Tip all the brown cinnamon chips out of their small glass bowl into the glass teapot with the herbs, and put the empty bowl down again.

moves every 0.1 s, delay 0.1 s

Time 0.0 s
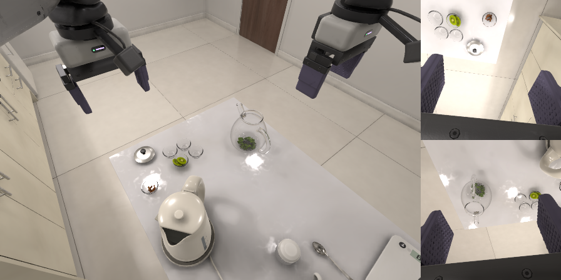C550 R554557331500600500419500441094e625519290 L459559323500600500419500441094e439527245 E464550

hold
R500502500 L500502500
R500506500e500506500 L500506500e500506500
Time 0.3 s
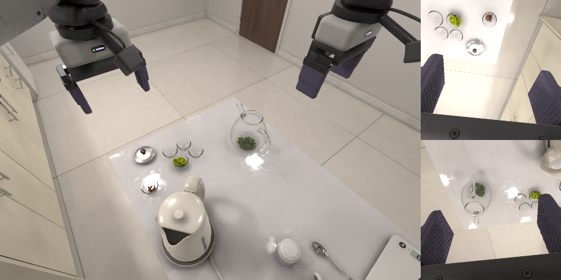C550 R554558331500600500419500441094e625519290 L459560323500600500419500441094e438528245 E464550

R500512500e500513500 L500512500e501513500
R500518500e500519500 L500518500e501519500
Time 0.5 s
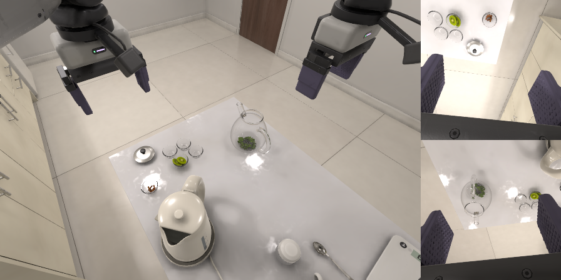C550 R554558331500600500419500441094e625519290 L459560323500600500419500441094e438528245 E464550

R500523500e500521500 L500522500e499521500
R500527500e501523501 L500527500e497523500
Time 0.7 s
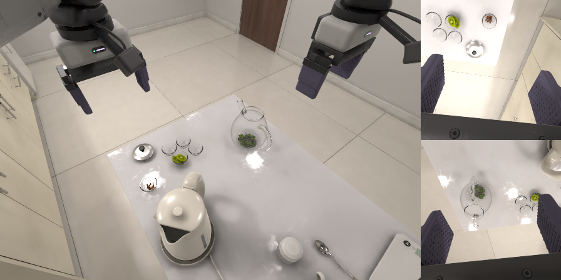C550 R554558331500600500419500441094e625519290 L459560323500600500419500441094e438528245 E464550

R500524500e501522501 L500525500e498522500
R500521500e500521500 L500521500e499520500
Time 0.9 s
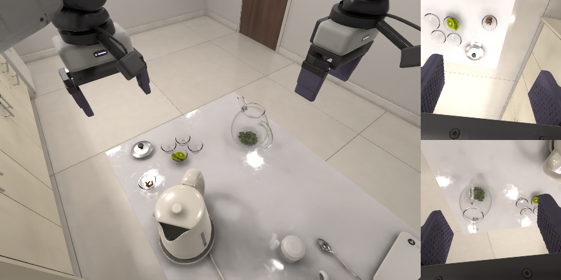C550 R554559331500600500419500441094e625520290 L459561323500600500419500441094e438528245 E464550

R500518500e500519500 L500518500e501519500
R500519500e500520500 L500519500e500520500
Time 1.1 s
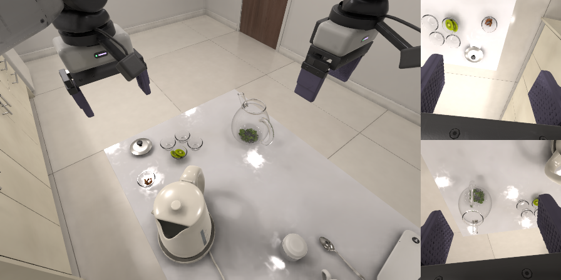C550 R554559331500600500419500441094e625520290 L459561323500600500419500441094e438528245 E464550

R500520500e500520500 L500520500e500520500
R500520500e500520500 L500519500e500520500
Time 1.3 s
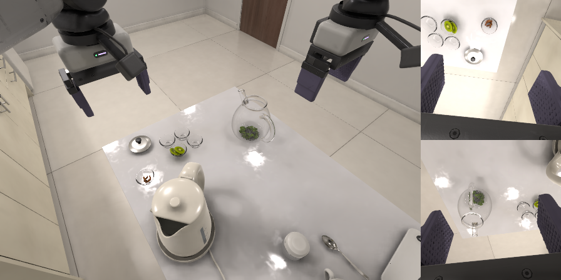C550 R554559331500600500419500441094e625520290 L459561323500600500419500441094e438528245 E464550

R500519500e500519500 L500519500e500519500
R500518500e500519499 L500519500e500519500
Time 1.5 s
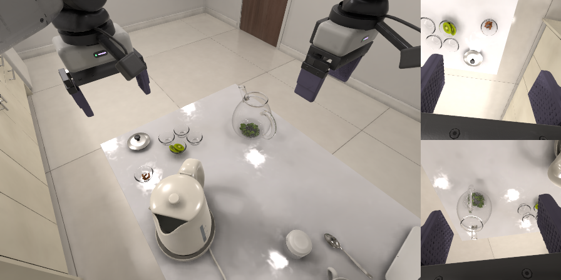C550 R554559331500600500419500441094e625519290 L459561323500600500419500441094e438527245 E464550

R500520500e500520500 L500520500e500520500
R500520500e500520500 L500519500e500520500
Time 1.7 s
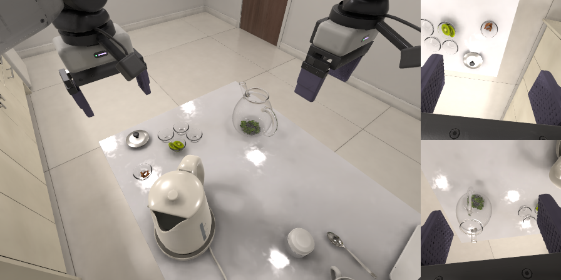C550 R554559331500600500419500441094e625520290 L459561323500600500419500441094e438528245 E464550

R500519500e500519500 L500519500e500519500
R500518500e500518499 L500518500e500518500
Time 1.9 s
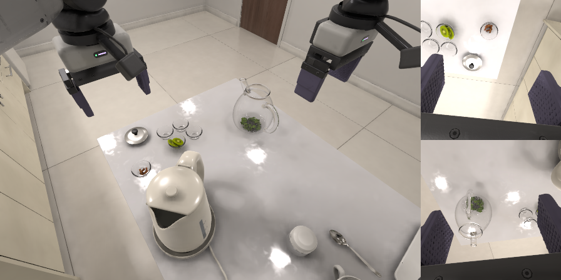C550 R554559331500600500419500441094e625520290 L459561323500600500419500441094e438528245 E464550

R500518500e500519499 L500518500e500519500
R500517500e499519499 L500517500e501519500
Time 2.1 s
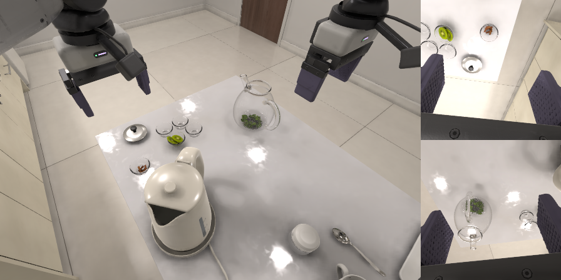C550 R554559331500600500419500441094e625520290 L459561323500600500419500441094e438528245 E464550

R500513500e499517498 L500514500e503517500
R500507500e499510499 L500507500e502510500
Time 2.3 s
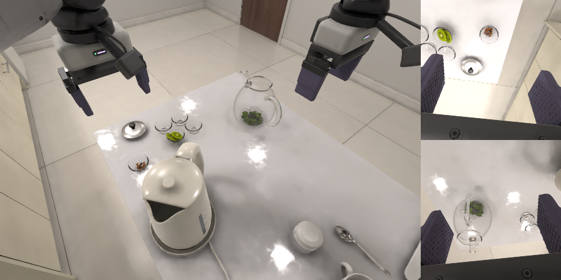C550 R554558331500600500419500441094e625519290 L459560323500600500419500441094e438528245 E464550

Le501503500
L500500500
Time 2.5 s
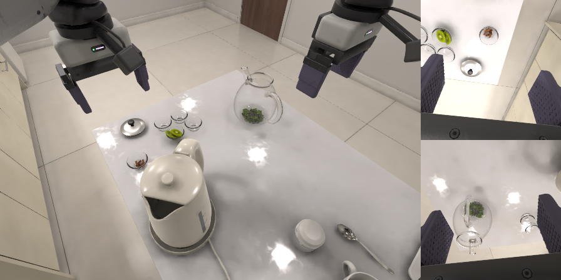C550 R554557331500600500419500441094e625519290 L459559323500600500419500441094e439527245 E464550

hold
hold
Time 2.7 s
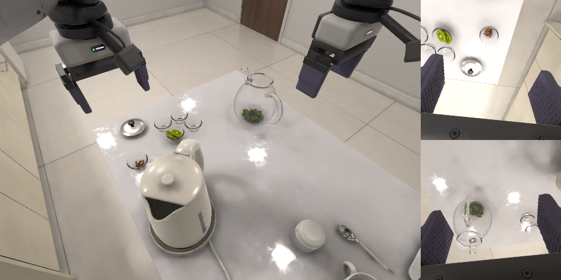C550 R554557331500600500419500441094e625519290 L459559323500600500419500441094e438527245 E464550

hold
B500499505
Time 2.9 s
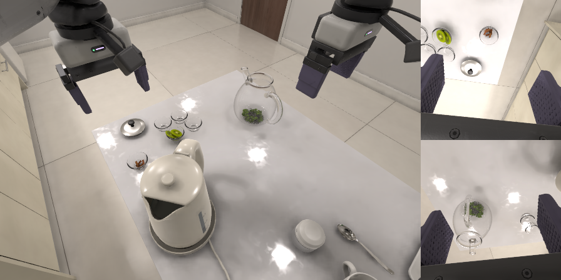C550 R554557331500600500419500441094e625519290 L459559323500600500419500441094e438527245 E464550

B500498515
B500496526
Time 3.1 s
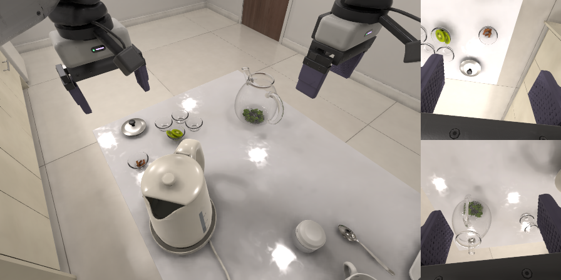C550 R554557331500600500419500441094e625519290 L459559323500600500419500441094e438527245 E464550

B500494535
B500493544
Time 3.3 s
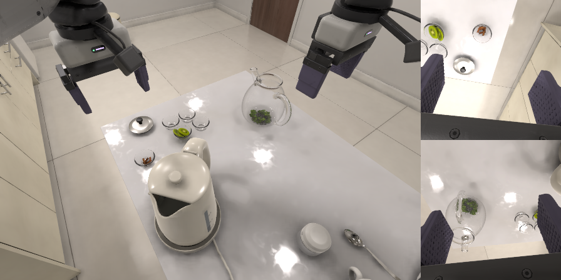C550 R554557331500600500419500441094e625519290 L459559323500600500419500441094e438527245 E464550

B499492553
B499491561
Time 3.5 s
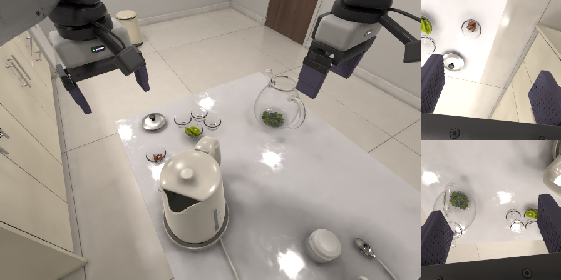C550 R554557331500600500419500441094e624519290 L459559323500600500419500441094e438528245 E464550

B499490567
B498490573
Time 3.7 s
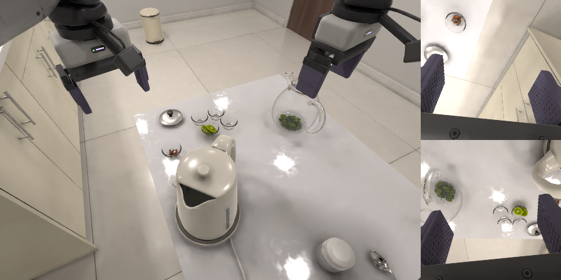C550 R554557331500600500419500441094e625519290 L459559323500600500419500441094e438527245 E464550

B497489576
B496489579
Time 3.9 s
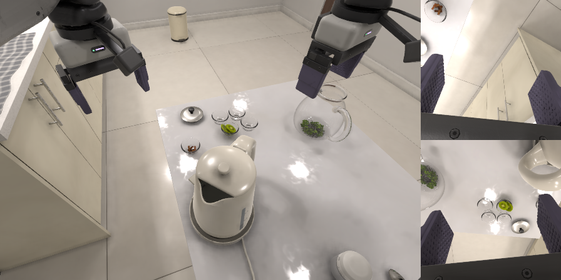C550 R554557331500600500419500441094e625519290 L459559323500600500419500441094e438528245 E464550

B496490579
B496490579
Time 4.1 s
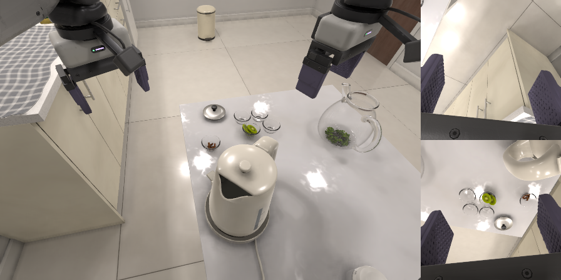C550 R554557331500600500419500441094e624519290 L459559323500600500419500441094e438527245 E464550

B495491577
B495492575
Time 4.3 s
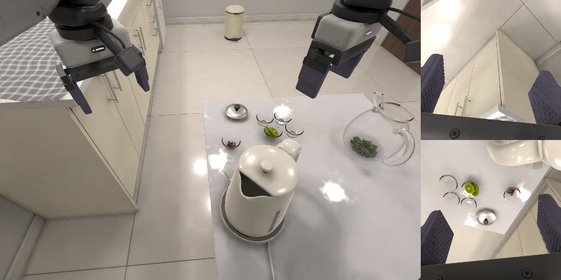C550 R554557331500600500419500441094e625519290 L459559323500600500419500441094e438528245 E464550

B496493570
B496494564
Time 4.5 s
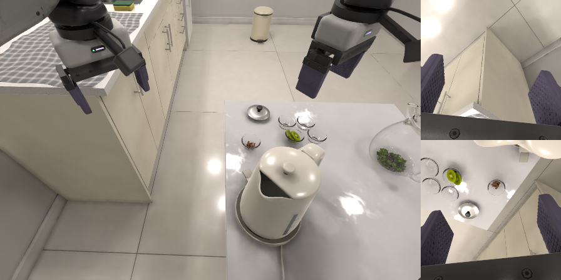C550 R554557331500600500419500441094e624519290 L459559323500600500419500441094e438527245 E464550

B496496557
B496497549
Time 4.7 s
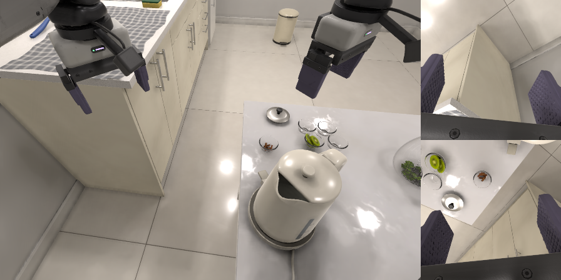C550 R554557331500600500419500441094e624519290 L459559323500600500419500441094e438528245 E464550

B497497539
B498497530
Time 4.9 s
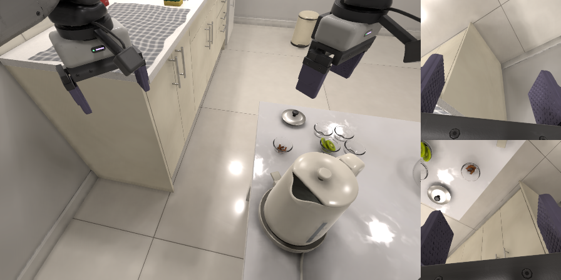C550 R554557331500600500419500441094e625519290 L459559323500600500419500441094e438527245 E464550

B498499520
B499500510
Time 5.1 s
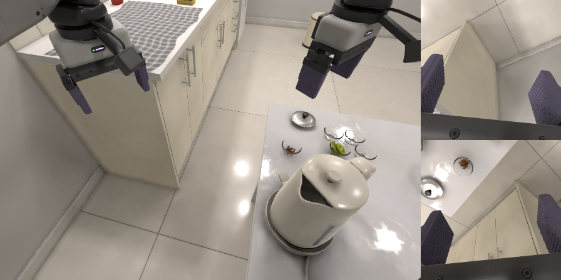C550 R554557331500600500419500441094e624519290 L459559323500600500419500441094e438528245 E464550

hold
hold
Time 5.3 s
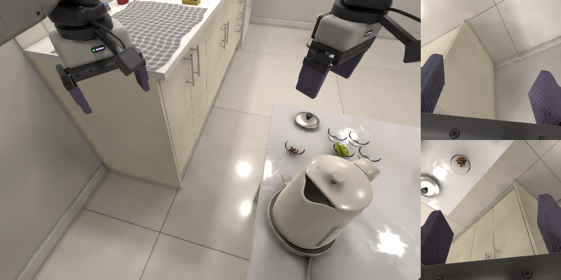C550 R554557331500600500419500441094e625519290 L459559323500600500419500441094e438527245 E464550

hold
hold
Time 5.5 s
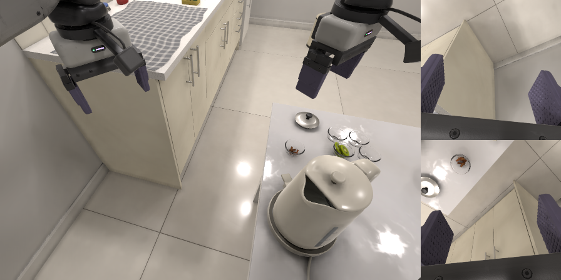C550 R554557331500600500419500441094e625519290 L459559323500600500419500441094e438528245 E464550

hold
R500505503498498499492
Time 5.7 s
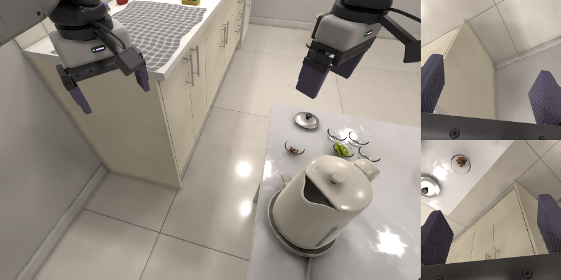C550 R554557331500600500419500441094e625519290 L459559323500600500419500441094e438528245 E464550

R501510507496495497500
R502517511494490494500
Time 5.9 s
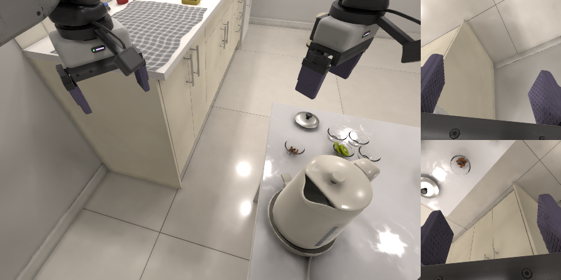C550 R554559332502600497421500438094e623519292 L459559323500600500419500441094e438528245 E464550

R503523514492487492500
R504532517489483490500
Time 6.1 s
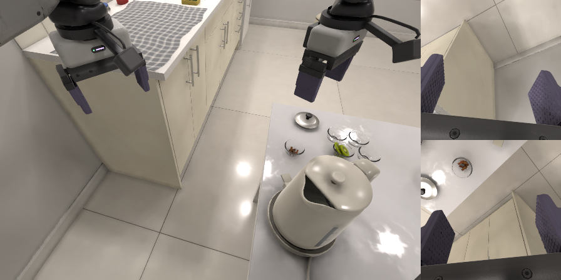C550 R555564335509599492428501431086e620520295 L459559323500600500419500441094e438528245 E464550

R505538520489481487500
R507541520489480485500
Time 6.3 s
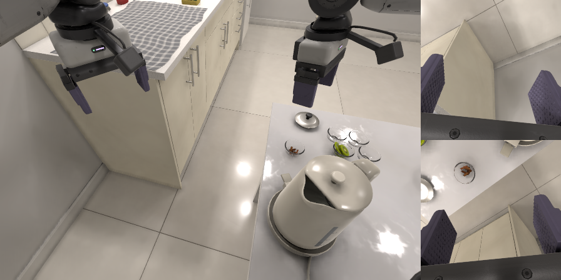C550 R556573339520597485439500421086e614520301 L459559323500600500419500441094e438528245 E464550

R508542518490479484500
R509544515491479484500
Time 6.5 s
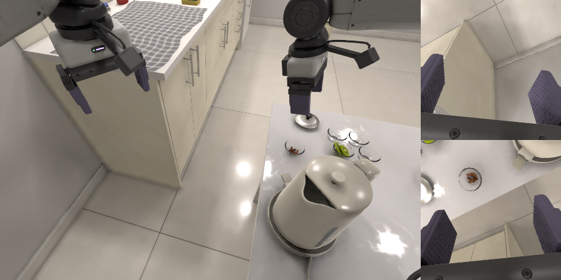C550 R558582343534592481452500412086e608521306 L459559323500600500419500441094e438528245 E464550

R510545514493479483500
R511545513495479483500
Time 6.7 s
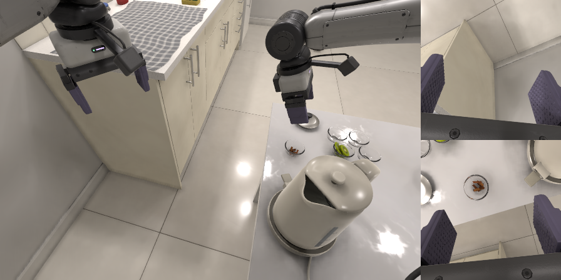C550 R560592346548586483466500406086e601523311 L459559323500600500419500441094e438528245 E464550

R510545511496480483500
R510543508497482484500
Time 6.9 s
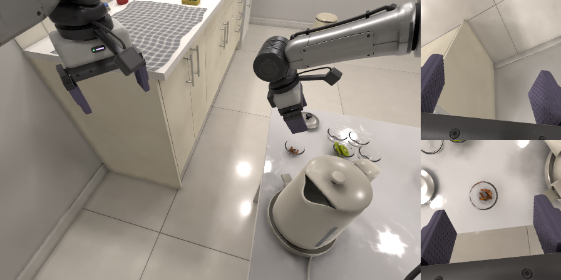C550 R562601349561578488481500402086e594526316 L459559323500600500419500441094e438528245 E464550

R510541507498483485500
R508533505500486488500
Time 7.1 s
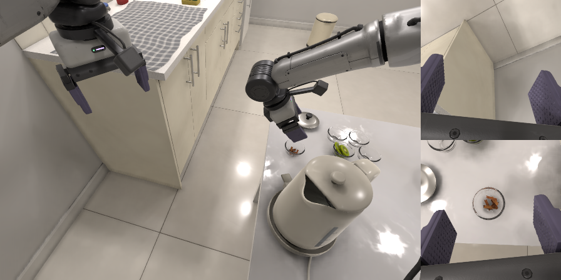C550 R564611351571570495494500400086e588529319 L459559323500600500419500441094e438528245 E464550

R506526503500489491500
R505519502500492493500e490511508
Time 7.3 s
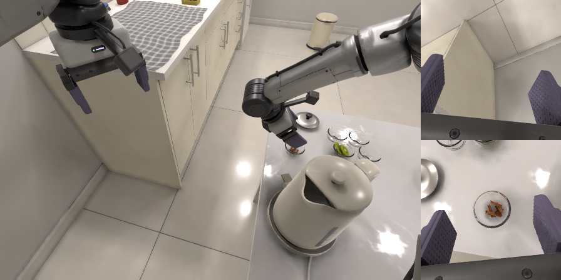C550 R566617351576565502503500400086e584531322 L459559323500600500419500441094e438528245 E464550

R504513501501495496500e497511506
R502506500501498498500e500506503
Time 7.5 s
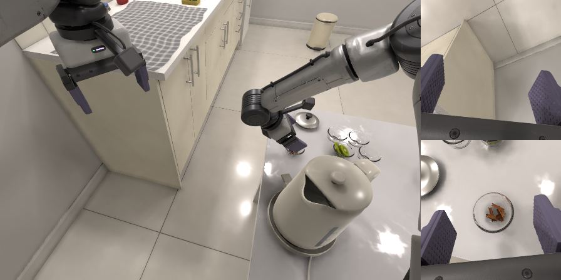C550 R567620352578562505507500400086e583534323 L459560323500600500419500441094e438528245 E464550

hold
hold
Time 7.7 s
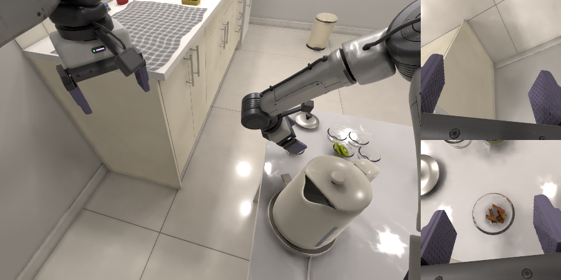C550 R567620351579561506507500400086e583534323 L459560323500600500419500441094e438528245 E464550

hold
R505505502500500500496
R510511502
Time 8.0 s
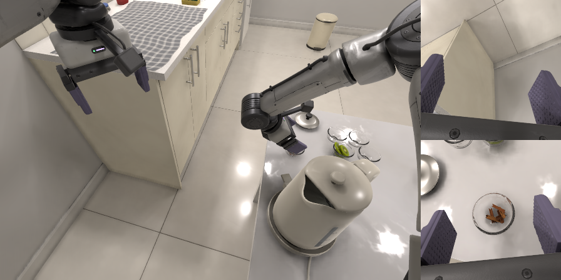C550 R567621352579561506507500400086e583535323 L459560323500600500419500441094e438528245 E464550

R513518502
R513522502
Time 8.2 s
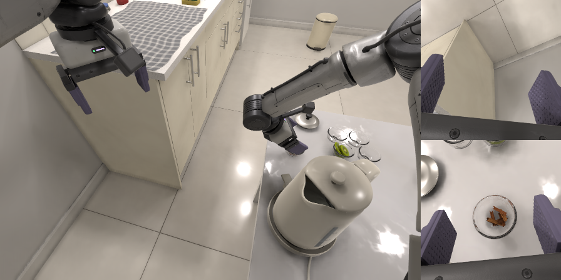C550 R570623352579561506507500400082e584537324 L459560323500600500419500441094e438528245 E464550

R510524501
R506522500
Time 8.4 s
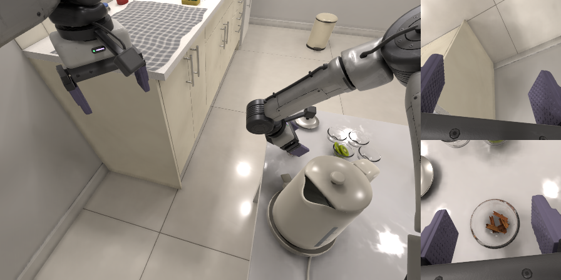C550 R572629353579561506507500400082e584540325 L459560323500600500419500441094e438528245 E464550

R503516501
R502511501
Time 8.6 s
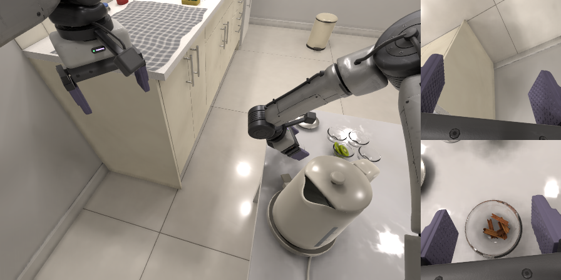C550 R573633353579561506507500400082e584542326 L459560323500600500419500441094e438528245 E464550

R501505500
hold
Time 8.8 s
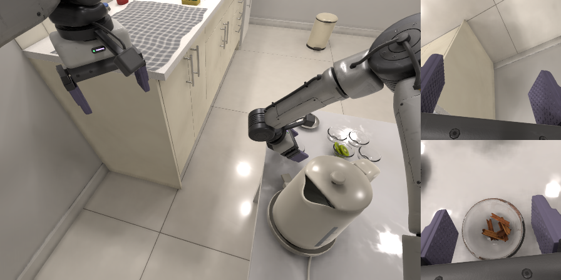C550 R574635353579561506507500400082e583543327 L459560323500600500419500441094e438528245 E464550

hold
R500500500500500500463
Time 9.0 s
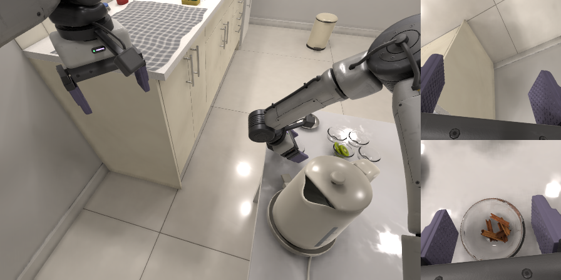C550 R574635353579561506507500400082e583543327 L459560323500600500419500441094e438528245 E464550

hold
hold
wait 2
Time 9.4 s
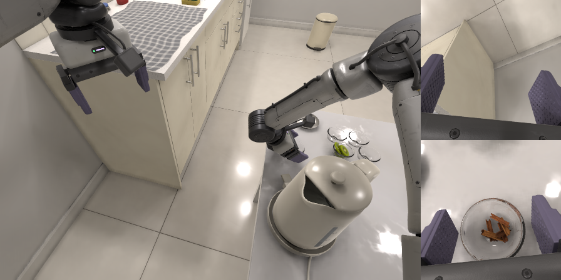C550 R574635353579561506507500400072e583543327 L459560323500600500419500441094e438528245 E464550

hold
hold
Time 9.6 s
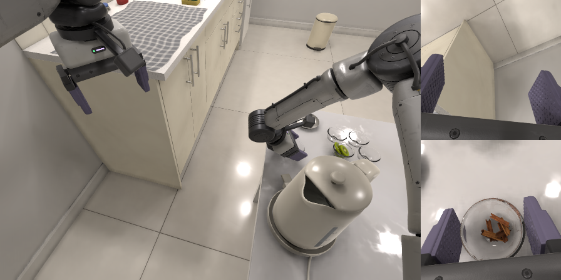C550 R574635353579561506507500400062e583543327 L459560323500600500419500441094e438528245 E464550

hold
hold
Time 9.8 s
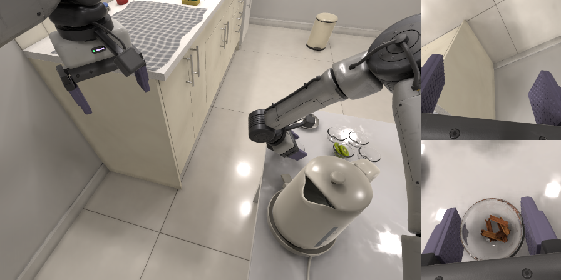C550 R574635353579561506507500400062e583543327 L459560323500600500419500441094e438528245 E464550

hold
R500493500
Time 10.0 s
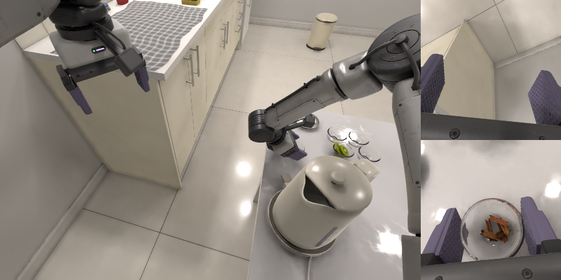C550 R574635353579561506507500400062e583543327 L459560323500600500419500441094e438528245 E464550

R500485500
R503475499
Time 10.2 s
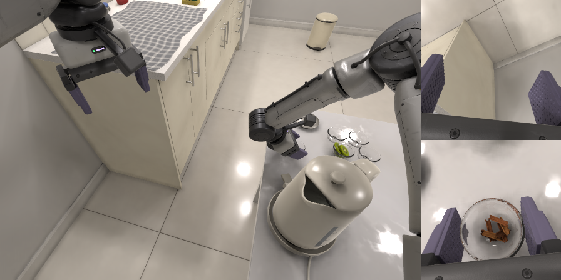C550 R574631353579561506507500400062e585541326 L459560323500600500419500441094e438528245 E464550

R506467498
R511459496500501500500
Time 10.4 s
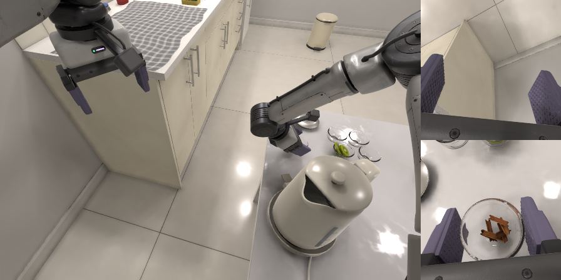C550 R575623352579562506507500400062e588537323 L459560323500600500419500441094e438528245 E464550

R517454493500502500500
R524454490500504500500
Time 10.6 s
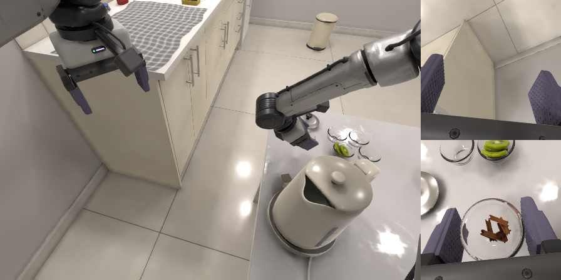C550 R578615351578562505506500400062e595531318 L459560323500600500419500441094e438528245 E464550

R530457488500506499500
R535462486499507499500e531479470
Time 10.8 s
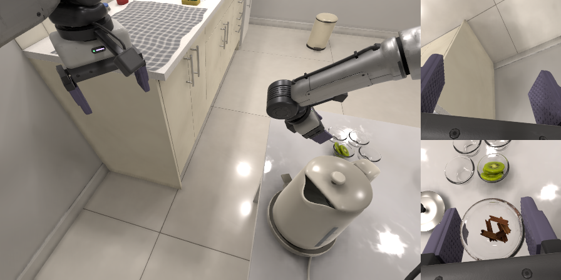C550 R585606348578562502502501400062e603527313 L459560323500600500419500441094e438528245 E464550

R538467484499508499500e525476468
R541471483500509499500e527480467
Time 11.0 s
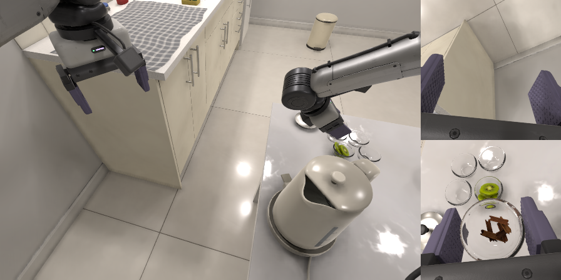C550 R595596344579562496495500400062e609522305 L459559323500600500419500441094e438528245 E464550

R544474483500510500500e530486466
R546479482500510500500e529490466
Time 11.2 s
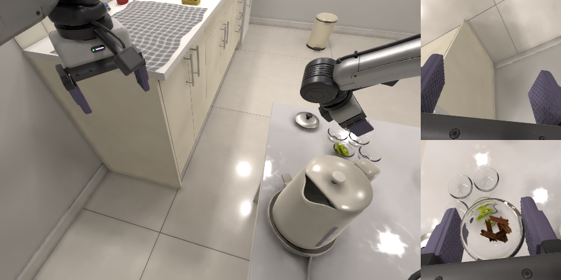C550 R603592341578562491489500401062e616519298 L459559323500600500419500441094e438527245 E464550

R548482481500510499500e525490466
R549485481500510499500e520490467
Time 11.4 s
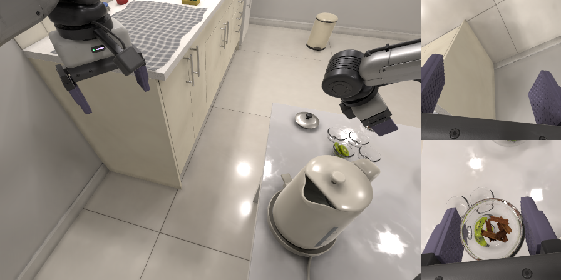C550 R613589337577562486482500402062e622517290 L459559323500600500419500441094e438527245 E464550

R549488481500510499500
R550492481500510499500
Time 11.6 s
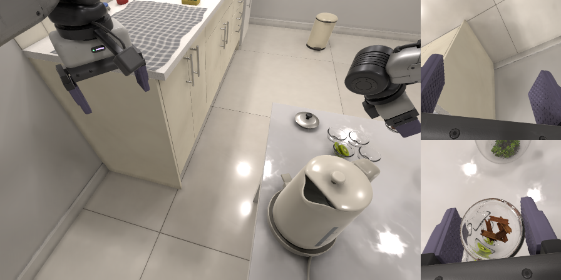C550 R623586333576562480475500403062e626515283 L459559323500600500419500441094e438528245 E464550

R551494480500509499500
R550496480500508499500
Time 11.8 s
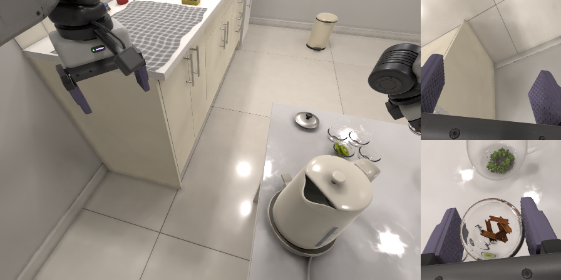C550 R634585329574562475468500405062e629514277 L459559323500600500419500441094e438528245 E464550

R550498481500507499500e514500474
R551500481500506500500
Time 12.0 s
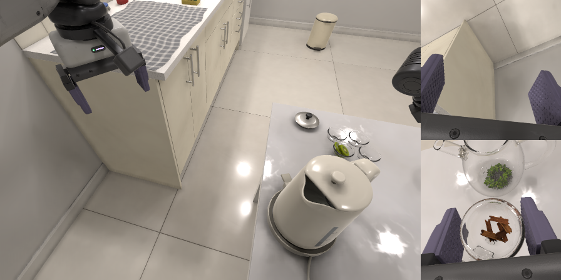C550 R645585324573562471463500407062e632514271 L459559323500600500419500441094e438528245 E464550

R551502481500505500500
R547503483501504499500
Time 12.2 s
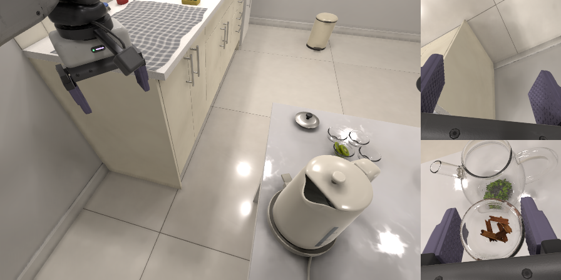C550 R656585320571562468459499409062e635514266 L459559323500600500419500441094e438527245 E464550

R541504485501503499500
R531503489
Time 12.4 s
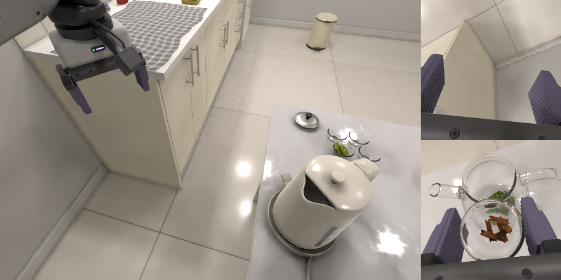C550 R665586317571562466457500410062e636514263 L459559323500600500419500441094e438527245 E464550

R522502493
R511500497
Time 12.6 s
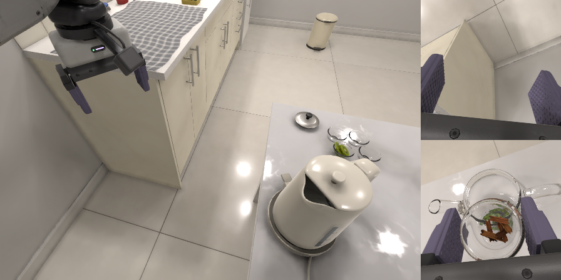C550 R670587315571562466457500410062e637514262 L459559323500600500419500441094e438527245 E464550

hold
R500499500
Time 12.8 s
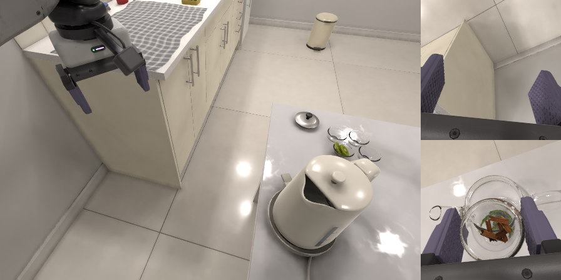C550 R671587315571562466457500410062e637514262 L459559323500600500419500441094e438527245 E464550

R500500500
E498500
E482497
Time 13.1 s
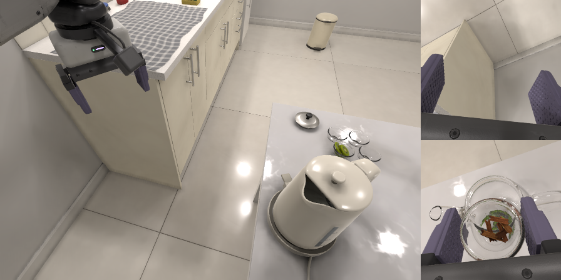C550 R671587315571562467457500410062e637514262 L459559323500600500419500441094e438527245 E464550

E453493
E419487
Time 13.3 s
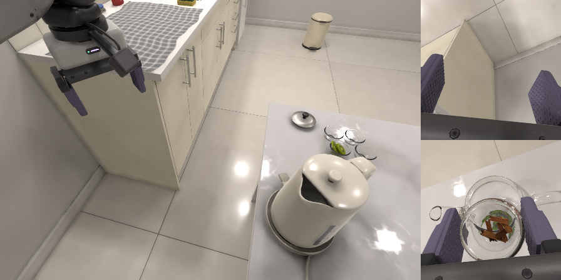C549 R660587332574562474467500406062e632515276 L449560317500600500426500433094e437528238 E458549

E392483
E378481
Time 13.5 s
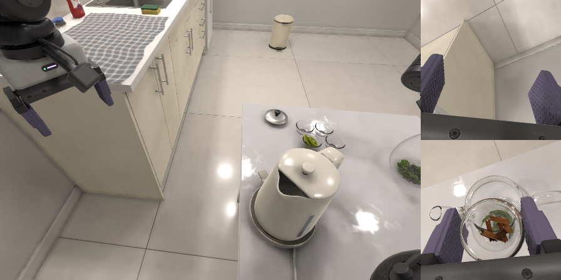C547 R640588358578562488484500401062e622515297 L435560307500600500439500421094e436528226 E448547

E382482
E402485
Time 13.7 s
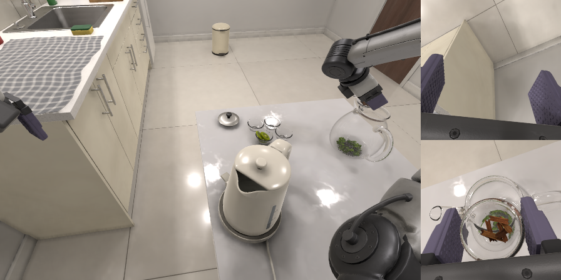C545 R601589390578562509511500401062e600516326 L416561285500600500462500407094e439529208 E433545

E436490
hold
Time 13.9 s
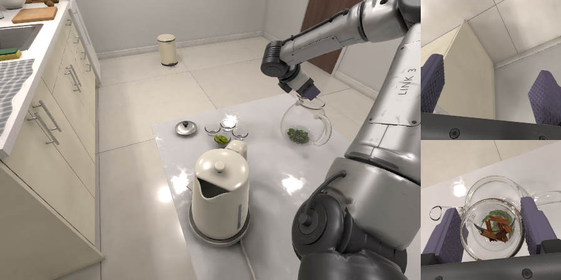C543 R570589404575562522528500404062e580517342 L407562269500600500479500402094e444530197 E422543

hold
hold
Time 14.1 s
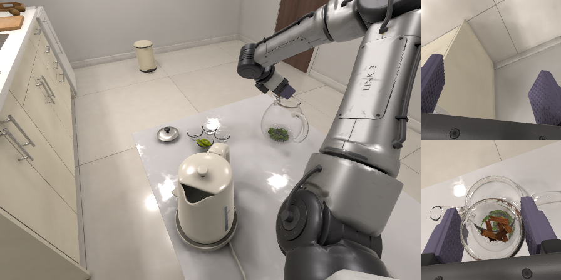C543 R563590407574562525532500405062e576517345 L406562265500600500483500401094e445530195 E420543

hold
hold
hold
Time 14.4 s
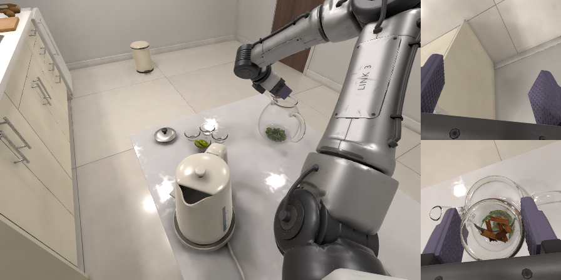C543 R562590407574562526533500405062e575517345 L405562265500600500484500401094e445530195 E420543

R499500500498500504500
R499501500497500509500
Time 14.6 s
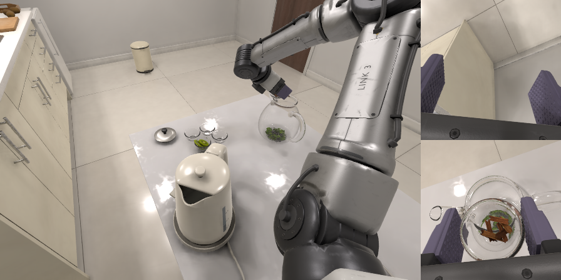C543 R562590407573564525533500405062e576517345 L405562265500600500484500401094e445530195 E420543

R499502500496501513500
R499503499494500516500
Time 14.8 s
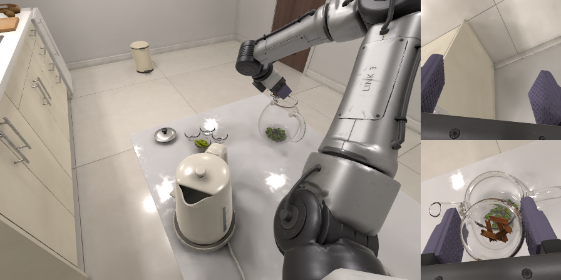C543 R562590407567571523532500405062e580518344 L405562265500600500484500401094e445530195 E420543

R498503499494500518500
R498503499494500518500
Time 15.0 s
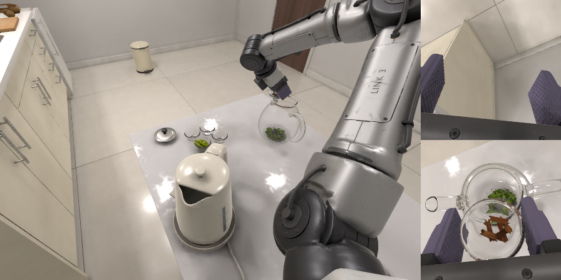C543 R561591407554582518532500405062e585520342 L405562265500600500484500401094e445530195 E420543

R498503499494500518500
R498503499494500518500
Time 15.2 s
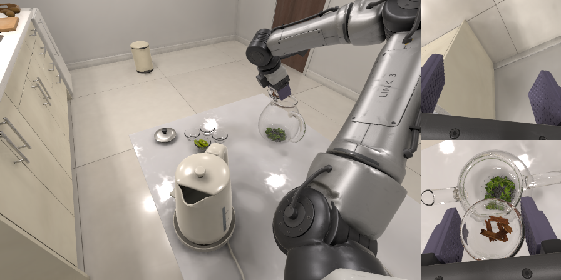C543 R561592407542590514532500405062e590523341 L405562265500600500484500401094e445530195 E420543

R498503499494500518500
R499503500494500518500
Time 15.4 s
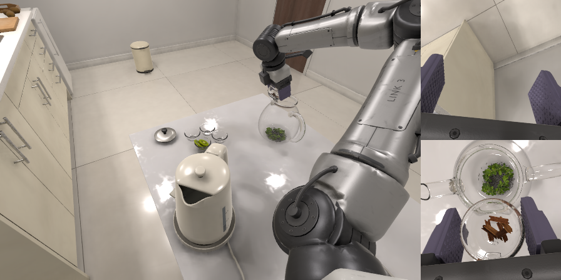C543 R560592406533594511532500405062e594526340 L405562265500600500484500401094e445530195 E420543

R499503500494500518500
R499503500494500518500
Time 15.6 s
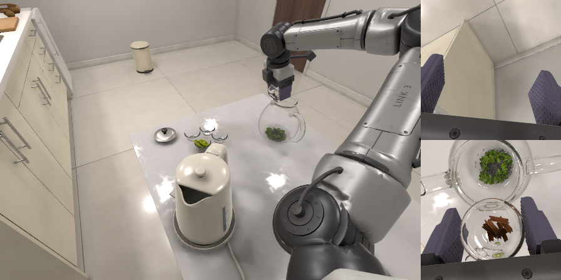C543 R560593406516599505532500405062e598530339 L405562265500600500484500401094e445530195 E420543

R500503500494500518500
R501503500494500518500
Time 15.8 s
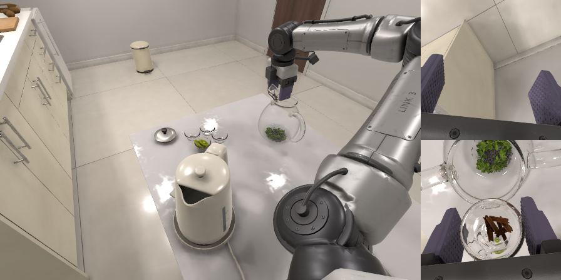C543 R560594406502600501532500405062e602534338 L405562265500600500484500401094e445530195 E420543

R501502500494500518500
R501502500494500517500
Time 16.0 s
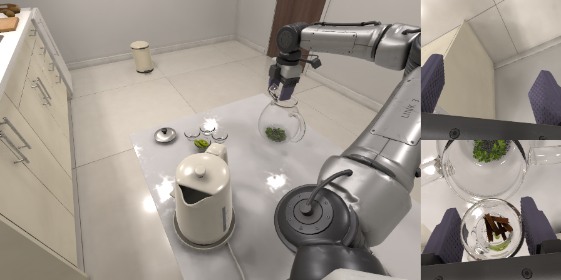C543 R561594406492600497532500405062e606539338 L405562265500600500484500401094e445530195 E420543

R501501500495500516500
R501501501495500515500
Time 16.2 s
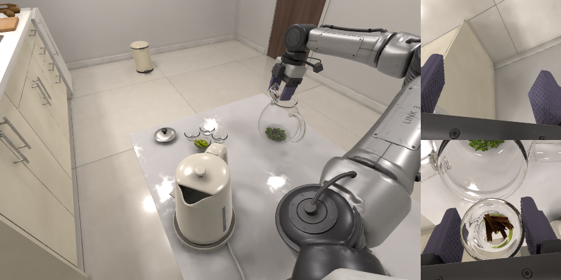C543 R561594406480598493532500405062e609544338 L405562265500600500484500401094e445530195 E420543

R502500501496500513500
R502500500496500511500
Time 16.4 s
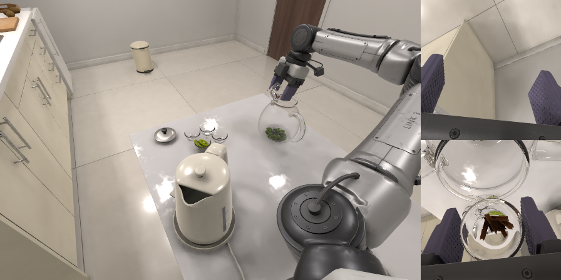C543 R561595407470595490532500405062e610548338 L405562265500600500484500401094e445530195 E420543

R501500500497500509500
R501500501498500507500
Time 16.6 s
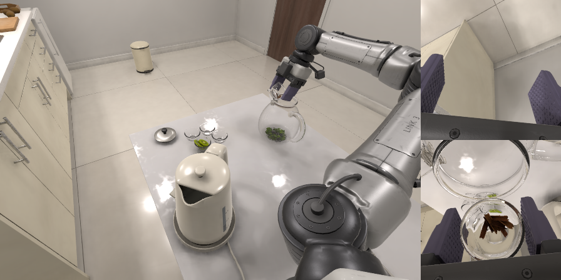C543 R561595407463592488532500405062e611551338 L405562265500600500484500401094e445530195 E420543

R501499501498500506500
R501499500498500506500
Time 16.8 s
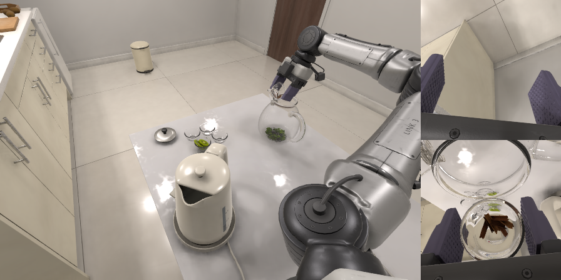C543 R562594407459590486532500405062e612553338 L405562265500600500484500401094e445530195 E420543

R500500500498500505500
R501500500498500504500
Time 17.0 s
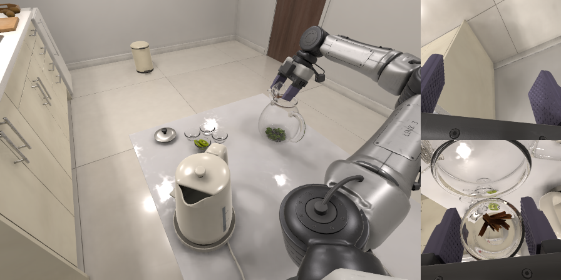C543 R562594407455588485532500405062e612555338 L405562265500600500484500401094e445530195 E420543

R501500500498500504500
R501499500499500504500
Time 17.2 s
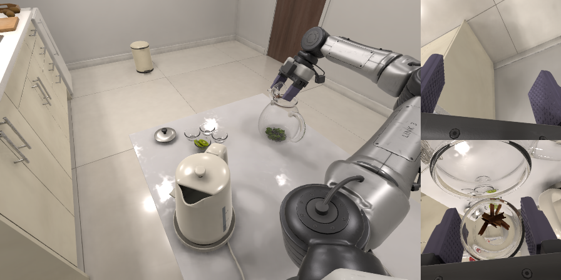C543 R562594407453587484532500405062e613556338 L405562265500600500484500401094e445530195 E420543

R500499501499500504500
R501499501499500504500
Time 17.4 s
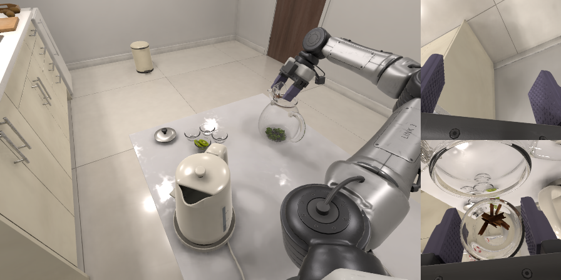C543 R562594407450585483532500405062e613557338 L405562265500600500484500401094e445530195 E420543

R501500500499500504500
R501500500498500504500
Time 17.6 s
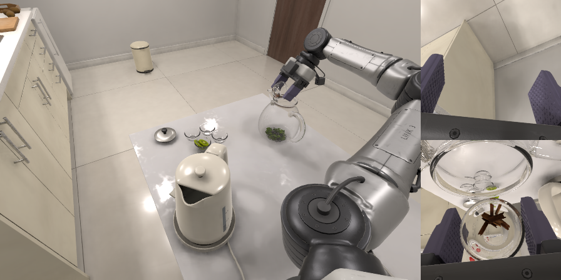C543 R562594407448583482532500405062e613558338 L405562265500600500484500401094e445530195 E420543

R501500500498500504500
R500499500499500504500
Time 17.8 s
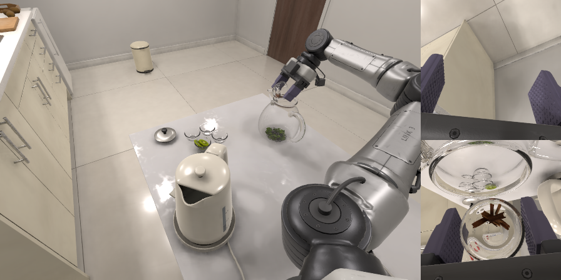C543 R562594407445581481533500405062e613560338 L405562265500600500484500401094e445530195 E420543

R500499500499500504500
R501500500498500504500
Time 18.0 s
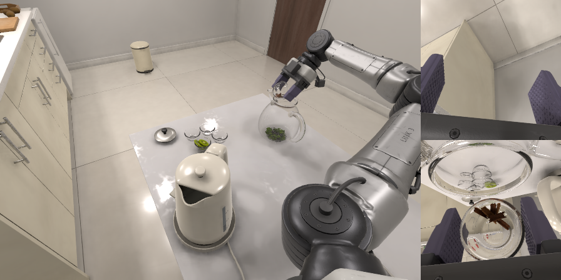C543 R562594407443580480532500405062e614561338 L405562265500600500484500401094e445530195 E420543

R501500501498500504500
R500499501499500505500
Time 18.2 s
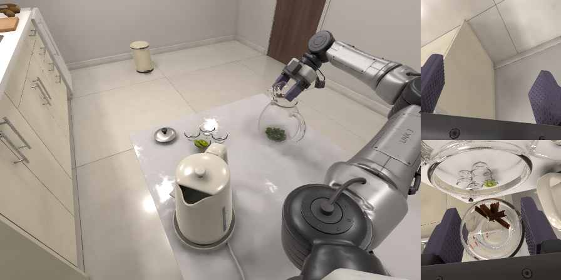C543 R563594407440577479532500405062e614562339 L405562265500600500484500401094e445530195 E420543

R500499500499500505500
R501500500499500504500
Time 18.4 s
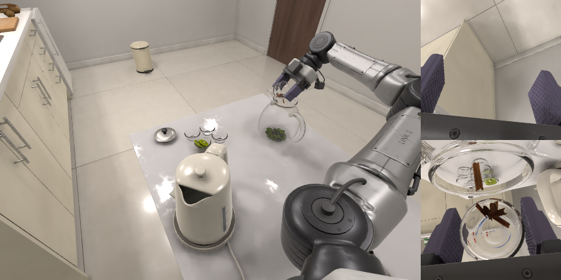C543 R563594407437574478532500405062e614564338 L405562265500600500484500401094e445530195 E420543

R501500500499500504500
R501499501498500504500
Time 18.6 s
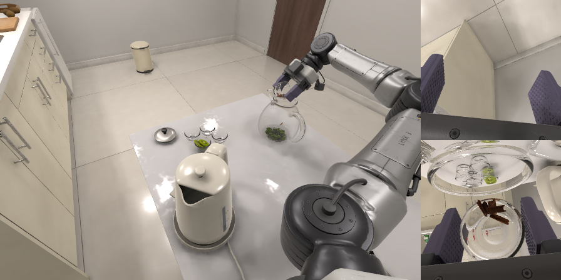C543 R563594407435573478532501405062e614565338 L405562265500600500484500401094e445530195 E420543

R501499501498500504500e499501502
R500499500499500504500
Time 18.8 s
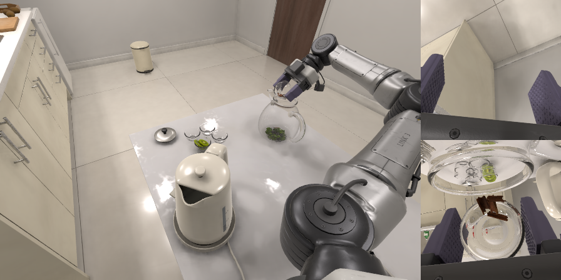C543 R563594407433570477532500405062e614565339 L405562265500600500484500401094e445530195 E420543

R500500500499500504500
R501500500498500504500
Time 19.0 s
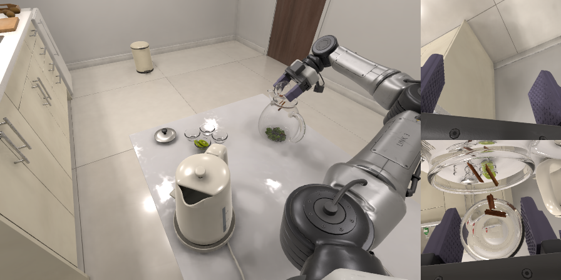C543 R563594407430568476532500405062e614566339 L405562265500600500484500401094e445530195 E420543

R501499500498500504500
R501499500499500504500
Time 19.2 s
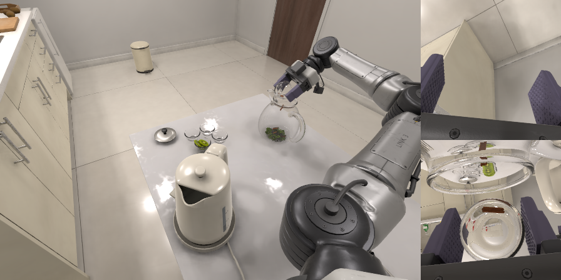C543 R563594407429566475532500405062e614568339 L405562265500600500484500401094e445530195 E420543

R500500500499500504500
R500500500499500504500
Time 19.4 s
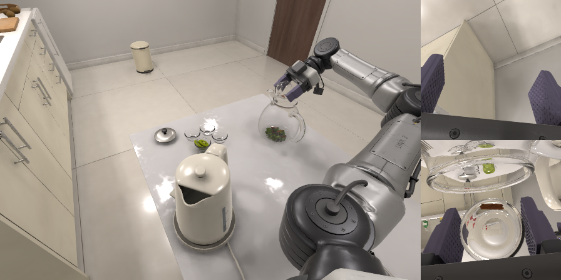C543 R564594407427563475532500405062e614569339 L405562265500600500484500401094e445530195 E420543

hold
hold
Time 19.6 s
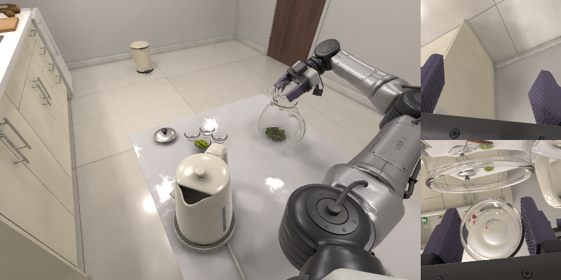C543 R564594407426562475532500405062e614570339 L405562265500600500484500401094e445530195 E420543

hold
hold
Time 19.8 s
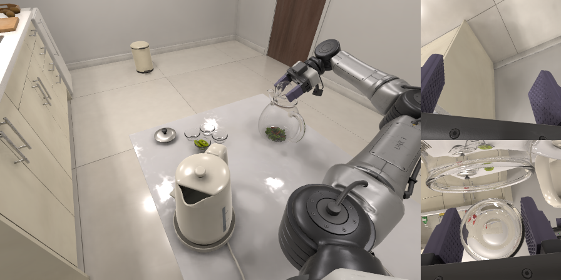C543 R564594407426562475532500405062e614570339 L405562265500600500484500401094e445530195 E420543

R496499498501500496500
R491498496502500492500
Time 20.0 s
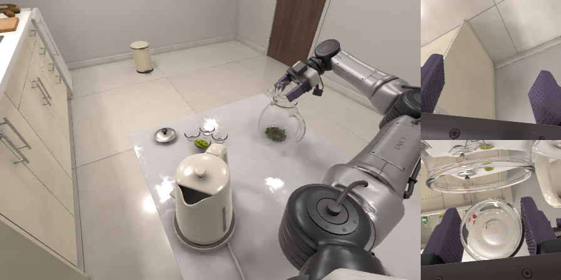C543 R563594407427564475532500405062e614569339 L405562265500600500484500401094e445530195 E420543

R483496493504499487500
R477494490506498484500
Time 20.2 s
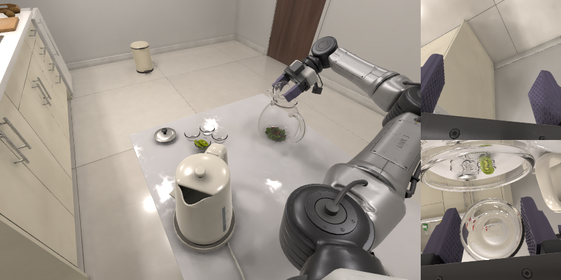C543 R558593405436573477533500406062e614565338 L405562265500600500484500401094e445530195 E420543

R474494488507497483500
R473494487506497484500
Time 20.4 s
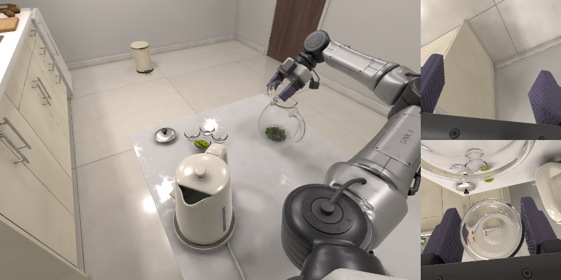C543 R554592403444580479535500406062e613559338 L405562265500600500484500401094e445530195 E420543

R471495487506496484500e489469502
R470496487507495484500
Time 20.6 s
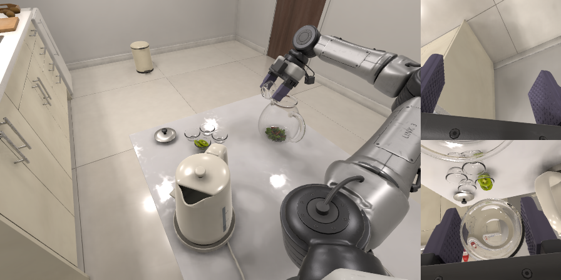C543 R548590400455587482538500407062e611552339 L405562265500600500484500401094e445530195 E420543

R469498486507495484500
R469499486507495484500
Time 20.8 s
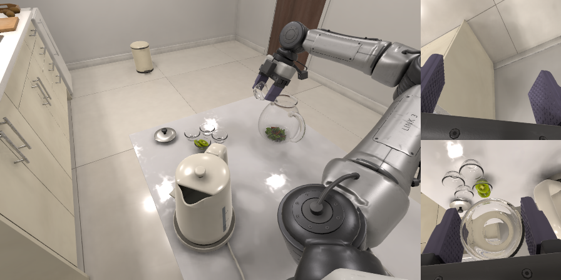C543 R539590396469594486542500409062e607546340 L405562265500600500484500401094e445530195 E420543

R468501486507494484500
R468501486507494485500
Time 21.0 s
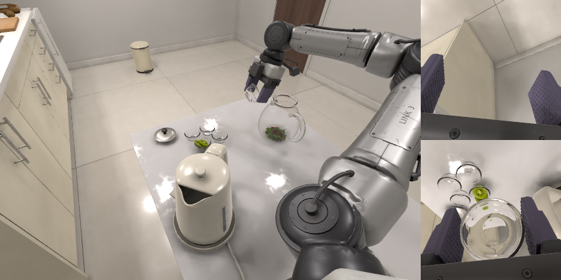C543 R534590394479597489545500411062e603541342 L405562265500600500484500401094e445530195 E420543

R467502486508493486500
R467503486509493486500
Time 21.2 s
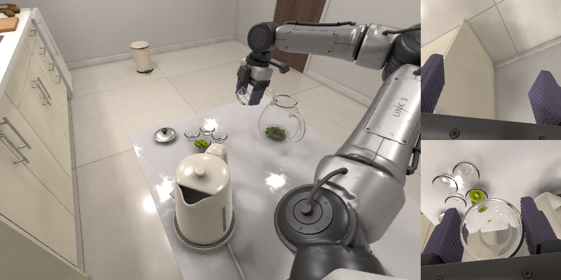C543 R527590391490599495550500413062e597537345 L405562265500600500484500401094e445530195 E420543

R467504486509493486500
R467505486509493486500
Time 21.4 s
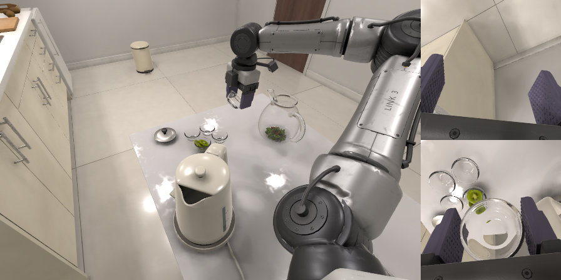C543 R520591388501600501554501416062e590534348 L405562265500600500484500401094e445530195 E420543

R467506486509493486500
R467507486510494486500e459491518
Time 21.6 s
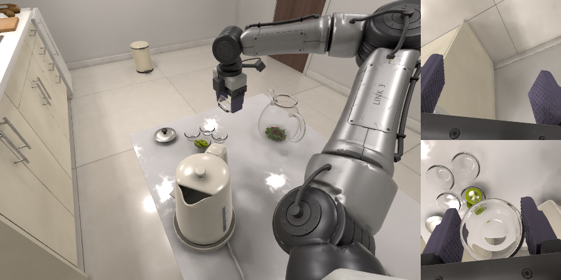C543 R512592385512599509559500419062e582532352 L405562265500600500484500401094e445530195 E420543

R467508487510494486500e457495518
R467510487510493487500
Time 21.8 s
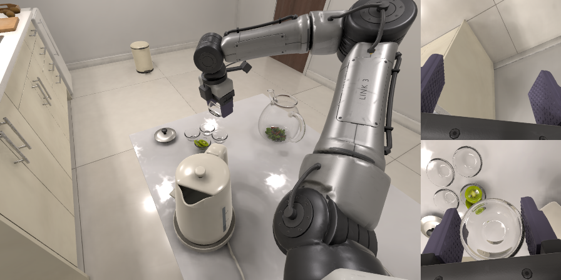C543 R505594382522596517562500422062e573530356 L405562265500600500484500401094e445530195 E420543

R468511487511493487500
R469512488512494487500
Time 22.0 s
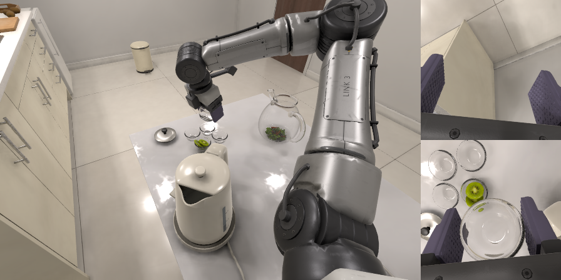C543 R498596379530592527566500425062e563531360 L405562265500600500484500401094e445530195 E420543

R471513489511495488500
R474513490510496489500e455512512
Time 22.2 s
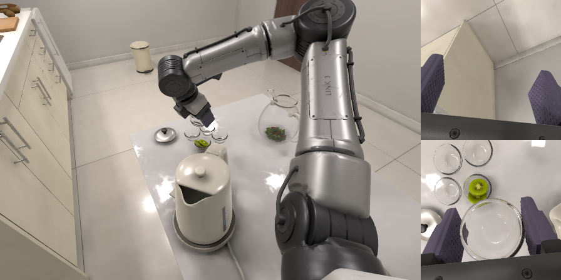C543 R492599376537586536569500428062e552533364 L405562265500600500484500401094e445530195 E420543

R476514491510496490500
R476516492510496490500
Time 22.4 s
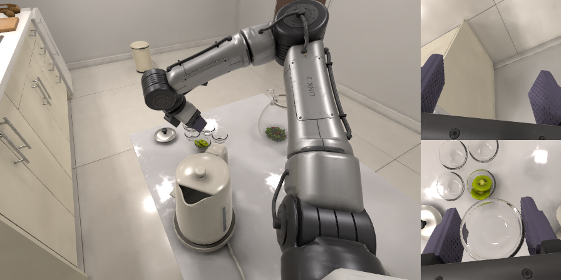C543 R487602374542580543571500430062e542535365 L405562265500600500484500401094e445530195 E420543

R475519491510496490500e446499496
R473524490510497491500e440501492
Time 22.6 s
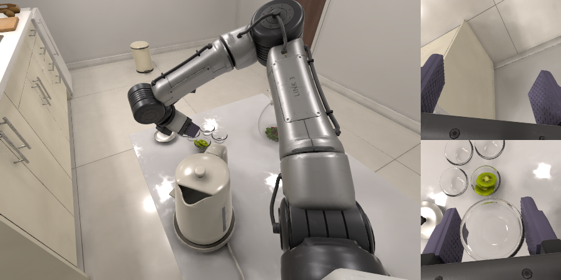C543 R481606372547573550573500432062e530535364 L405562265500600500484500401094e445530195 E420543

R472531489510497492500e435503487
R473539489507498494500e438511486
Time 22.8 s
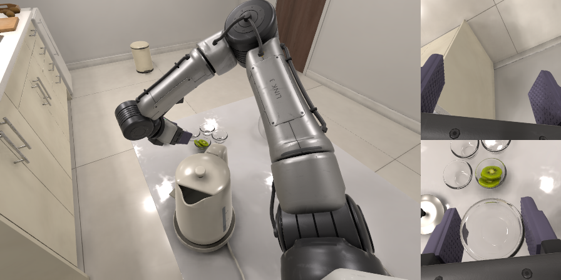C543 R475613370550565557574501433062e516535361 L405562265500600500484500401094e445530195 E420543

R477544489503499496500
R484543492
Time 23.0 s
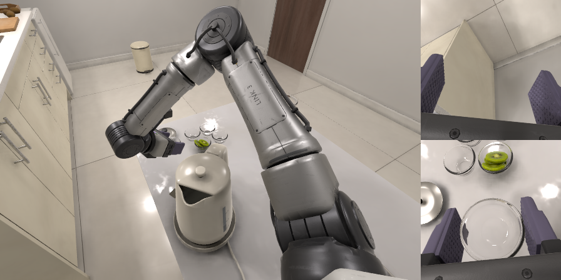C543 R469622368552562559575500434062e504539358 L405562265500600500484500401094e445530195 E420543

R490540496
R495531499
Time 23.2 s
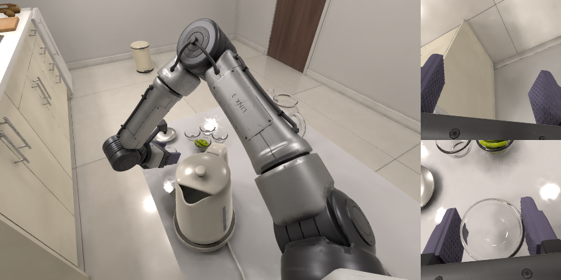C543 R467631366552562559575500434062e497544357 L405562265500600500484500401094e445530195 E420543

R498521500
R499512500
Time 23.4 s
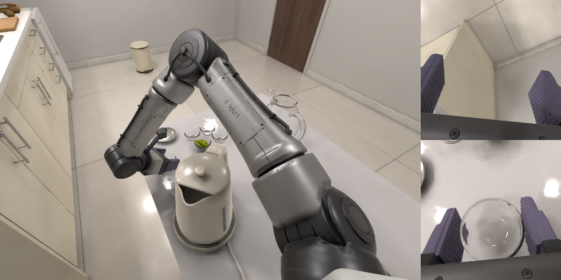C543 R466636366552562559575500434062e495547357 L405562265500600500484500401094e445530195 E420543

R500507500
hold
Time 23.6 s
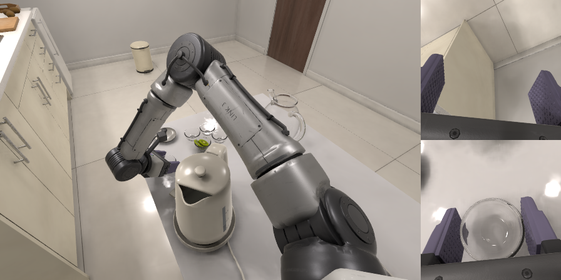C543 R466637366552562559575500434062e494548357 L405562265500600500484500401094e445530195 E420543

hold
R500500500500500500522
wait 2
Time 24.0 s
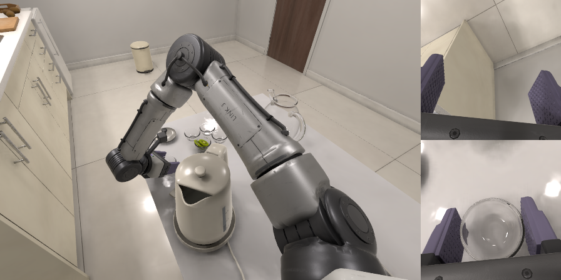C543 R466637366552562559575500434062e494548357 L405562265500600500484500401094e445530195 E420543

hold
hold
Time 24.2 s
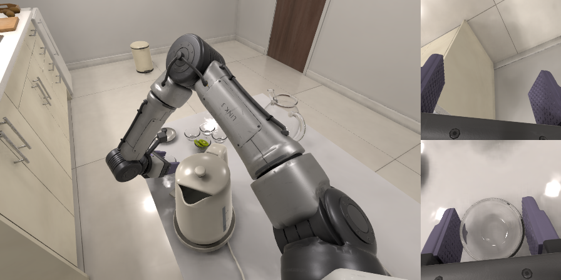C543 R466637366552562559575500434073e494548357 L405562265500600500484500401094e445530195 E420543

hold
hold
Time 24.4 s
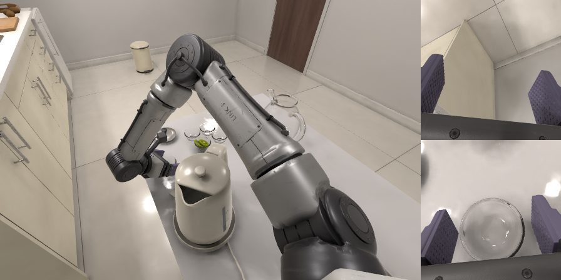C543 R466637366552562559575500434084e494548357 L405562265500600500484500401094e445530195 E420543

hold
R500499500
R499494499
R498487497
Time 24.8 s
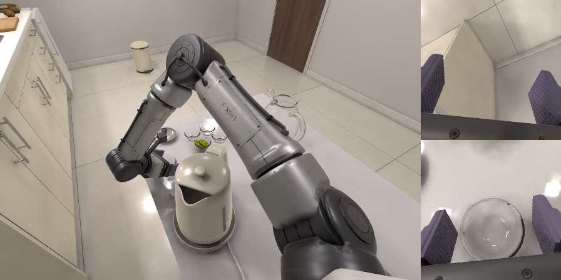C543 R466637366552562559575500434084e494547357 L405562265500600500484500401094e445530195 E420543

R495477495
R493468493
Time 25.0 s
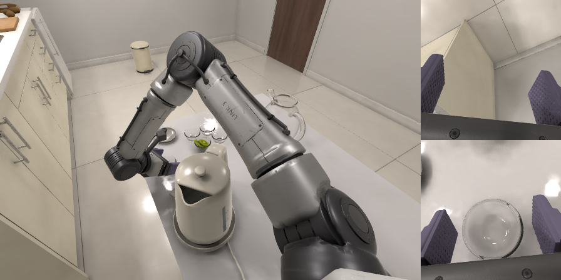C543 R466634365552562559575500434084e495544356 L405562265500600500484500401094e445530195 E420543

R491461490
R491460489
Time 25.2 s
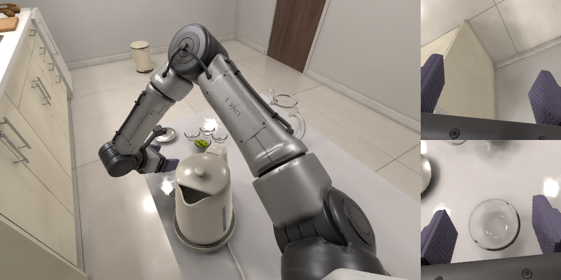C543 R464626364552562559575500434084e497539355 L405562265500600500484500401094e445530195 E420543

R490461489
R490465489
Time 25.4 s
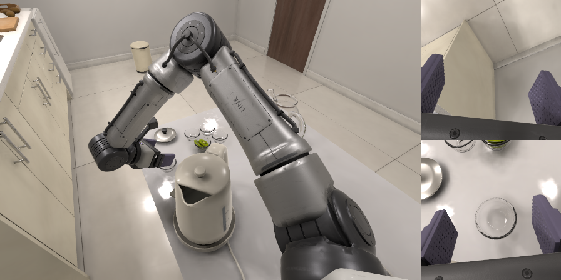C543 R461615361552562559575500434084e498535353 L405562265500600500484500401094e445530195 E420543

R492473491
R495482495
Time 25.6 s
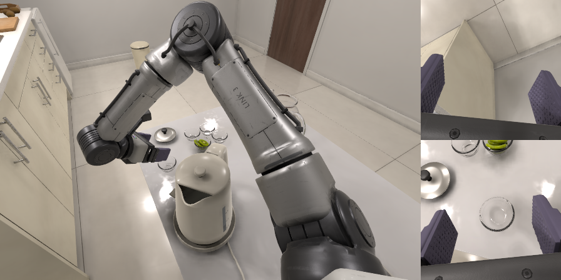C543 R460610359552562559575500434084e499532352 L405562265500600500484500401094e445530195 E420543

R498491498
hold
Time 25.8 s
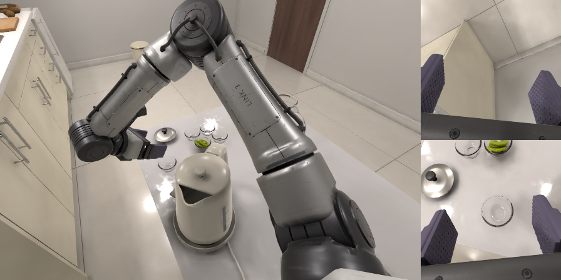C543 R459606358552562559575500434084e499530351 L405562265500600500484500401094e445530195 E420543

hold
hold
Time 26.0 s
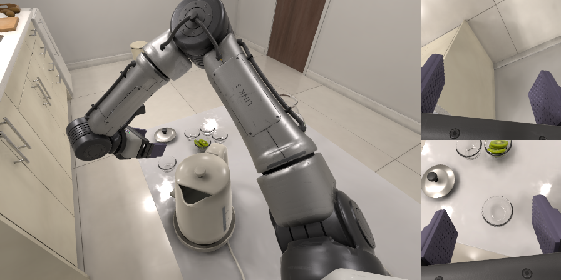C543 R459606358552562559575500434084e499530351 L405562265500600500484500401094e445530195 E420543

hold
hold
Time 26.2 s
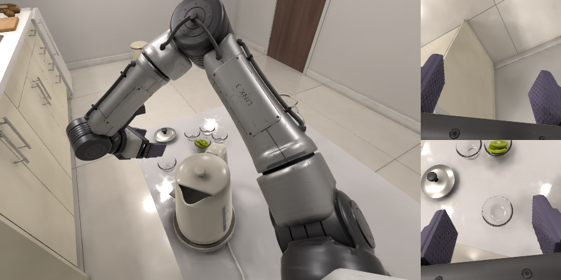C543 R459606358552562559575500434084e499530351 L405562265500600500484500401094e445530195 E420543

hold
hold
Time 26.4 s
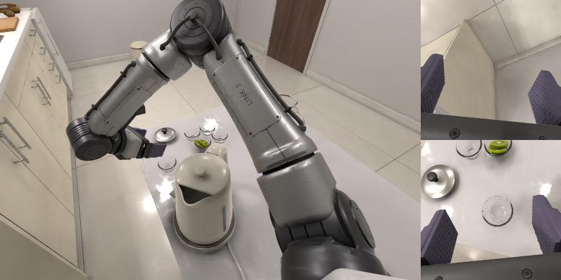C543 R459606358552562559575500434084e499530351 L405562265500600500484500401094e445530195 E420543

hold
hold
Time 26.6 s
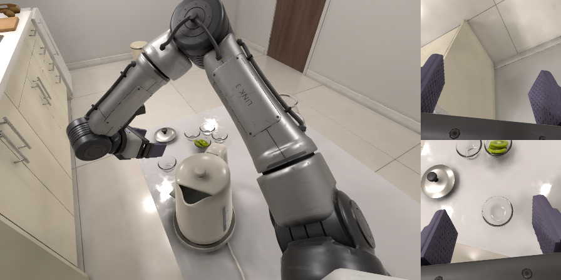C543 R459606358552562559575500434084e499530351 L405562265500600500484500401094e445530195 E420543

done
